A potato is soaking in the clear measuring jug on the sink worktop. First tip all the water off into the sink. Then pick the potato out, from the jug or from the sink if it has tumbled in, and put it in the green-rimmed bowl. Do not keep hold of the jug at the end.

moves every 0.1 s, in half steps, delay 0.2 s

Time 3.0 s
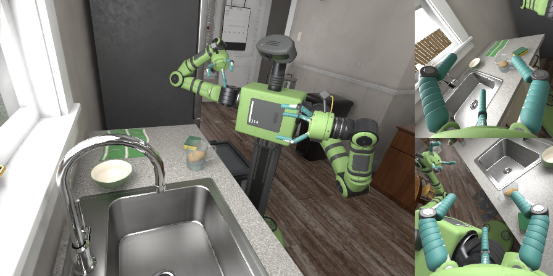C527 R526555505507550413401491487102e473574569 L568564419411507544544502590102e646621416

hold
R500496500e500496500 L500496500
R500488500e500488500 L500488500e500488500
R500474500e500474500 L500474500e500474500
R500458500e498458495 L500458500e500460500
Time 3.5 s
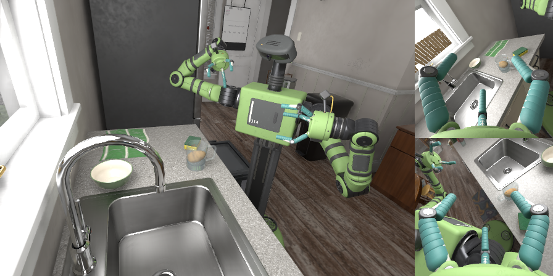C527 R526555505507550413401491487102e473574568 L568564419411507544544502590102e646620416

R500444500e487436470 L500444500e499446497
R502434501e481422453 L500434500e498438495
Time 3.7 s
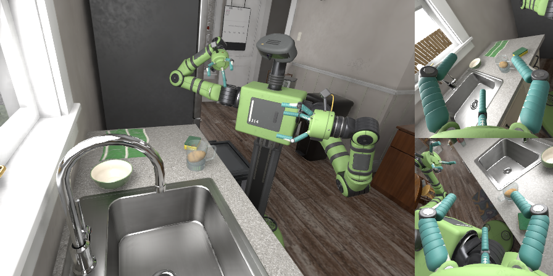C527 R526553505507550413401491487102e473573568 L568563419411507544544502590102e646619416

R501436498e483426460 L500436500e500438496
R501440498e492434479 L500440500e499442497
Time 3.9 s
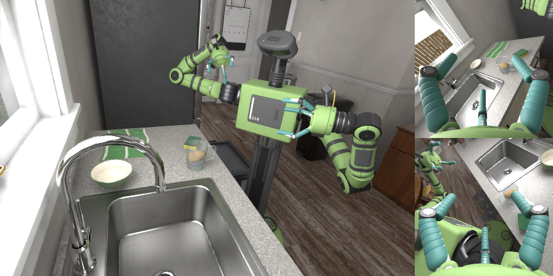C527 R526549505507550413401491487102e472569567 L568558419411507544544502590102e646615416

R500444500e497440492 L500444500e500444500
R501442503e499442497 L499444502e500444500
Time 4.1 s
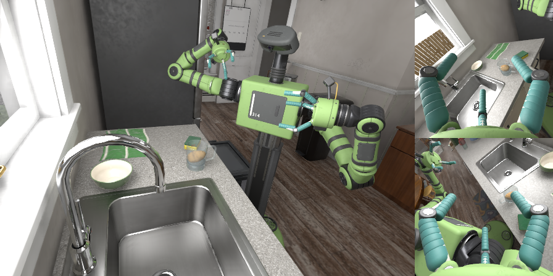C527 R526544505507550413401491487102e471562563 L568553419411507544544502590102e646610415

R501442503e500442496 L499442502e500444500
R500446500e501446503 L500446500e500446500
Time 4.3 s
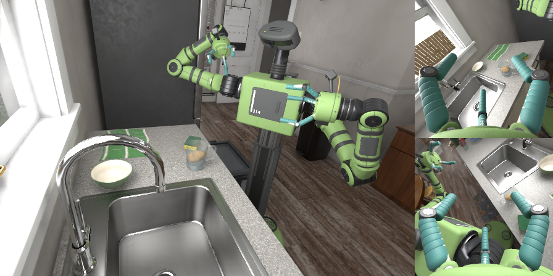C527 R526539504507550414401491487102e470557562 L568548419411507544544502590102e646605415

R501446498e500446500 L501446498e500446500
R501446498e500446500 L501446498e500446500
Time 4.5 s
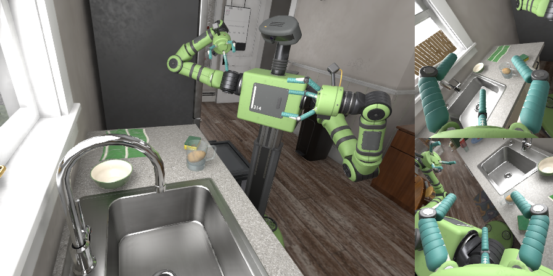C527 R526534505507550413401491487102e470553562 L568544419411507544544502590102e646601415

R500446500e500446500 L500446500e500446500
R500448500e501448503 L500448500e501448503
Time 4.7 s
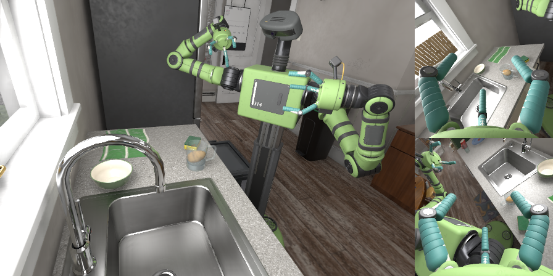C527 R526530505507550413401491487102e470548562 L568540419411507544544502590102e646597415

R500446500e501446503 L500446500e501446503
R500444500e501444503 L500444500e501444503
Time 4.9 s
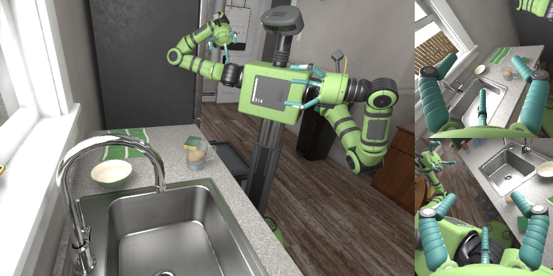C527 R526526505507550414401491487102e470544562 L568535419411507544544502590102e646592415

R500444500e504446511 L500444500e501444503
R500450500e515460539 L500452500e502448505
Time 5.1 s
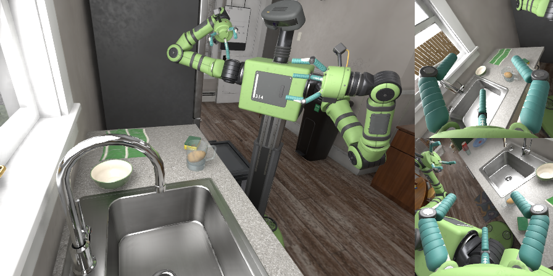C527 R526522505507550414401491487102e470540562 L568531419411507544544502590102e646588415

R500462500e521474551 L500464500e502460505
Re517486540 L499478502
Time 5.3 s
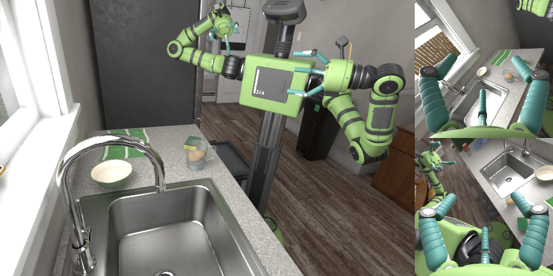C527 R526517505507550413401491487102e470535562 L568526419411507544544502590102e646583415

hold
L500496500
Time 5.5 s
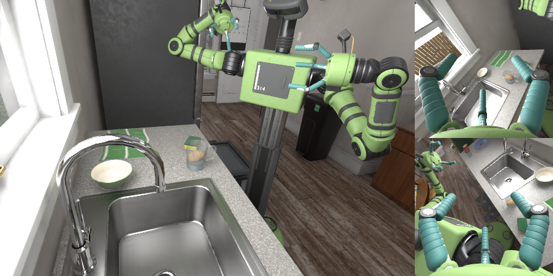C527 R526513504507550414401491487102e472532566 L568523419411507544544502590102e646579416

hold
hold
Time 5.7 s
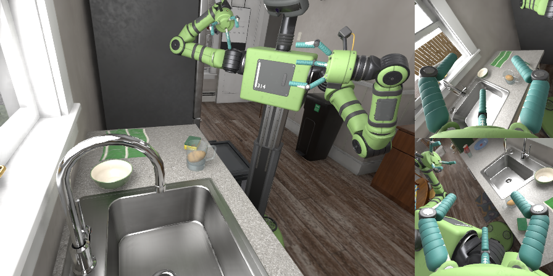C527 R526512505507550413401491487102e473532569 L568522419411507544544502590102e646578416

hold
hold
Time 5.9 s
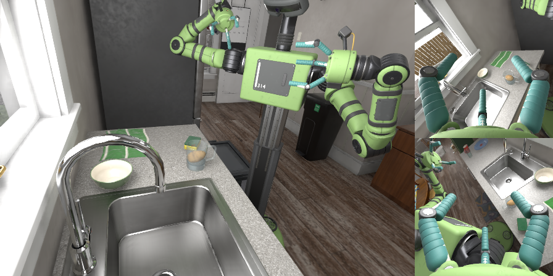C527 R526512505507550414401491487102e473532569 L568522419411507544544502590102e646578416

R496500494502500496460e526514546
R486498481500500491460e555522585
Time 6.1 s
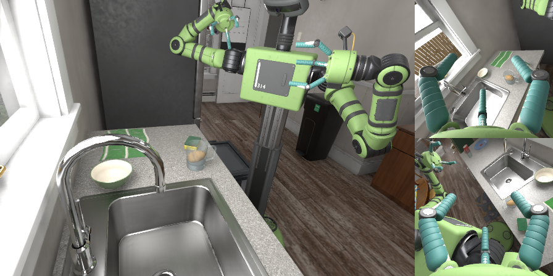C527 R526512504507550414401491487102e473532569 L568522419411507544544502590102e646578416

R470498459499500482460e564530598
R456496441496500474463e553526573
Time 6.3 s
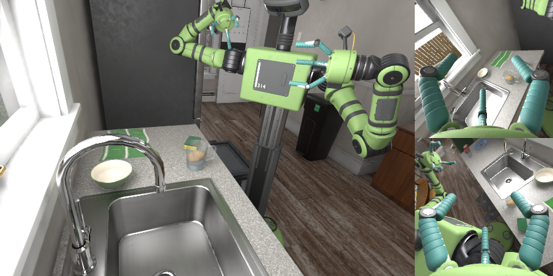C527 R526512505507550414401491487101e474532570 L568522419411507544544502590102e646578416

R439496419494498465500e534520543
R423502401494500458500
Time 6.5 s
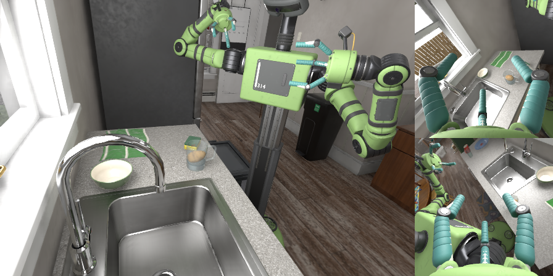C527 R524512501510550414401496487057e481535581 L568522419411507544544502590102e647578416

R411522394495502456500
R405546397496506459500
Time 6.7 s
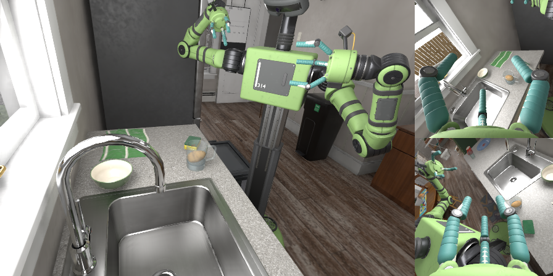C527 R520512497514548413401503486052e482536582 L568522419411507544544502590102e647578416

R409574414497510468500
R414594432497512477500
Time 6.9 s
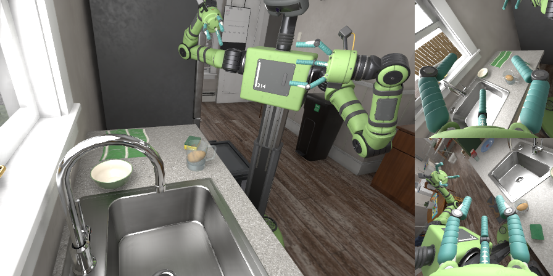C527 R514513488520545413402515486052e483537583 L568522419411507544544502590102e647578416

R420612448498514484500
R425622456500516489500
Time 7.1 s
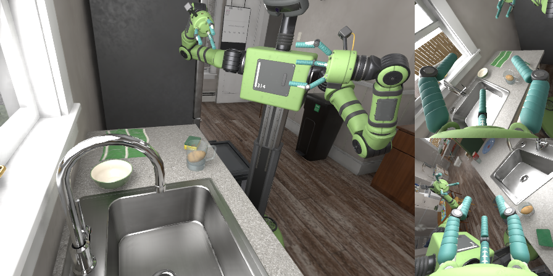C527 R505519479523542412404527488052e486537586 L568522419411507544544502590102e647578416

R428630464501516492500
R433634473503516497500e515502515
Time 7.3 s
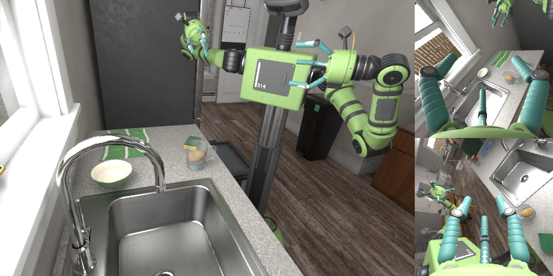C527 R500525476522540411405530490052e487537587 L568522419411507544544502590102e647578416

R439638484504516500500
R445642496504516502500
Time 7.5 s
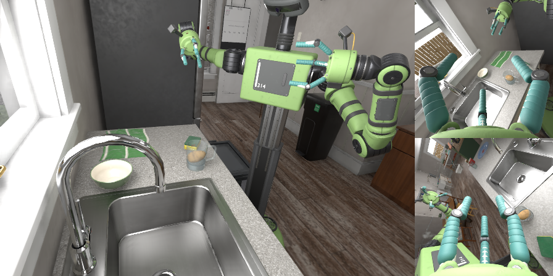C527 R494535472520540410406533494052e489537589 L568522419411507544544502590102e647578416

R456646505505514504500
R468648512506512507500
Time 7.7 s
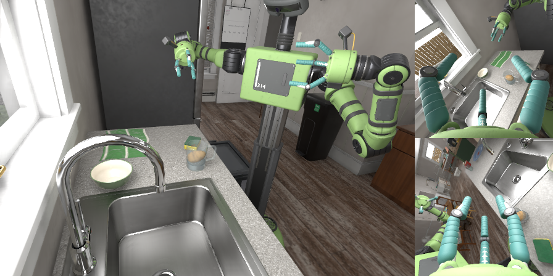C527 R489546471516541410406533498052e490537590 L568522419411507544544502590102e647578416

R482650516507510510500
R494650519508506512500e495496498
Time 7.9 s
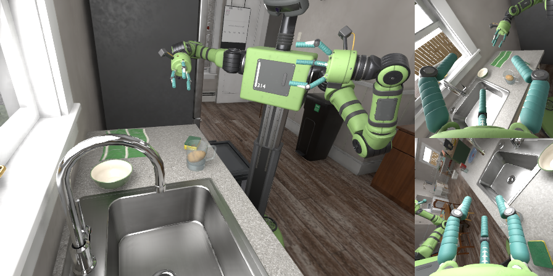C527 R485557470512541410406533502052e491537591 L568522419411507544544502590102e647578416

R512648523507502514500
R528640525504498515500
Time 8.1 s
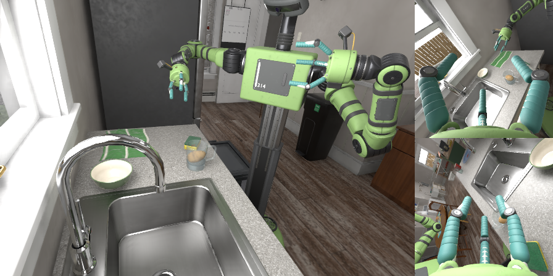C527 R483569472509543410405531505052e491536591 L568522419411507544544502590102e647578416

R542622525503494514500e464470462 Le500502500
R548600521501494513500e455470452
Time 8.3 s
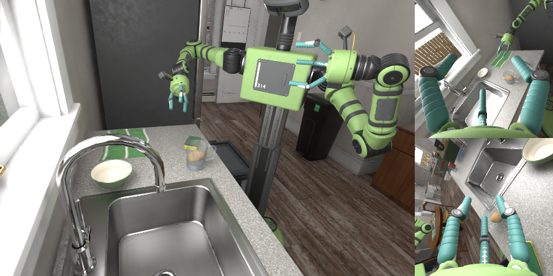C527 R483581473506545411404527507052e490536590 L568522419411507544544502590102e647578416

R551586518499492513500e453480449
R565582515496490514500
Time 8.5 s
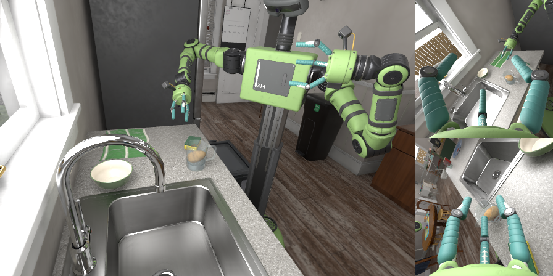C527 R486592475505546411403523506052e488535588 L568522419411507544544502590102e646578416

R586586513492486514500
R608582512486484516500
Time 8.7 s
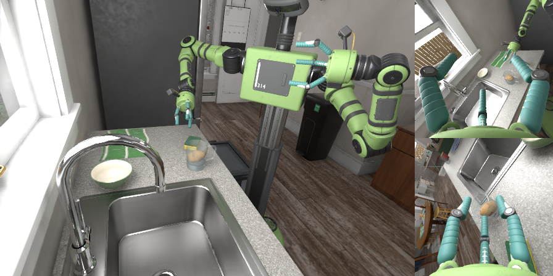C527 R490599476506546411402520504052e484532584 L568522419411507544544502590102e646578416

R622576512479482517500
R618566510477484518500
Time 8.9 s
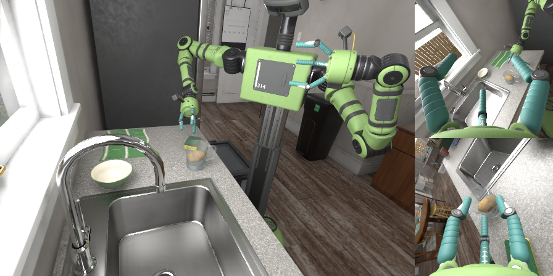C527 R496606477507544411401516500052e480534580 L568522419411507544544502590102e646578416

R607558510478486516500
R582544507481490514500
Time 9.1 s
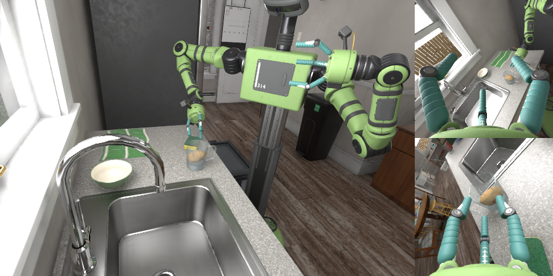C527 R505612478509540409401511495052e476540574 L568522419411507544544502590102e646578416

R557532505486494511500
R531518503
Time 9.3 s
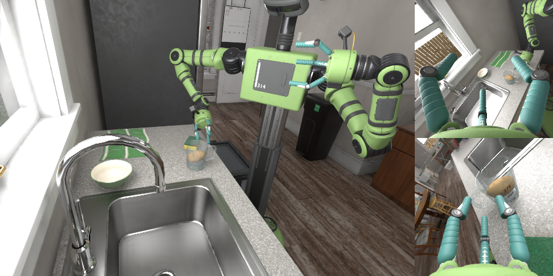C527 R514617479511535407401506490052e472548567 L568522419411507544544502590102e646578416

R515510500
R506504501
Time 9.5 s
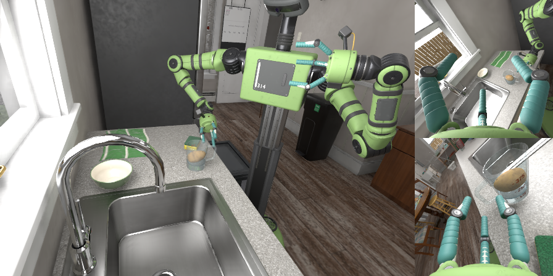C527 R520621479512530405401501487052e471556561 L568522419411507544544502590102e646578416

hold
hold
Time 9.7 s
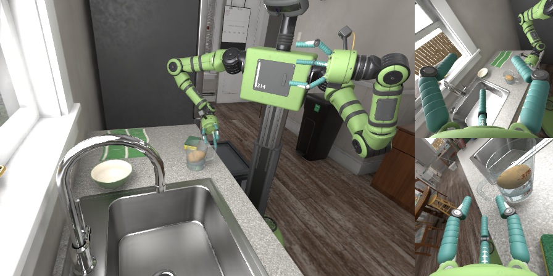C527 R522621479512529405401500487052e471557560 L568522419411507544544502590102e646578416

hold
R501504492
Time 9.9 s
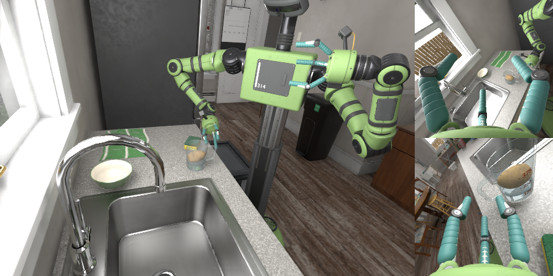C527 R522622479512530405401500487052e471557560 L568522419411507544544502590102e646578416

R505508483500498500500
R511516465
R515522452500496500500
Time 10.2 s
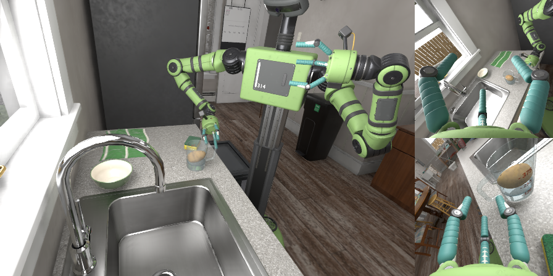C527 R522622479512530405401500487052e471557560 L568522419411507544544502590102e646578416

R516524444
R515524441
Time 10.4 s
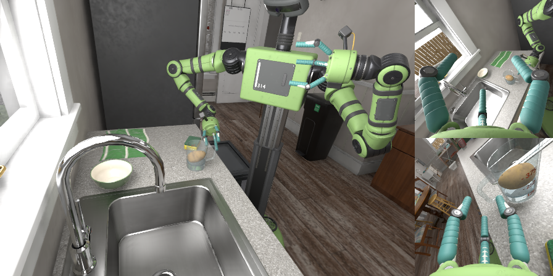C527 R523623476513529405401500486052e470559558 L568522419411507544544502590102e646578416

R512522442
R509520445
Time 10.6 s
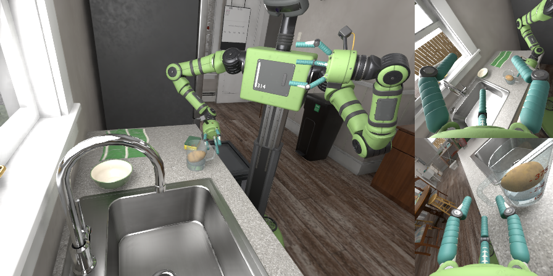C527 R524626471514529405401500485052e470564552 L568522419411507544544502590102e646578416

R507514453
R504510465
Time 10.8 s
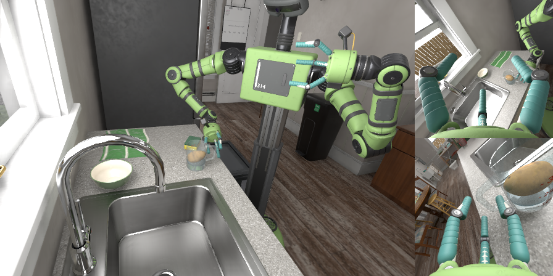C527 R525627467514529405401500485052e470566550 L568522419411507544544502590102e646578416

R503506479499500502500
hold
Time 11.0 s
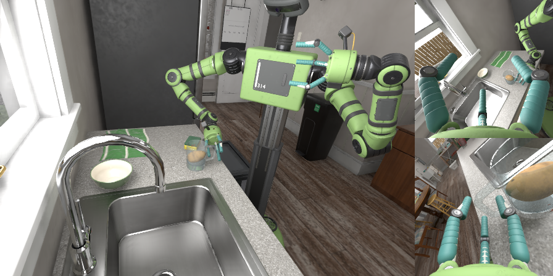C527 R525628463514529405401500485052e470568547 L568522419411507544544502590102e646578416

hold
R500500500500500500460
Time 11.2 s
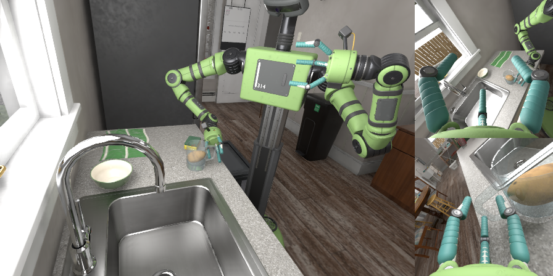C527 R526629461514529405401500485052e471569545 L568522419411507544544502590102e646578416

R500500500500500500460
R500500500500500500460
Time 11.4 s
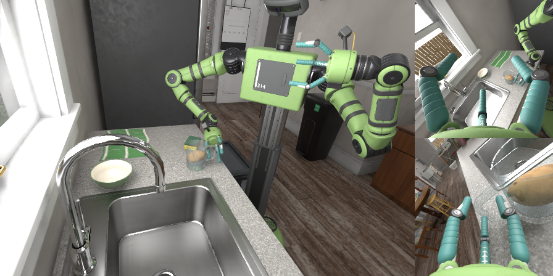C527 R526629461514529405401500485052e471569545 L568522419411507544544502590102e646578416

R500500500500500500466
hold
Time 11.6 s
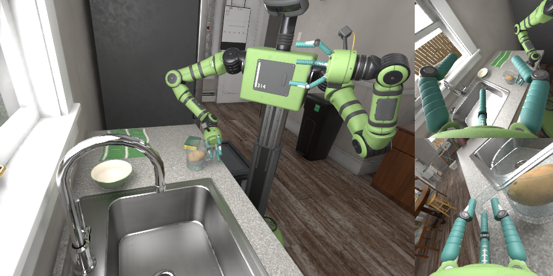C527 R526629461514529405401500485022e471569545 L568522419411507544544502590102e646578416

hold
hold
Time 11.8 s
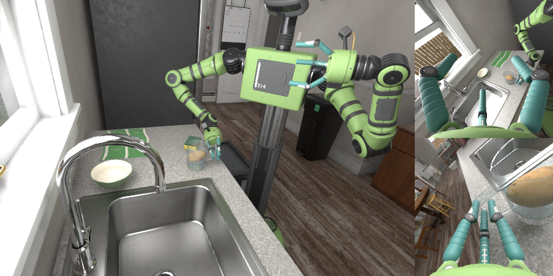C527 R526629461514529405401499485019e471569545 L568522419411507544544502590102e646578416

hold
R500492496501502498500
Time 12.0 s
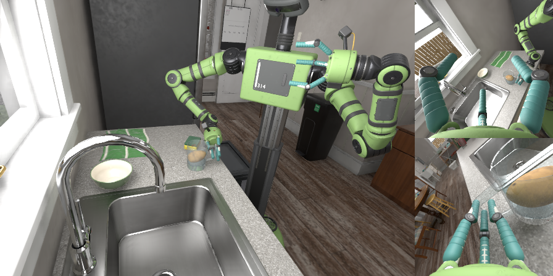C527 R526629461514529405401498485019e471569545 L568522419411507544544502590102e646578416

R499482488501504498500
R493462475499508502500
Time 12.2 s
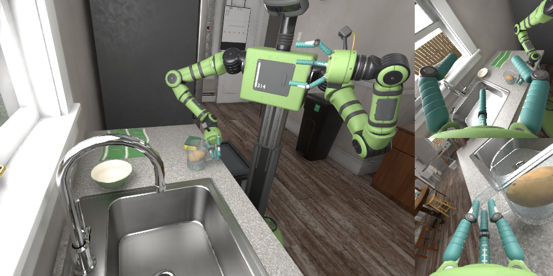C527 R526629461514529405401498485019e471569545 L568522419411507544544502590102e646578416

R491446461497512503500
R482438442495518507500
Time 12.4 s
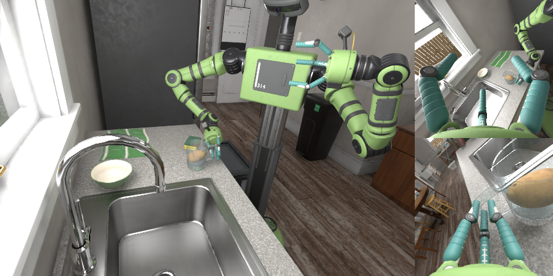C527 R525627460512529405401498486018e471569545 L568522419411507544544502590102e646578416

R478438425496524509500e496506448
R473454403497530507500e503522418
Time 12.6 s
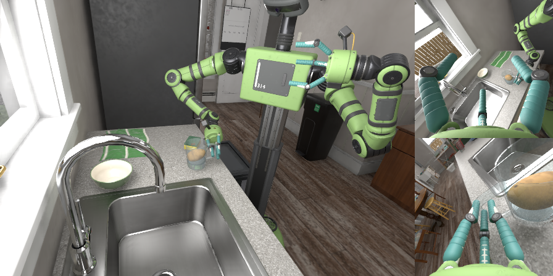C527 R524622456508529405400498491018e470569543 L568522419411507544544502590102e646578416

R468470383498536504500e513534396
R464486368499540502500e523542381
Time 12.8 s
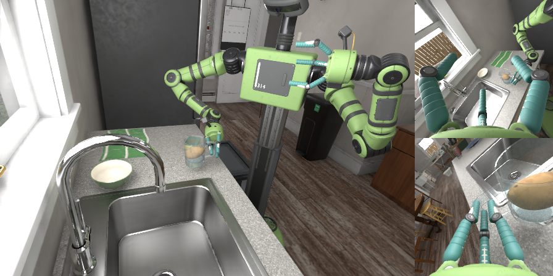C527 R523619451502528404400497497018e470569541 L568522419411507544544502590102e646578416

R464494362500542500500e534544377
R462496361500542500500e544540375
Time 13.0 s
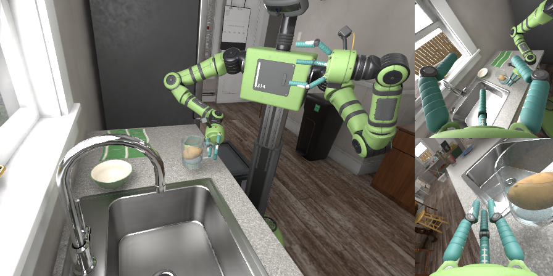C527 R520617442493528404400497507018e470571534 L568522419411507544544502590102e646578416

R462498361498544499500e552536376
R462498361498544499500
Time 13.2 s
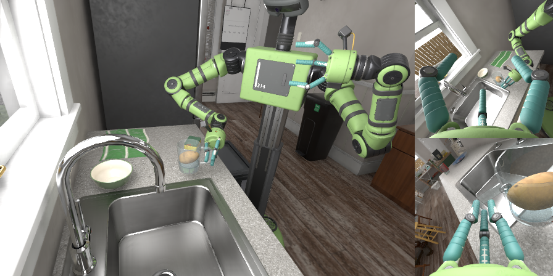C527 R517616431482528406402497518018e472575524 L568522419411507544544502590102e646578416

R462498361498544499500
R462498361501544498500
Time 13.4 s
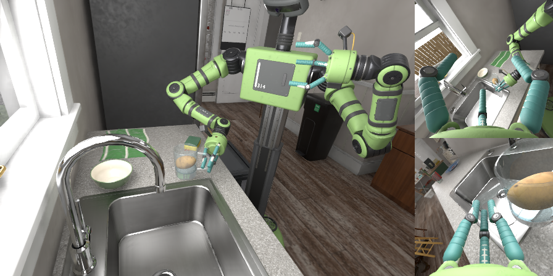C527 R514616420471528408404498529018e476578515 L568522419410507544544502590102e646578416

R462498361501542498500
R464498362501542498500
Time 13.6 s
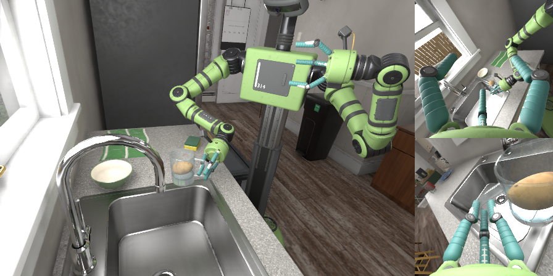C527 R510617406458528414410499543018e484581500 L568522419410507544544502590102e646578416

R464498367499542497500
R468498379500538500500
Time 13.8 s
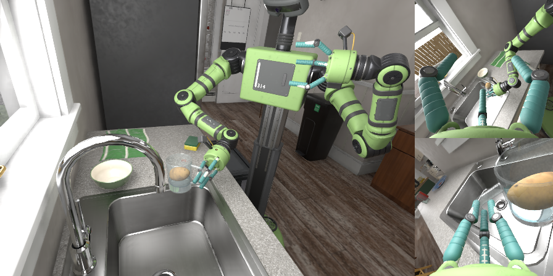C527 R507617395449528419416500554018e491582491 L568522419410507544544502590102e646578416

R471498396500534500500
R479498423500526500500
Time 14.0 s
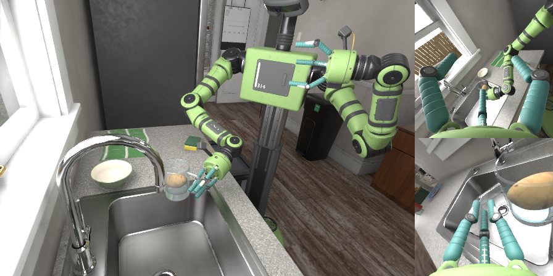C527 R505617387442529424421501561018e496582487 L568522419410507544544502590102e646578416

R485498450500518500500
R492496474
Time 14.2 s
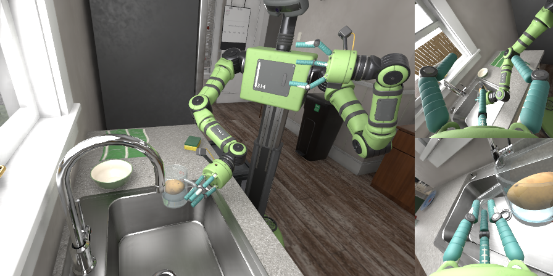C527 R502617377434529430428502569018e509581476 L568522418410507544544502590102e646578416

hold
hold
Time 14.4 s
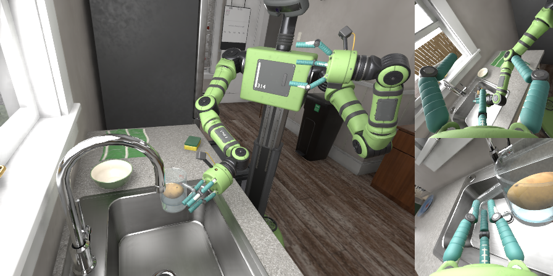C527 R502617374432529433430502571018e512580474 L568522418410507544544502590102e646578416

hold
hold
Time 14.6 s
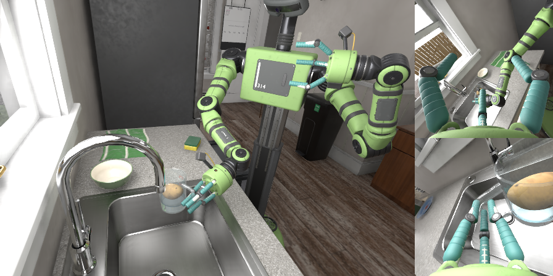C527 R501617373432529433431502572018e514579473 L568522419411507544544502590102e646578416

R500498500503500503500
hold
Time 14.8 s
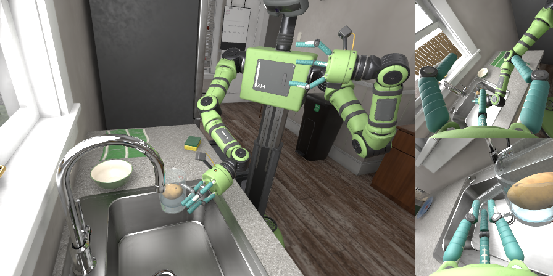C527 R501617373432529433431503572018e514579473 L568522419411507544544502590102e646578416

hold
hold
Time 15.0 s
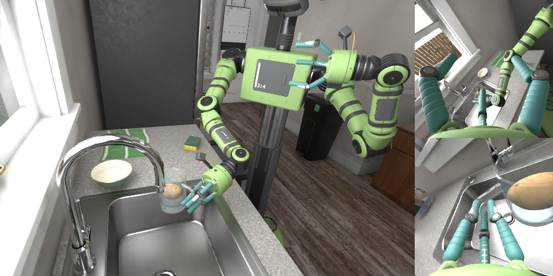C527 R501617373432529433431502572018e514579473 L568522419411507544544502590102e646578416

R499502502500500500500
R499506502498502495500
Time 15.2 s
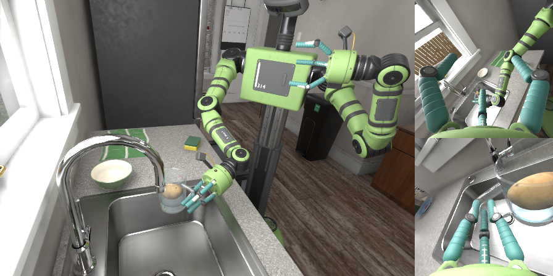C527 R501617373431529433431502572018e514579473 L568522419411507544544502590102e646578416

R497516501492504488500
R497524503487504479500
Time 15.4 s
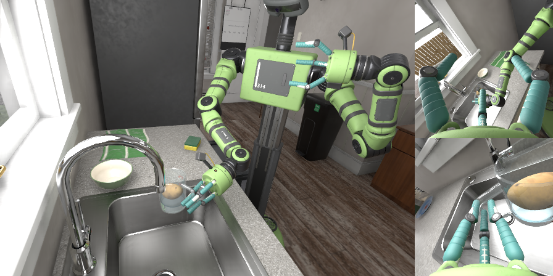C527 R501617373432529433431502572018e514579473 L568522419411507544544502590102e646578416

R495534502482506470500
R495540502478506464500
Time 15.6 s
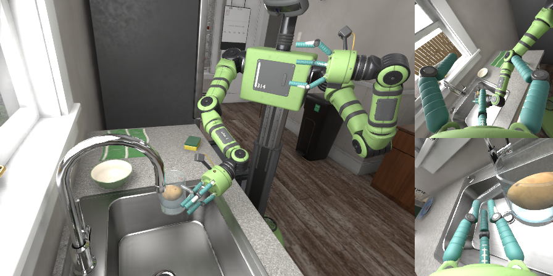C527 R501618373432530433432507573018e514580473 L568522419411507544544502590102e646578416

R493544501477508462500
R493546501476508461500
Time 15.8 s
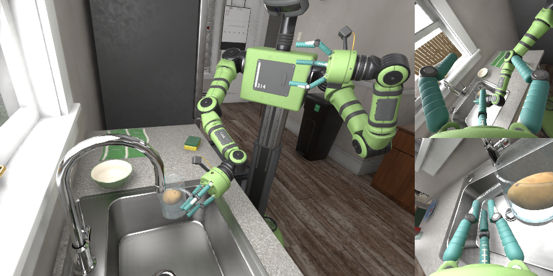C527 R500621373434533433434516573018e514581474 L568522419411507544544502590102e646578416

R492546503476508459500
R494548504476508459500
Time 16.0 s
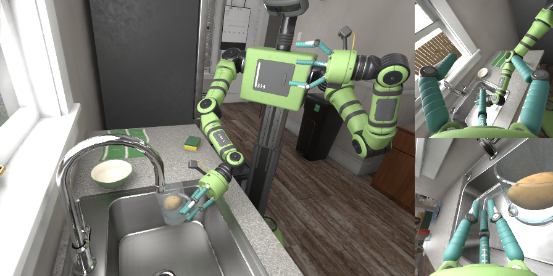C527 R499626373437536431439532573018e514583475 L568522419411507544544502590102e646578416

R492546503477508457500
R493548501479508458500
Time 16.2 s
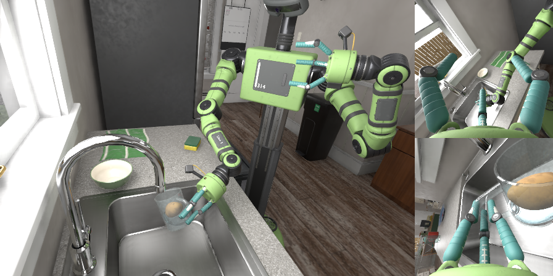C527 R499629373439538430443541572018e514584476 L568522419411507544544502590102e646578416

R493546501482510455500
R495548502485510454500
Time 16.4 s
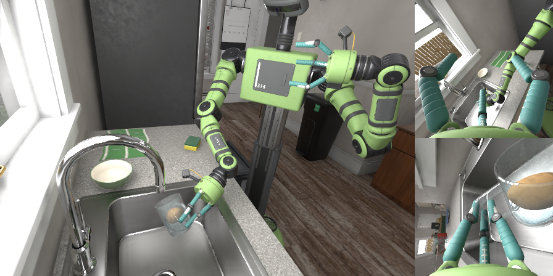C527 R498633373442540429451552570018e514586477 L568522419411507544544502590102e646578416

R495548502485510454500
R495546502488508453500
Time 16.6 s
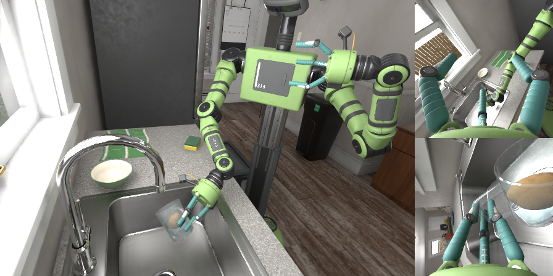C527 R498637373446543428459561568018e515587478 L568522419411507544544502590102e646578416

R495546502488508453500
R497542503490510454500
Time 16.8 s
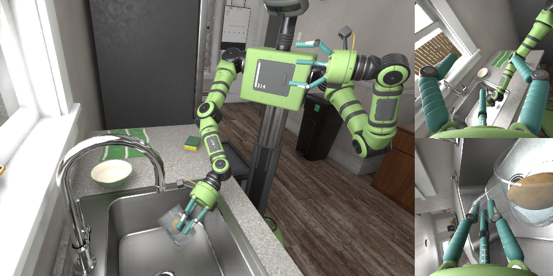C527 R497642373451548427472571565018e515588479 L568522419411507544544502590102e646578416

R497538503491510457500
R499532502492512457500
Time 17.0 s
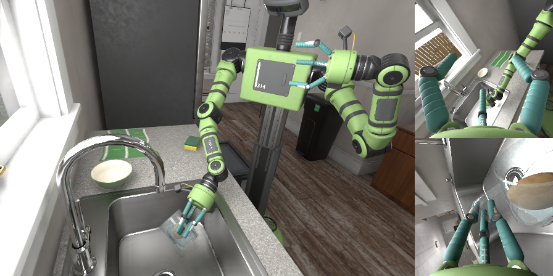C527 R497644374455551427481575564018e515588479 L568522419411507544544502590102e646578416

R500528500494512458500
R500526500495512461500
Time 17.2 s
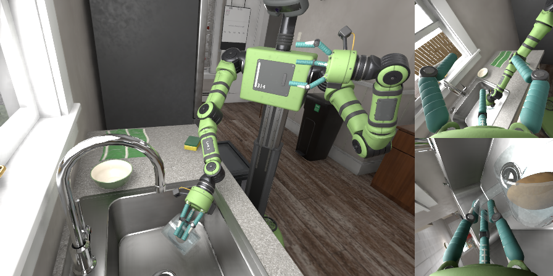C527 R496648374459554426492578562018e515589480 L568522419411507544544502590102e646578416

R499522502495512461500
R501520503494514463500
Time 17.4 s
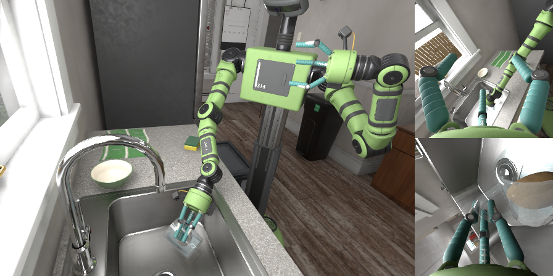C527 R496651374464558427506580560018e516588479 L568522419411507544544502590102e646578416

R501516503494514465500
R499512502494514469500
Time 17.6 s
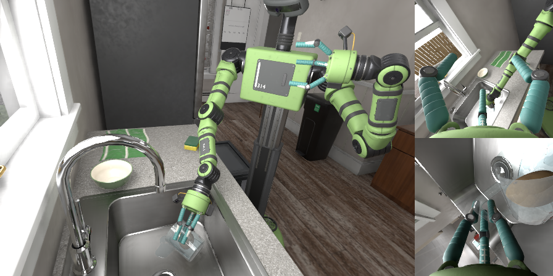C527 R496652374467560427514580559018e516588479 L568522419411507544544502590102e646578416

R499506502493512471500
R497502503492514474500
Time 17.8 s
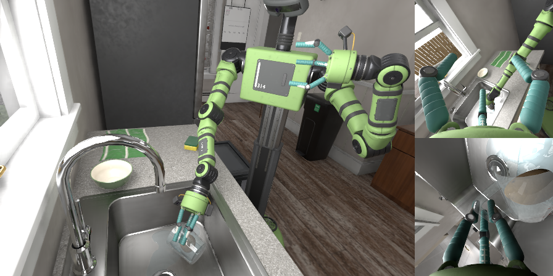C527 R496654374470561427524579556018e517588479 L568522419411507544544502590102e646578416

R497500503490514474500
R498500505489514475500
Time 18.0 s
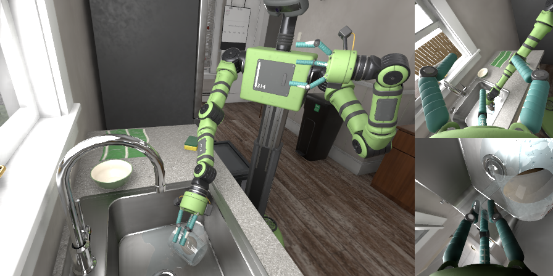C527 R496654374472562427532578554018e517588478 L568522419411507544544502590102e646578416

R498498504489514475500
R498496504488514477500
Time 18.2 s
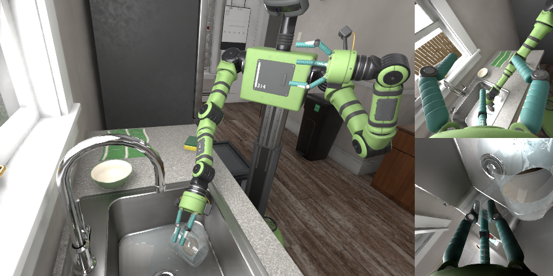C527 R496654374473562426539577550018e516588479 L568522419411507544544502590102e646578416

R497496503486516477500
R497496503486516477500
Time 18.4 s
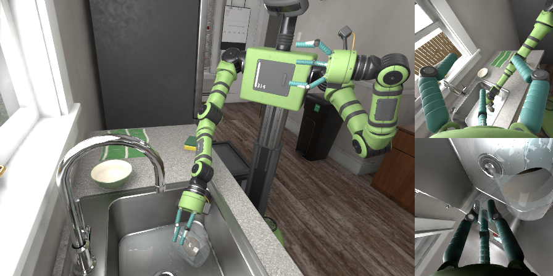C527 R496654374474561425546576546018e516589480 L568522419411507544544502590102e646578416

R496492505484518476500e493512516
R494488504482518477500e494514519
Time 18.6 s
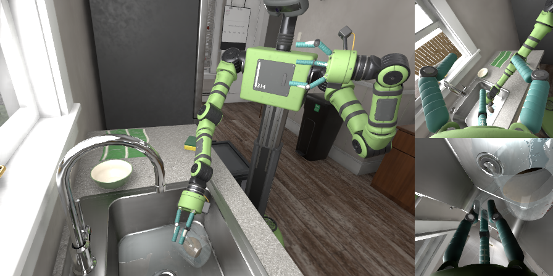C527 R495654375475560424553574541018e515590481 L568522419411507544544502590102e646578416

R493488506480518476500e497518521
R495488507480518476500e503524523
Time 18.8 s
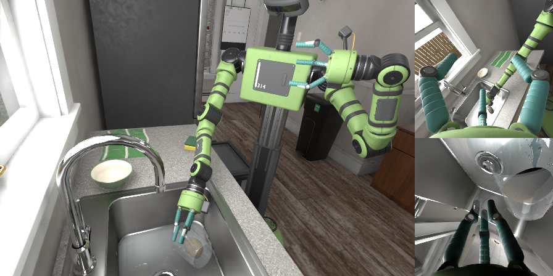C527 R495653375475558423560572535018e515591482 L568522419411507544544502590102e646578416

R493488506480518476500e508522521
R496488505481518479500e509522519
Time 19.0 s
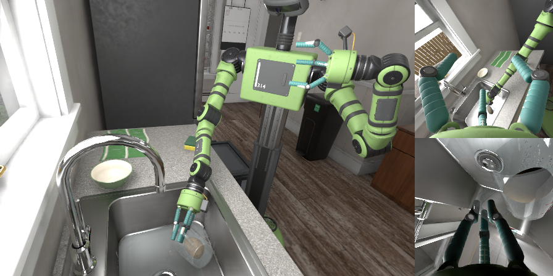C527 R494652375475555420567569526018e515593485 L568522419411507544544502590102e646578416

R497490503484516482500
R497492503490512487500
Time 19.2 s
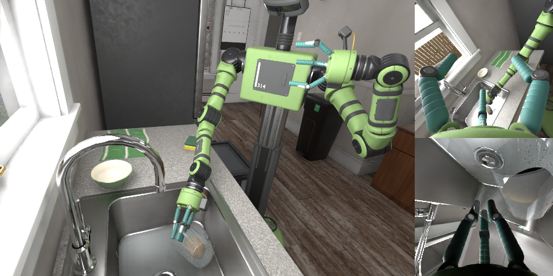C527 R494652376474553419571567521018e515594486 L568522419411507544544502590102e646578416

hold
R499498502497502497500
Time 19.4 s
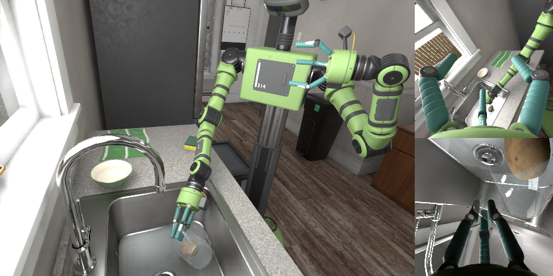C527 R493651376473550418576564514018e517596487 L568522419411507544544502590102e646578416

hold
hold
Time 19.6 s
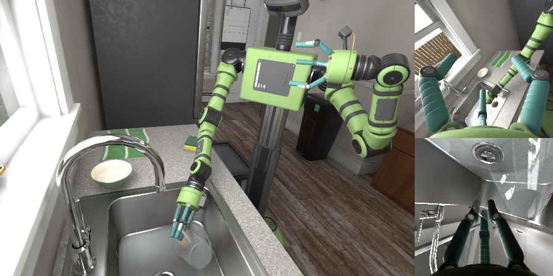C527 R493650376473550418577563513018e517596488 L568522419411507544544502590102e646578416

R500500500
hold
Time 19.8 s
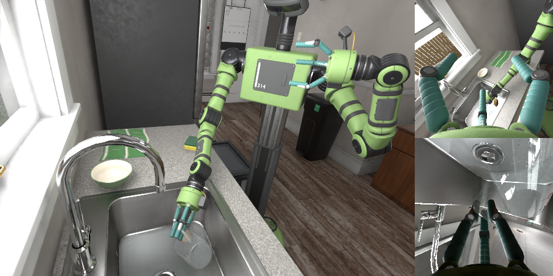C527 R493651376473550417577563512018e517597488 L568522419411507544544502590102e646578416

hold
hold
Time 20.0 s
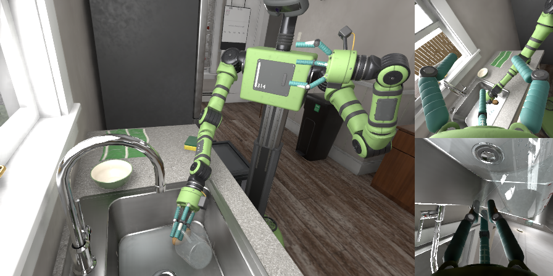C527 R493651376473549417577563512018e517597488 L568522419411507544544502590102e646578416

hold
hold
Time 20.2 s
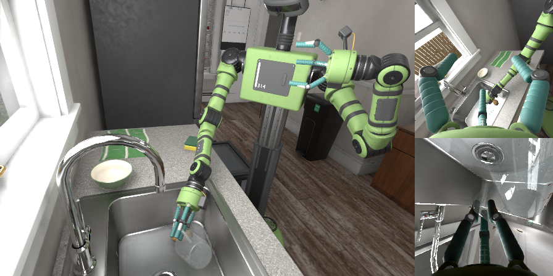C527 R493651376473549417577563512018e517597488 L568522419411507544544502590102e646578416

hold
hold
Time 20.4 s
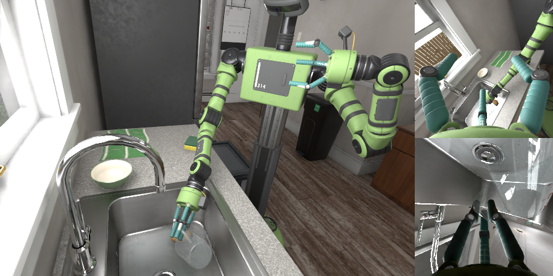C527 R493651376473549417577563512018e517597488 L568522419411507544544502590102e646578416

hold
R502494501501498503500
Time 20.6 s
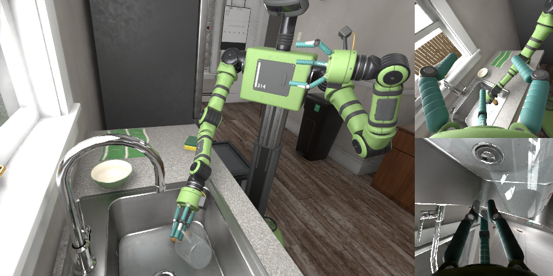C527 R493651376473549417577563512018e517597488 L568522419411507544544502590102e646578416

R503488499502496510500
R507478499505490519500
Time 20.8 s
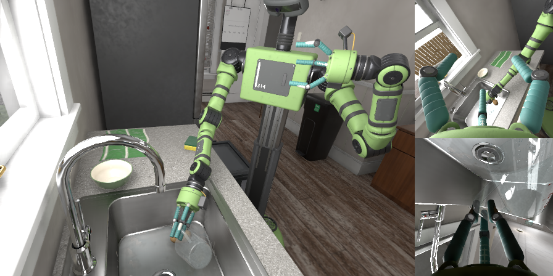C527 R493651376473549417577563512018e517597488 L568522419411507544544502590102e646578416

R508468497506486531500
R510454498509482543500
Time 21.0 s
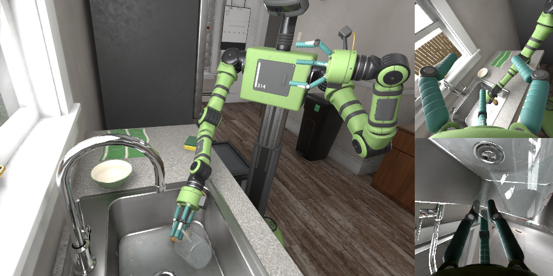C527 R493650376473549417575565514018e516597488 L568522419411507544544502590102e646578416

R509444500512478553500
R510432502514478558500
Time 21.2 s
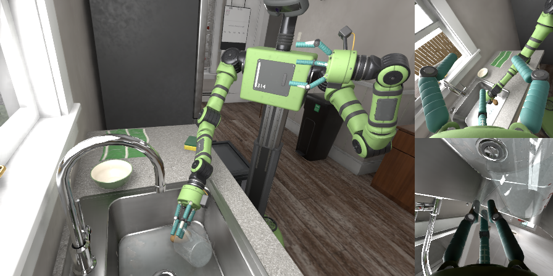C527 R494647376472549417569571518018e515597489 L568522419411507544544502590102e646578416

R509426508517478562500
R508422517518480563500
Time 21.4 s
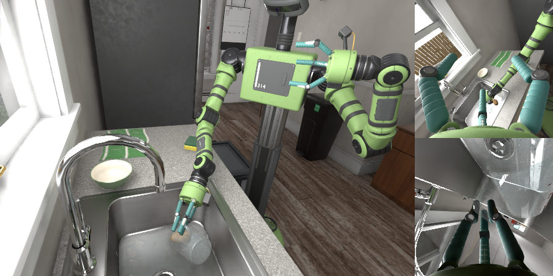C527 R495643376469547417556579524018e514597490 L568522419411507544544502590102e646578416

R506420522520484563500
R503418528520486563500
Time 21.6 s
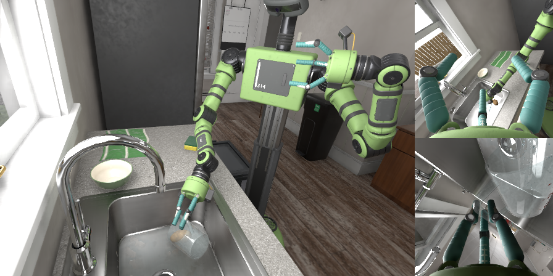C527 R496635377466545418536587533018e509596492 L568522419411507544544502590102e646578416

R502416529520488563500
R502416531520488563500
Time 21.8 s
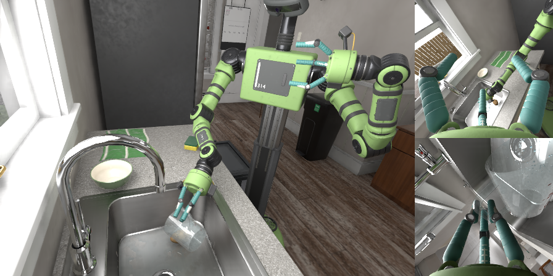C527 R496630378462544418523590538018e507596493 L568522419411507544544502590102e646578416

R501418533522488564500
R495430546525490563500
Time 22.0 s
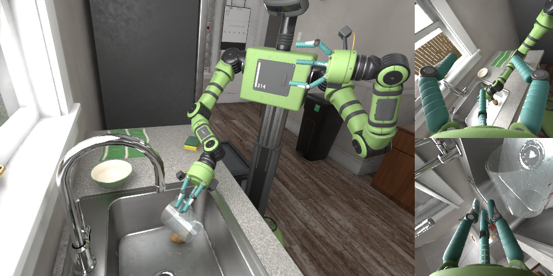C527 R496624381458541419506590543018e504595494 L568522419411507544544502590102e646578416

R488442558527490562500
R481454573531492559500
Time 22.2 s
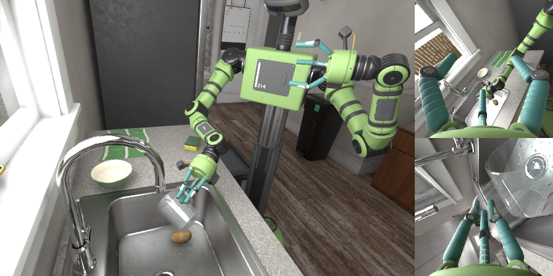C527 R496617383453539420488587549018e501593495 L568522419411507544544502590102e646578416

R475462583533492560500
R468476597536494557500
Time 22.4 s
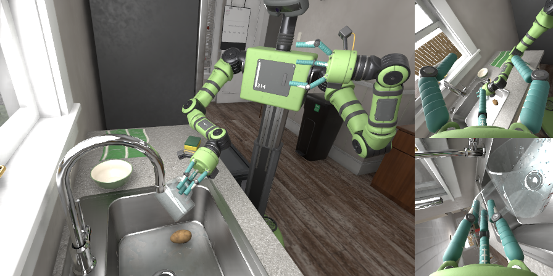C527 R496613388449536422473579555018e498592496 L568522419411507544544502590102e646578416

R460492611541496557500
R454506624544500554500
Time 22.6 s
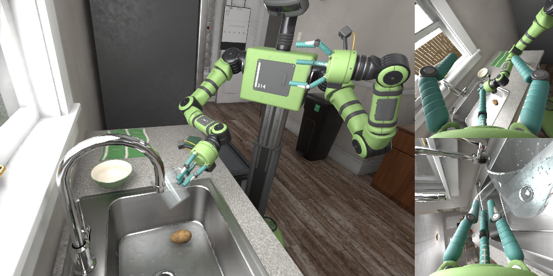C527 R494610395445535424459568561018e494590499 L568522419411507544544502590102e646578416

R449514631544500554500
R448518634545502552500
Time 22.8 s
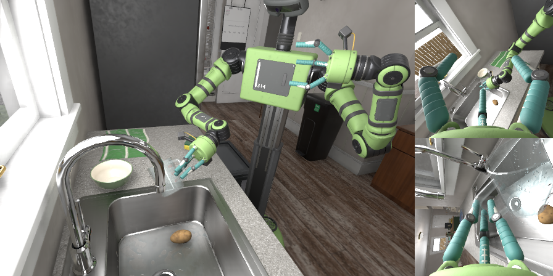C527 R491609403441534427449554567018e489589503 L568522419411507544544502590102e646578416

R448520634545500552500e454474576
R452528625540502548500e462478571
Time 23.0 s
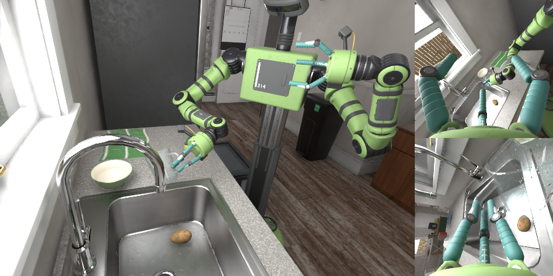C527 R487610414436534431442538572018e485587509 L568522419411507544544502590102e646578416

R457540614536502542500e474484565
R466556592528502532500e488496553
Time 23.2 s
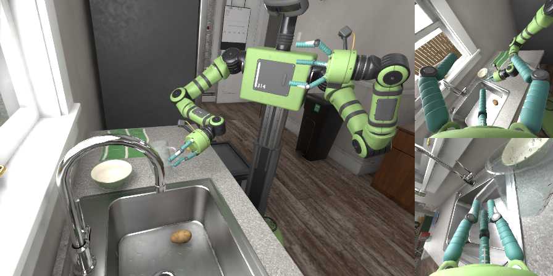C527 R483612425431533435438520576018e481586515 L568522419411507544544502590102e646578416

R475566572520500524500
R484566547513500515500
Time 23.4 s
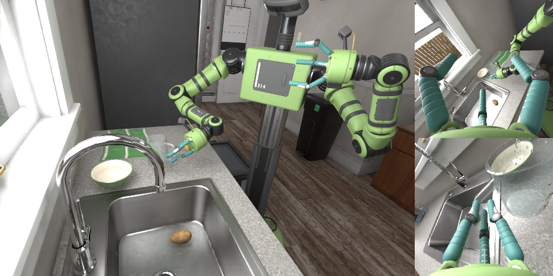C527 R479616435427530439437503578018e478584523 L568522419411507544544502590102e646578416

R491560531
R495548515
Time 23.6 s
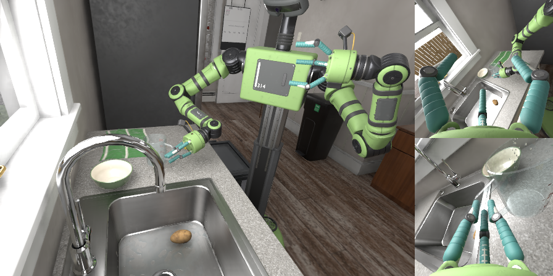C527 R478620439425529440437497577018e478584525 L568522419411507544544502590102e646578416

R499536506499500502534
R499522502499500502500
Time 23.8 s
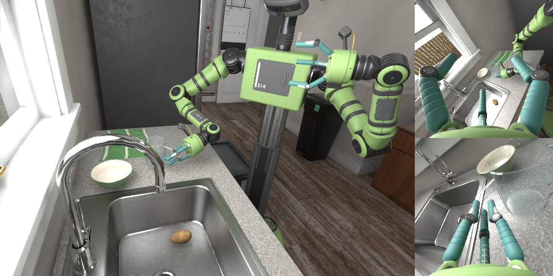C527 R477625442425529441437495577018e479585527 L568522419411507544544502590102e646578416

hold
hold
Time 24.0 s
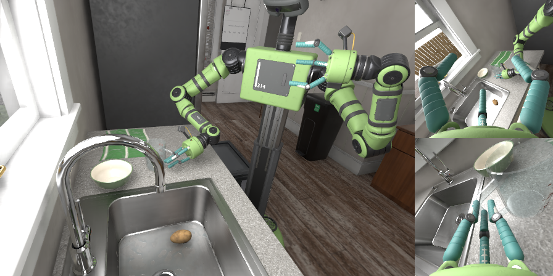C527 R477628442425528441437495577030e480586527 L568522419411507544544502590102e646578416

hold
hold
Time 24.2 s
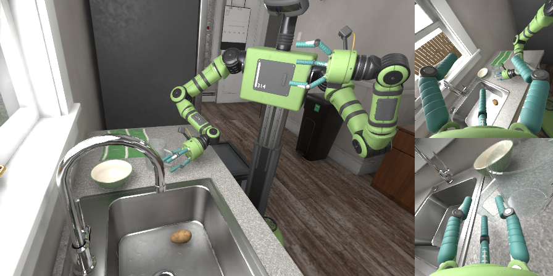C527 R477629442425528441437494577052e480587527 L568522419411507544544502590102e646578416

hold
hold
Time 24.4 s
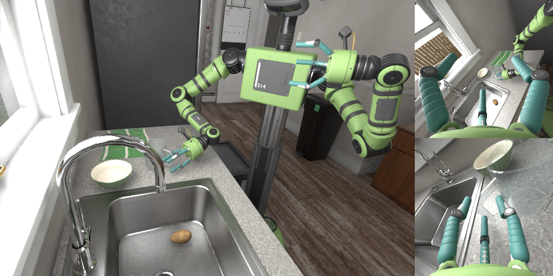C527 R477629442425528441437494577052e480587527 L568522419411507544544502590102e646578416

R508496506
R518494514
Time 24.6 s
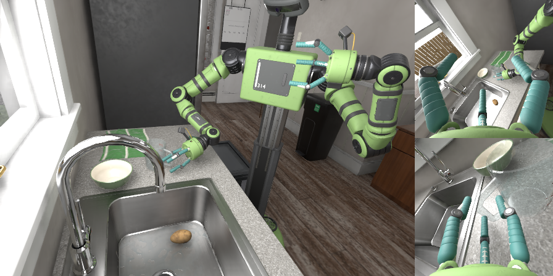C527 R477629442425528441437494577052e480587527 L568522419411507544544502590102e646578416

R537486529
R555480539503500499500
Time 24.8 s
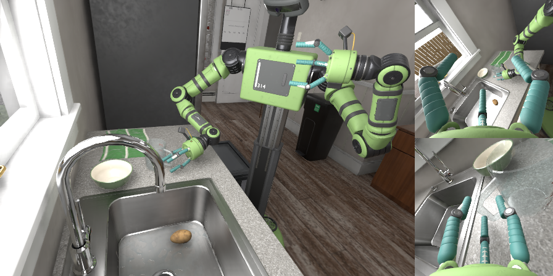C527 R478629442425528441437494577052e480587527 L568522419411507544544502590102e646578416

R574470530510496491500
R582464512522494485500
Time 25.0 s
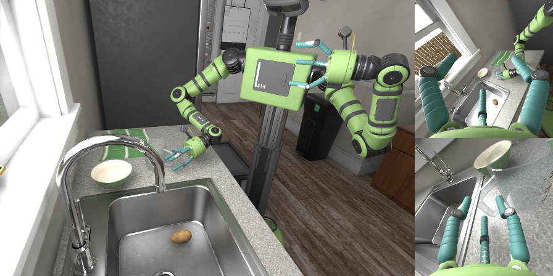C527 R480628445425528441437494577052e480587528 L568522419411507544544502590102e646578416

R578462482531490479500
R569468458536488477500
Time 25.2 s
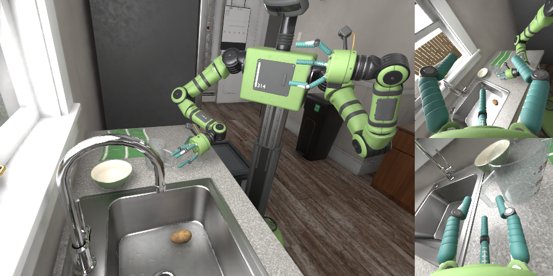C527 R486625448426531441436494577052e481588528 L568522419411507544544502590102e646578416

R560478443538486473500e508492427
R557488435538486473538e511490420
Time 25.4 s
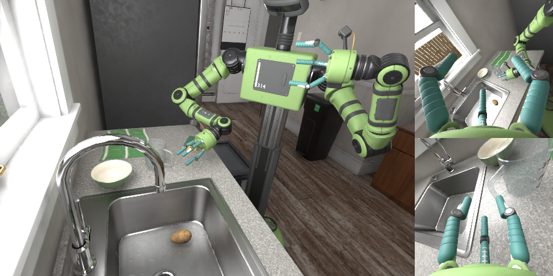C527 R493622446429541442434491574052e481588526 L568522419411507544544502590102e646578416

R553494434539484471500
R549498432539484471500
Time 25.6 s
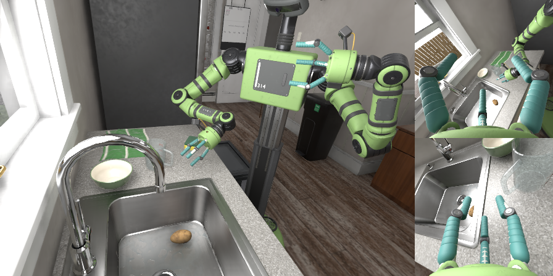C527 R497621441435552445430488571052e482588521 L568522419411507544544502590102e646578416

R537504431537482470500
R525510428537482470500
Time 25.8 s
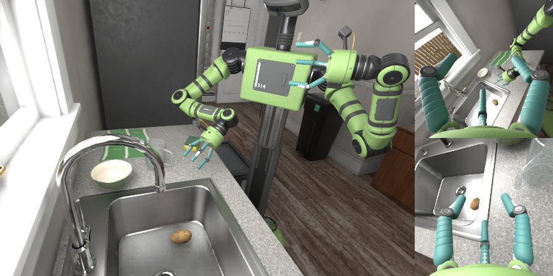C527 R501620436441562448427486567084e483587514 L568522419411507544544502590102e646578416

R514516428535480470500
R506518426536480468500
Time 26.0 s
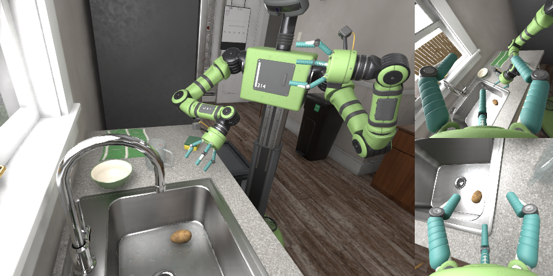C527 R504621431449572453422485561090e484586508 L568522419411507544544502590102e646578416

R492520424534480467500
R478518421534480467500
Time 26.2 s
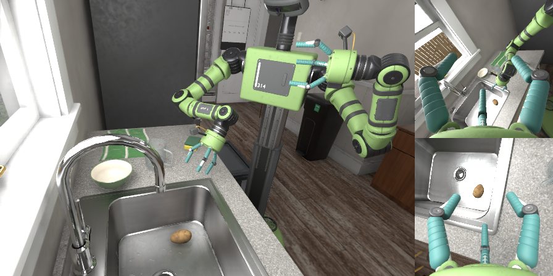C527 R505622425457580458418486556090e485584503 L568522419410507544544502590102e646578416

R467516420531480468500
R463516420531480468500
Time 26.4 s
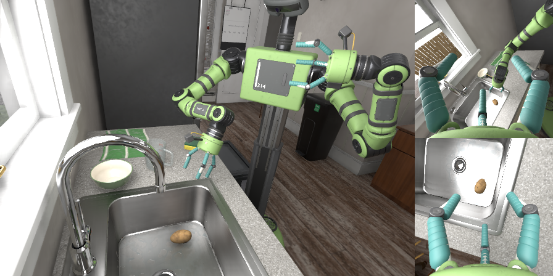C527 R505624419467587464414488550090e486582499 L568522419410507544544502590102e646578416

R464514428528480471500
R466512437522482475500
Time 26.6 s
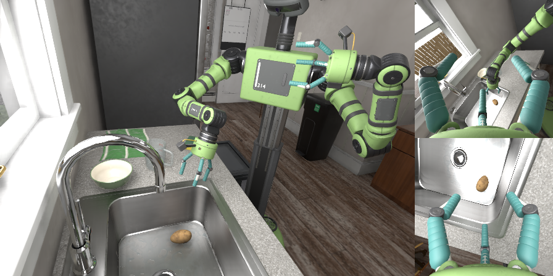C527 R502625412477593471411491544090e487579494 L568522419410507544544502590102e646578416

R476508455517488481500
R482506470510492487500
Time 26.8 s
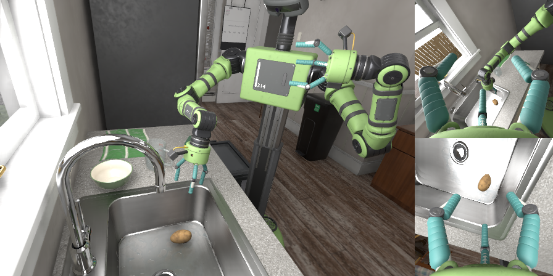C527 R498627405488597479407497538090e491574485 L568522419410507544544502590102e646578416

R491504485
R494502493
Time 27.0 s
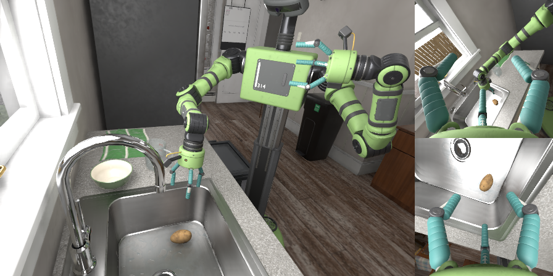C527 R497627402492598482406499535090e492572483 L568522419410507544544502590102e646578416

hold
R498500499500500500500
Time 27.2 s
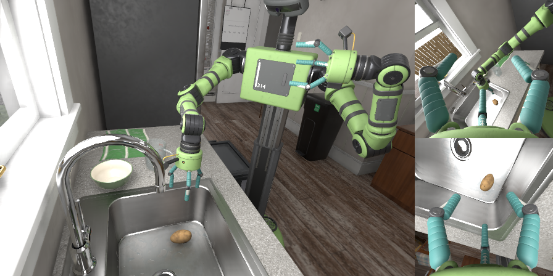C527 R496627401495599484406501534090e494571480 L568522419410507544544502590102e646578416

R500500500
hold
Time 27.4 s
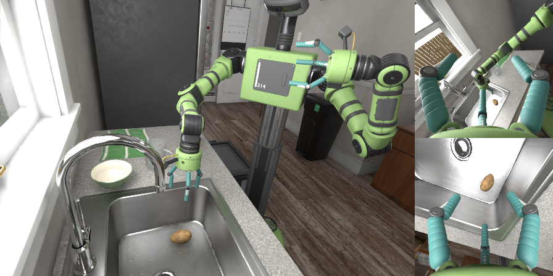C527 R496627401495598484406501534090e494571480 L568522419411507544544502590102e646578416

R500502500 L500504500
R500512500e503514499 L500514500e500514500
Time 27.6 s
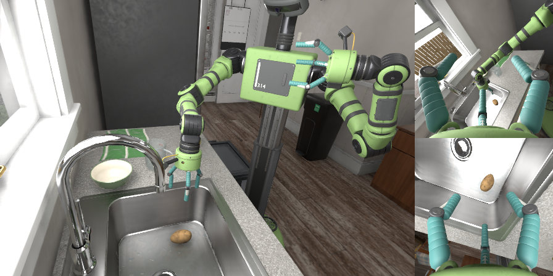C527 R496627401495599484406501534090e494571480 L568522419411507544544502590102e646578416

R500528500e503530499 L500528500e500530500
R500548500e503546499 L500546500e500546500
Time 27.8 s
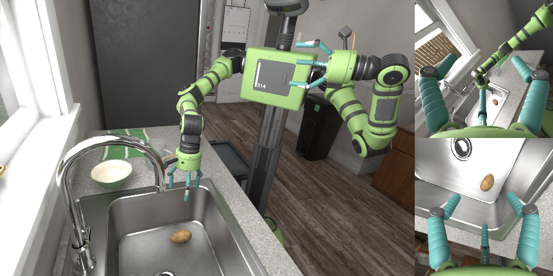C527 R496627401495599484406501534090e494571480 L568522419411507544544502590102e646578416

R500562500e503556499 L500562500e503558503
R500566500e503558499 L500566500e502562505
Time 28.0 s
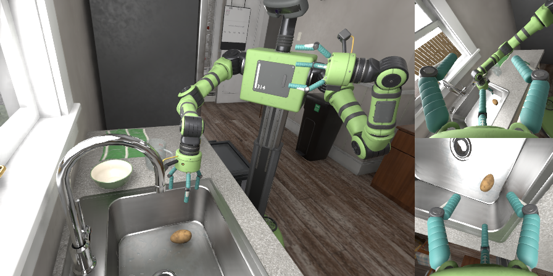C527 R496630401495599484406501534090e494572480 L568524419411507544544502590102e646580416

R500560500e503556499 L500560500e501558503
R500554500e500554500 L500554500e500554500
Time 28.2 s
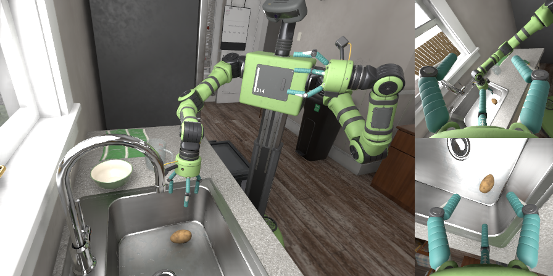C527 R496635401495599484406501534090e494577480 L568529419411507544544502590102e647584416

R500554500e500554500 L500552500e501552498
R500554500e500554500 L500554500e501554498
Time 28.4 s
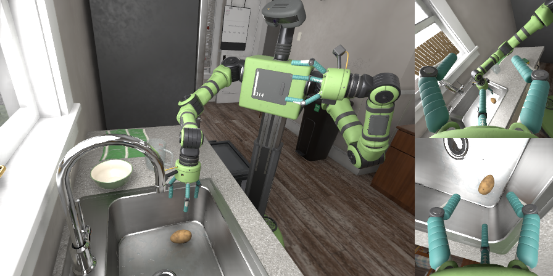C527 R496640401495599484406501534090e495581480 L568534419411507544544502590102e647589417

R500554500e500554500 L500554500e501554498
R500554500e500554500 L500554500e500554500
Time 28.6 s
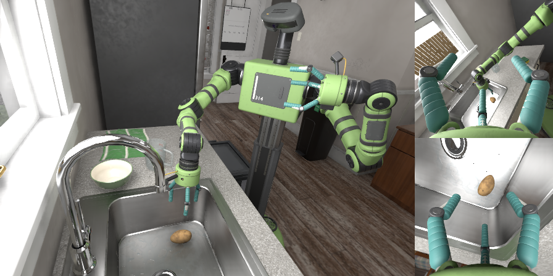C527 R496644401495599484406501534090e495586480 L568538419411507544544502590102e647593417

R500554500e500554500 L500554500e500554500
R500552500e500554500 L500552500e498552499
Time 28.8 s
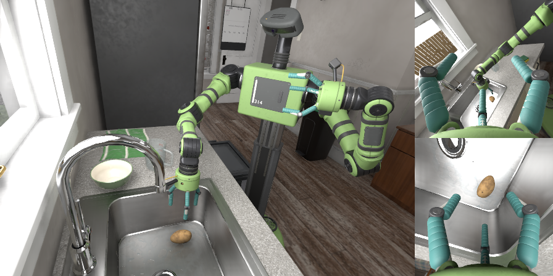C527 R496648401495599484406501534090e495590480 L568543419411507544544502590102e647598417

R500552500e500554500 L500552500e499552497
R500544500e498552499 L500544500e496548494
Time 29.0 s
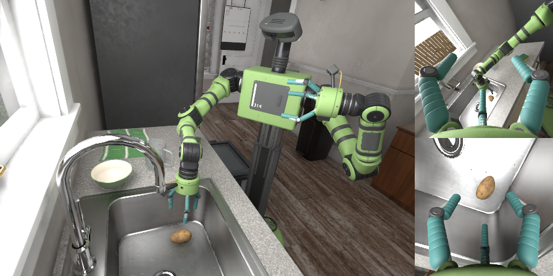C527 R496654401495599484406501534090e495596480 L568548419411507544544502590102e647604417

R500532500e496540498 L500532500e497534492
L500516500
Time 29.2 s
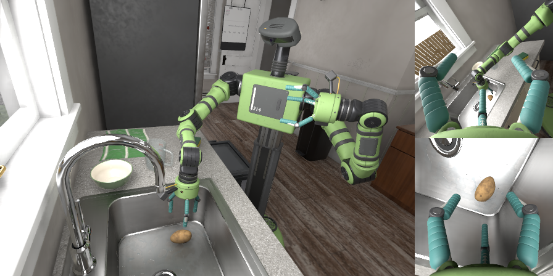C527 R496657401495599484406501534090e495599480 L568551419411507544544502590102e647606417

hold
hold
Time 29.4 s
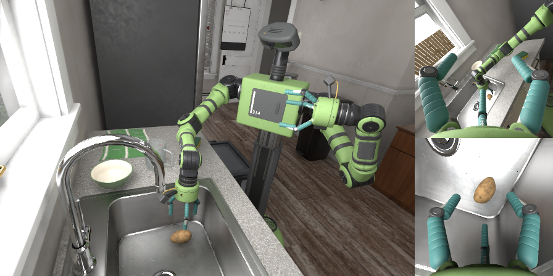C527 R496659401495599484406501534090e494603480 L568554419411507544544502590102e646610416

hold
hold
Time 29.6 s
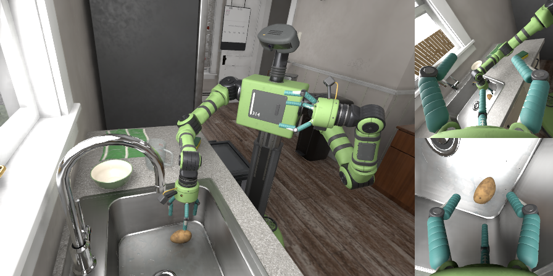C527 R496660401495599484406501534090e494604480 L568554419411507544544502590102e646611416

hold
R500510500
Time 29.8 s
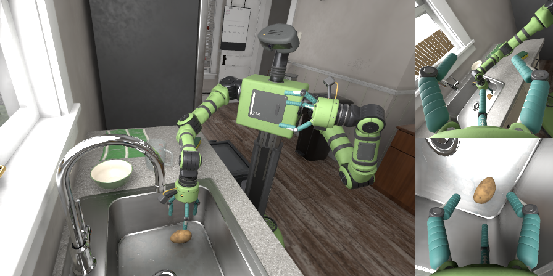C527 R496660401495599484406501534090e494604480 L568554419411507544544502590102e646611416

R501520498
R500540496
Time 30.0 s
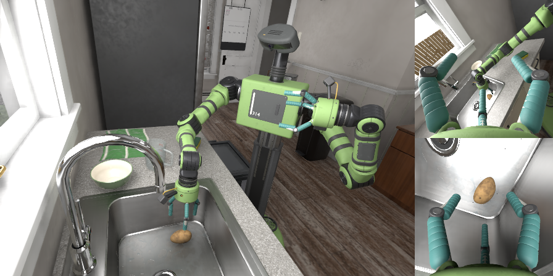C527 R496660401495599484406501534090e494604480 L568554419411507544544502590102e646611416

R499558493
R498574490
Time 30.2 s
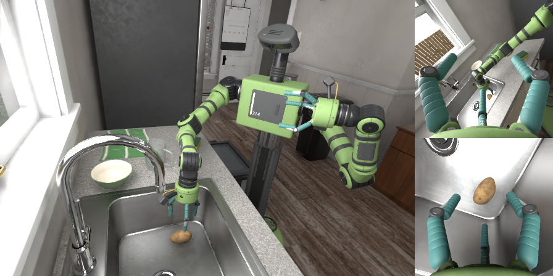C527 R496661401495599484406501534090e494604480 L568554419411507544544502590102e646611416

R497580492
R497574492
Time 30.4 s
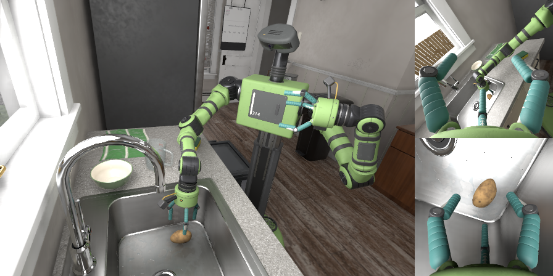C527 R496668400495599484406501534090e497606479 L568554419411507544544502590102e646611416

R496562494
R498548495
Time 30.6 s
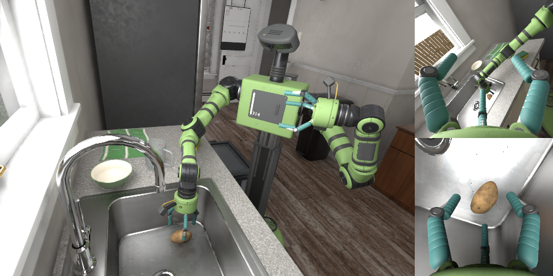C527 R496672399495599484406501534090e499607478 L568554419411507544544502590102e646611416

R499536497
R499522497
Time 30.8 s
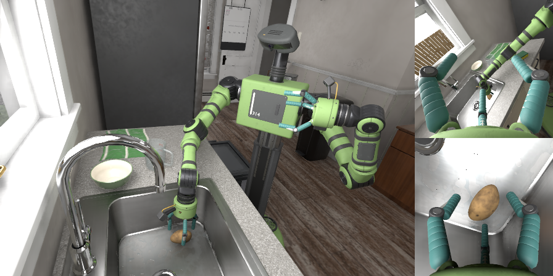C527 R495678399495599484406501534090e502608477 L568554419411507544544502590102e646611416

hold
hold
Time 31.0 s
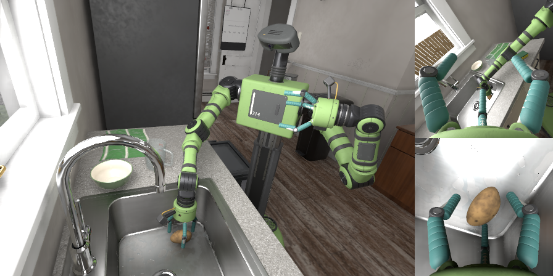C527 R495680399495599484406501534090e503608476 L568554419411507544544502590102e646611416

R500500500500500500460
R500500500500500500460
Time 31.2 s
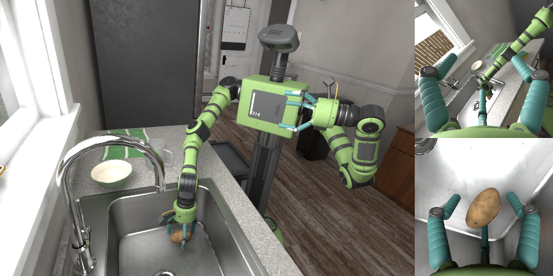C527 R495681399495599484406501534090e504608476 L568554419411507544544502590102e646611416

R500500500500500500460
R500500500500500500460
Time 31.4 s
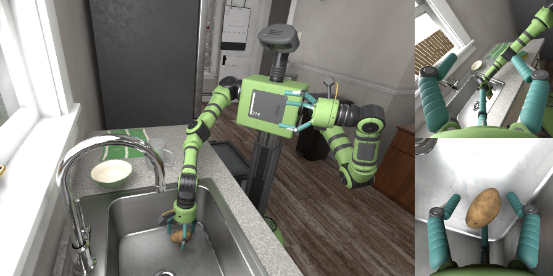C527 R495681399495599484406501534078e504608476 L568554419411507544544502590102e646611416

R498504499499500502460
R498504499499500502490
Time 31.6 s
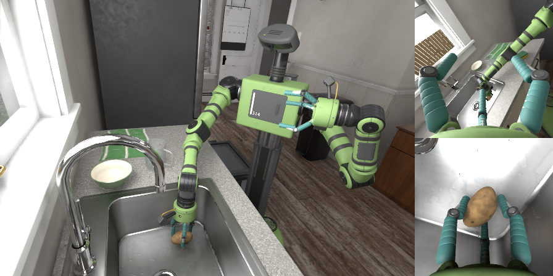C527 R496681399495599484406501534059e504608476 L568554419411507544544502590102e646611416

R498504499499500502490
R498504499500500500490
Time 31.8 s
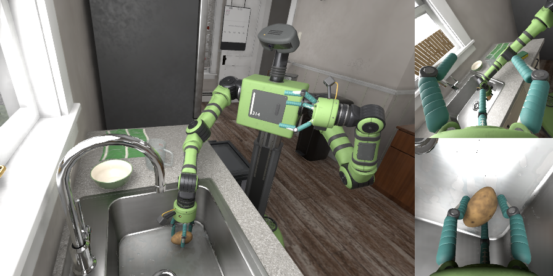C527 R496681399495599484406501534059e504608476 L568554419411507544544502590102e646611416

hold
hold
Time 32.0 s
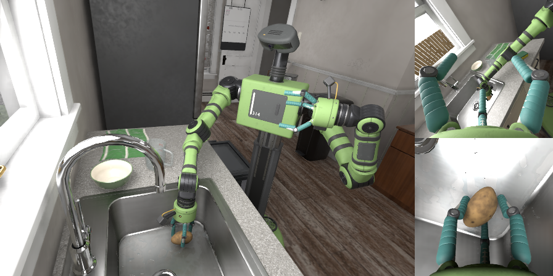C527 R496681399495599484406501534059e504608476 L568554419411507544544502590102e646611416

hold
hold
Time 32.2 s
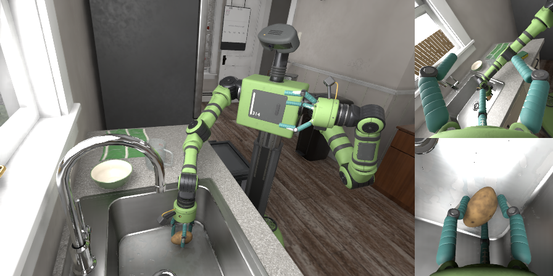C527 R495681399495599484406501534059e504608475 L568554419411507544544502590102e646611416

hold
R500494500
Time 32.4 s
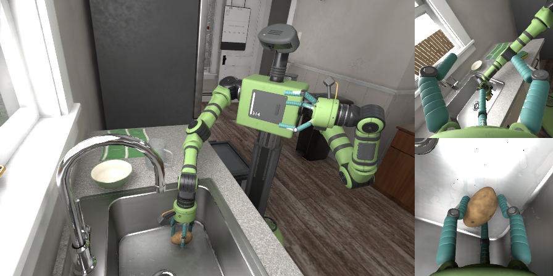C527 R495681399495599484406501534059e504608475 L568554419411507544544502590102e646611416

R499482502
R499458502
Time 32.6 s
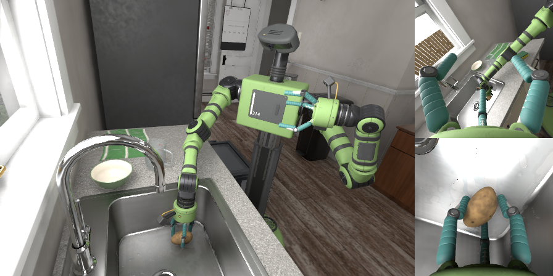C527 R495681399495599484406501534059e504608475 L568554419411507544544502590102e646611416

R501430503499502502500
R500400504497506501500
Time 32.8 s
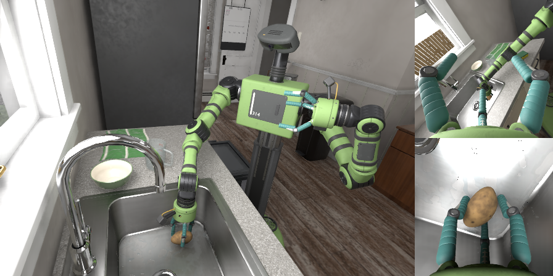C527 R495679399495599484406500534059e503608476 L568554419411507544544502590102e646611416

R499380508497514501500
R495368511495524502500
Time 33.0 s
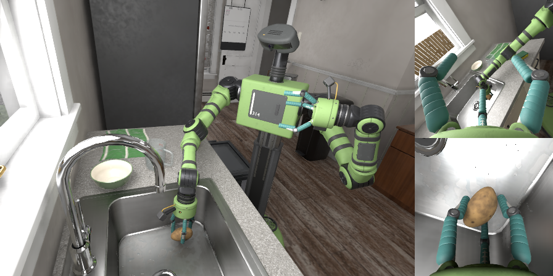C527 R496672399494598483406500535059e499607478 L568554419411507544544502590102e646611416

R493362512493532501500
R491360516490538502500
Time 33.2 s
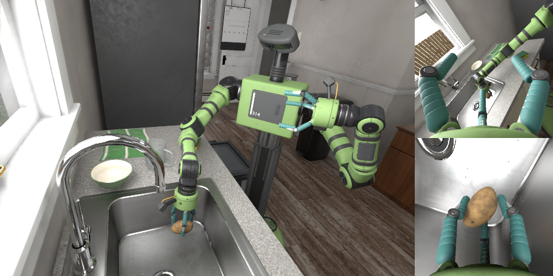C527 R495664399493598483407500538059e497606479 L568554419411507544544502590102e646611416

R486360518488542501500
R469368526488544501500
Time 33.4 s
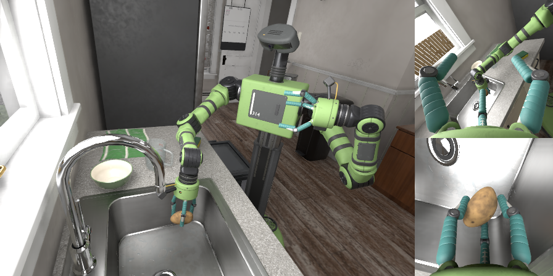C527 R495654400491598481411501546059e494603480 L568554419411507544544502590102e646611416

R449376532488544501500
R432386540488544501500
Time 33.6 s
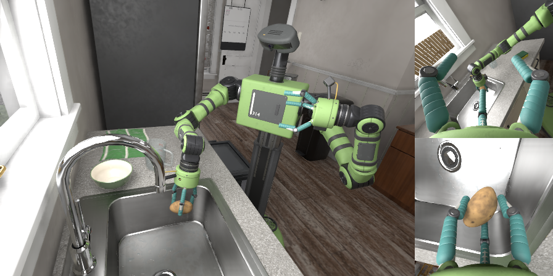C527 R494643402488597479417502556059e491600481 L568554419411507544544502590102e646611416

R420396544487544501500
R406414551488540501500
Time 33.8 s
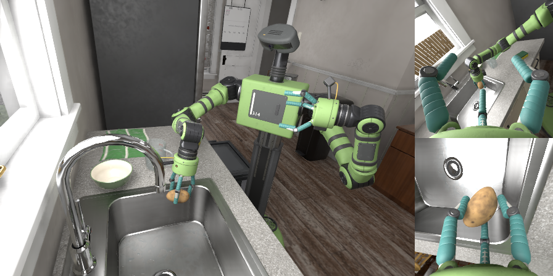C527 R490633404485596478424503565059e487597483 L568554419411507544544502590102e646611416

R394434554488536501500
R383452554488532501500
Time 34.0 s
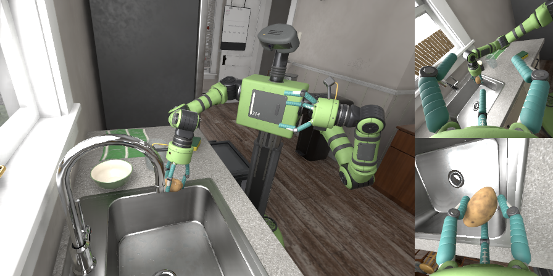C527 R483625408482595476433506574059e484595486 L568554419411507544544502590102e646611416

R375466552488532501500
R371474546487530501500
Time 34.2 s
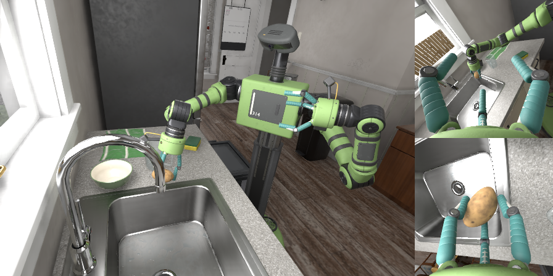C527 R475620412479595475440508580059e480593490 L568554419411507544544502590102e646611416

R367482545487532501500
R368488538487530501500
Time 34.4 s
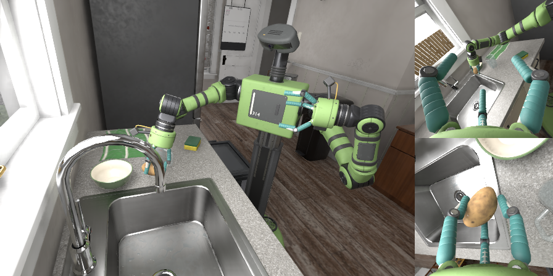C527 R465617416477594474447511584059e476591494 L568554419411507544544502590102e646611416

R369496535489530500500
R380502526489526500500
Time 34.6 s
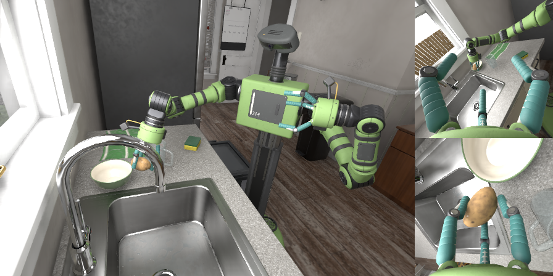C527 R454616420475593472455514588059e474591499 L568554419411507544544502590102e646611416

R396504518491522500500
R423504512493516501500
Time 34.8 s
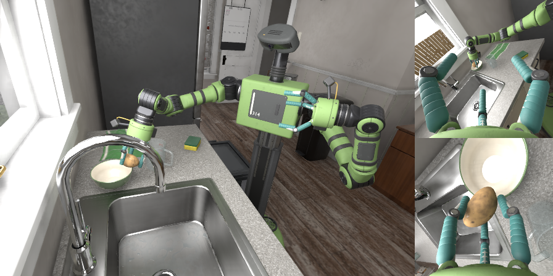C527 R441616423473592472464517592059e472589502 L568554419411507544544502590102e646611416

R448502508495512502500
hold
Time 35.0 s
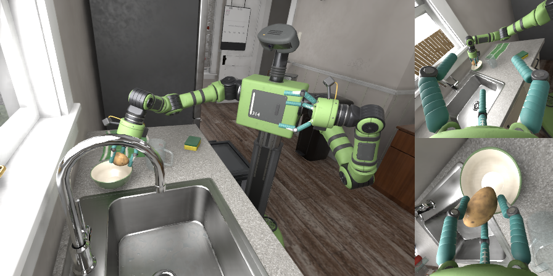C527 R435616424472591471468519593059e471589503 L568554419411507544544502590102e646611416

R488500501
hold
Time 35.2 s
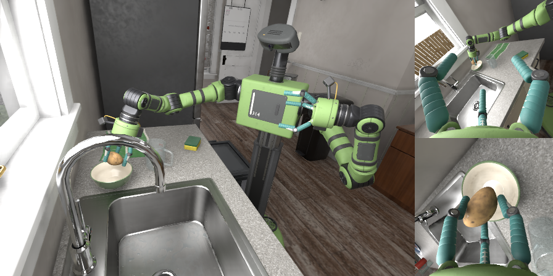C527 R431616424470591471470520593059e471588503 L568554419411507544544502590102e646611416

hold
hold
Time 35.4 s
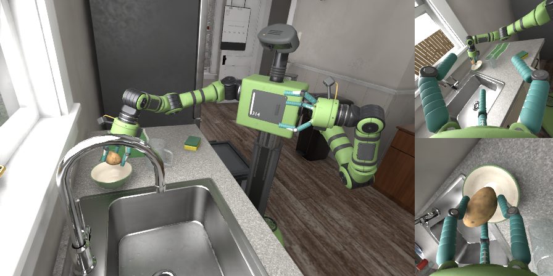C527 R430616425470591471471520594059e471588503 L568554419411507544544502590102e646611416

hold
hold
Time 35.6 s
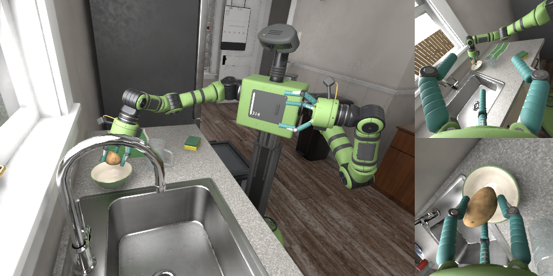C527 R430616425470591471471520594059e471588503 L568554419411507544544502590102e646611416

R500506500
R497516497498500499500
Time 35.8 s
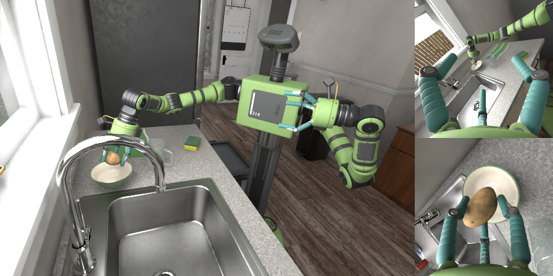C527 R430616425470591471471520594059e471588503 L568554419411507544544502590102e646611416

R494534493
R490546489
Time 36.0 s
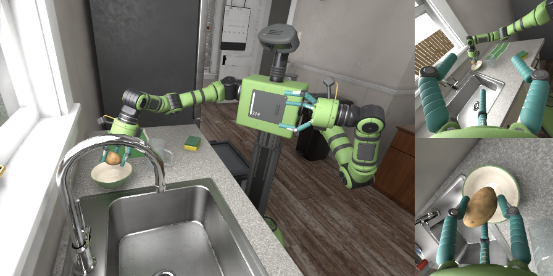C527 R430617425470591471471520594059e471588503 L568554419411507544544502590102e646611416

R489552491
R491552492
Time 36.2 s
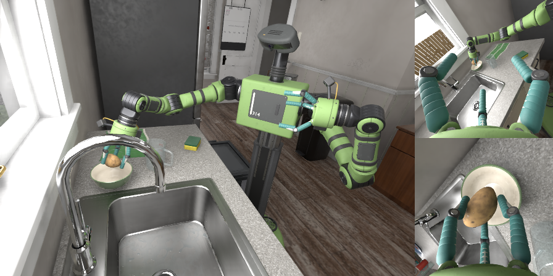C527 R430619424470591470471521593059e471589503 L568554419411507544544502590102e646611416

R493546495
R497540497
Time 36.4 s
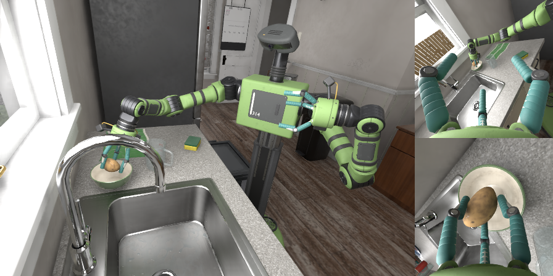C527 R429624423470591470471521593059e472590502 L568554419411507544544502590102e646611416

R497536497
R498536499
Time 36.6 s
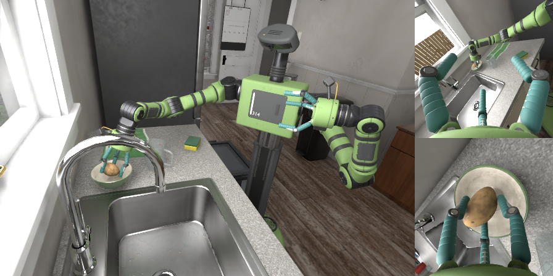C527 R428628423470591470471521593059e472592502 L568554419411507544544502590102e646611416

R499530497
R500526500
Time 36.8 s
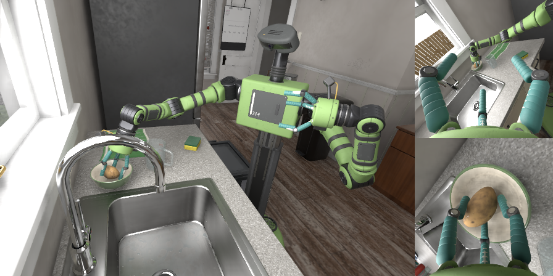C527 R428631422470591470471521593059e473593502 L568554419411507544544502590102e646611416

hold
R500508500
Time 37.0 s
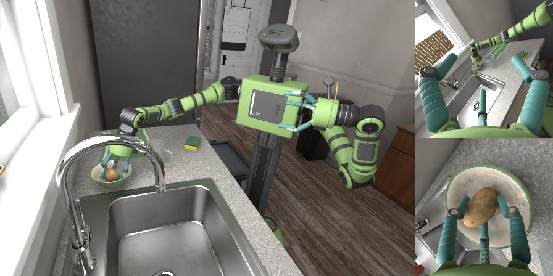C527 R428633422470591470471521593059e473594502 L568554419411507544544502590102e646611416

hold
hold
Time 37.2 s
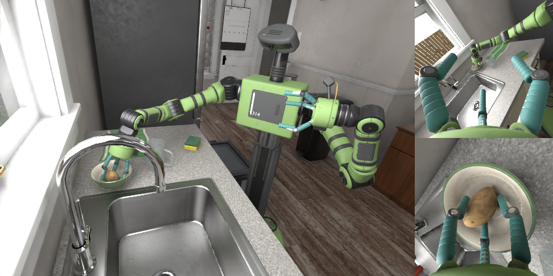C527 R428635422470591470471521593059e473595502 L568554419411507544544502590102e646611416

hold
R500502500500500500510
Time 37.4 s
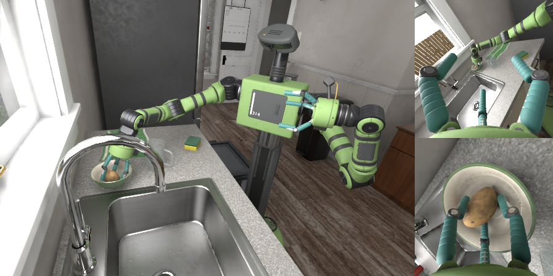C527 R428635422470591470471521593059e473595502 L568554419411507544544502590102e646611416

hold
hold
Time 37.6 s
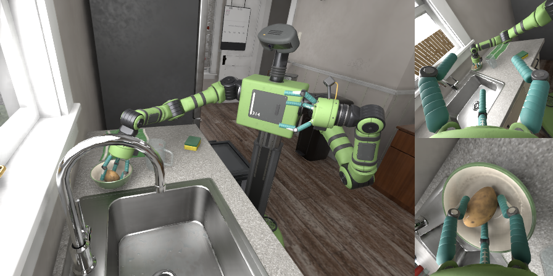C527 R428635422470591470471521593059e473595502 L568554419411507544544502590102e646611416

hold
R502502501
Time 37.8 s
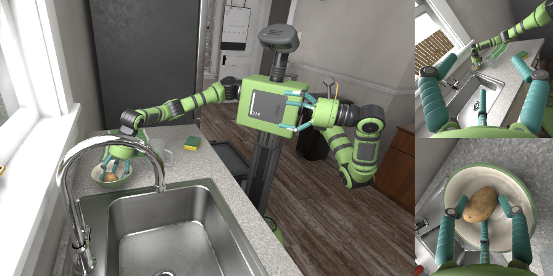C527 R428635422470591470471521593067e473595502 L568554419411507544544502590102e646611416

R503494503
R505482504
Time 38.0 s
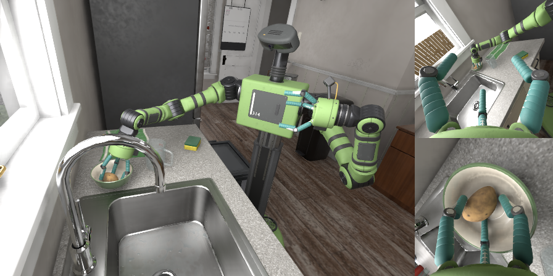C527 R428635422470590470471521593068e473595502 L568554419411507544544502590102e646611416

R508460508
R509438510
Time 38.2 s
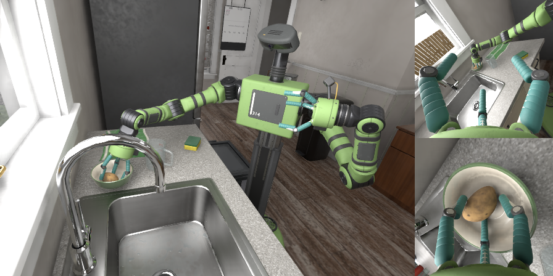C527 R428634422470591470471521593068e473595502 L568554419411507544544502590102e646611416

R513422515
R516414518
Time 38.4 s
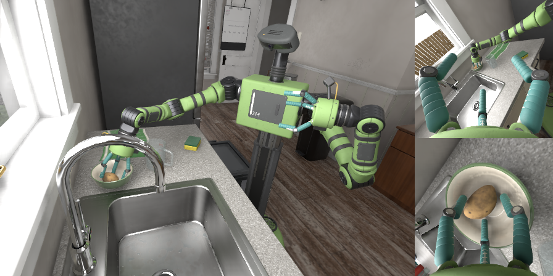C527 R429631423470591470471521593069e473594503 L568554419411507544544502590102e646611416

R520400520
R523388523
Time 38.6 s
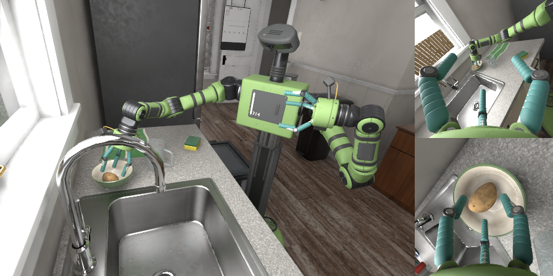C527 R430625424470591470471521593069e472592504 L568554419411507544544502590102e646611416

R527376527
R530374531500500500533
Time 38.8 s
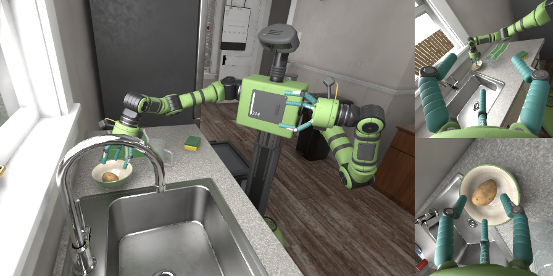C527 R432615426470590470471521593069e470588505 L568554419411507544544502590102e646611416

R530384531
R527400527
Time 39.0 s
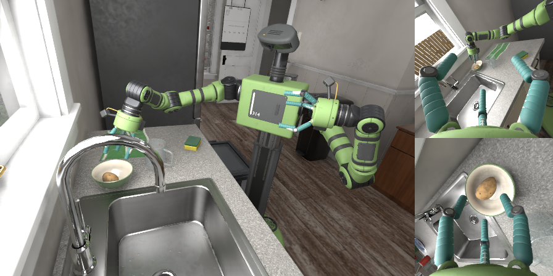C527 R434607428470590470471521593069e470587505 L568554419411507544544502590102e646611416

R521428522
R515450515
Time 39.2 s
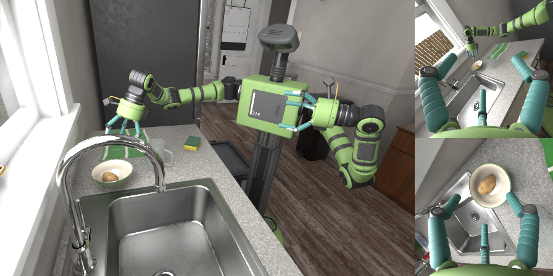C527 R436598430470590470471522593098e469583506 L568554419411507544544502590102e646611416

R508474508
hold
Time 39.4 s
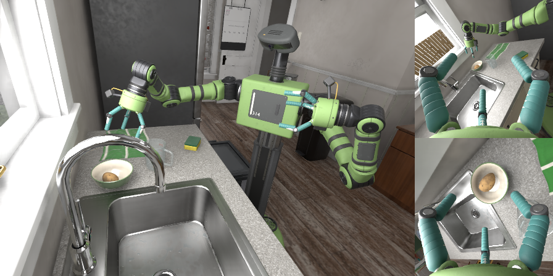C527 R438592432469590470471522593102e469580506 L568554419411507544544502590102e646611416

hold
hold
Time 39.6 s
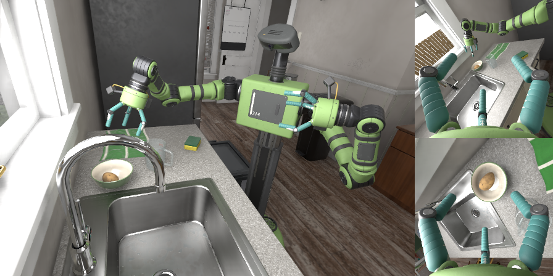C527 R438590433470590470471521593102e468579506 L568554419411507544544502590102e646611416

hold
hold
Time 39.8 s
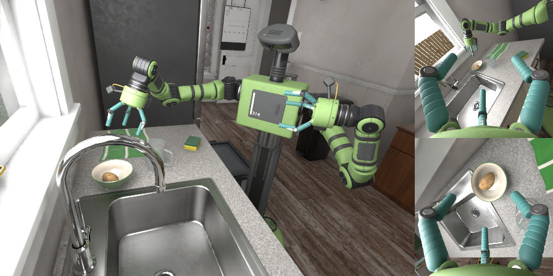C527 R438590433470590470471521593102e468578505 L568554419411507544544502590102e646611416

hold
hold
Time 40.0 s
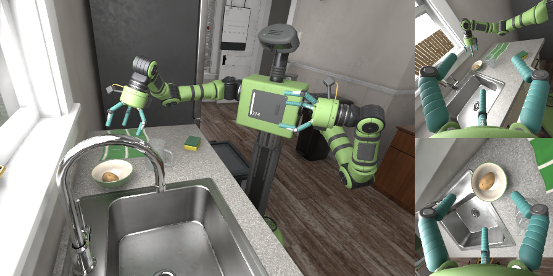C527 R438590433470590470471521593102e469578505 L568554419411507544544502590102e646611416

hold
hold
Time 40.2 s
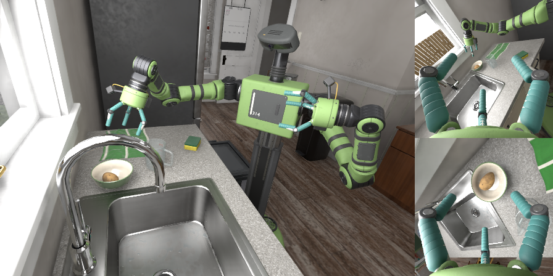C527 R438590433470590470471521593102e469578505 L568554419411507544544502590102e646611416

hold
hold
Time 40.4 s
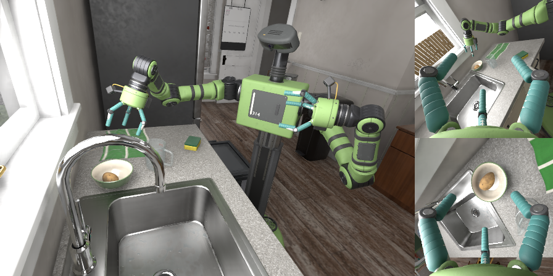C527 R438590433470590470471521593102e469578505 L568554419411507544544502590102e646611416

hold
hold
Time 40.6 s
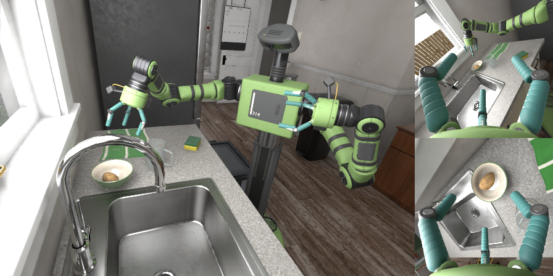C527 R438590433470590470471521593102e469578505 L568554419411507544544502590102e646611416

hold
hold
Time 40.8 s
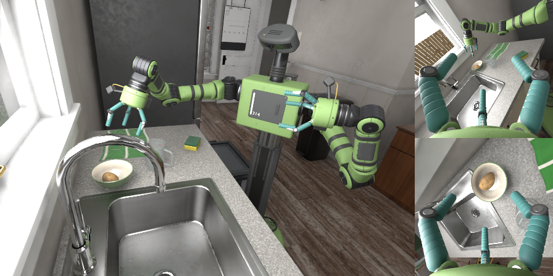C527 R438590433470590470471521593102e469578505 L568554419411507544544502590102e646611416

hold
hold
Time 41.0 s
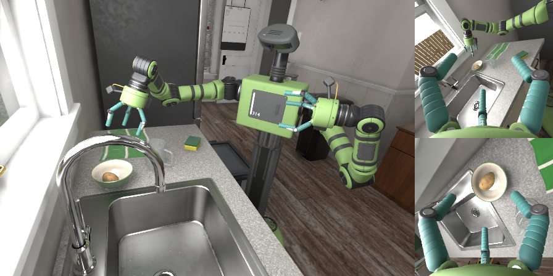C527 R438590433470590470471521593102e469578505 L568554419411507544544502590102e646611416

done
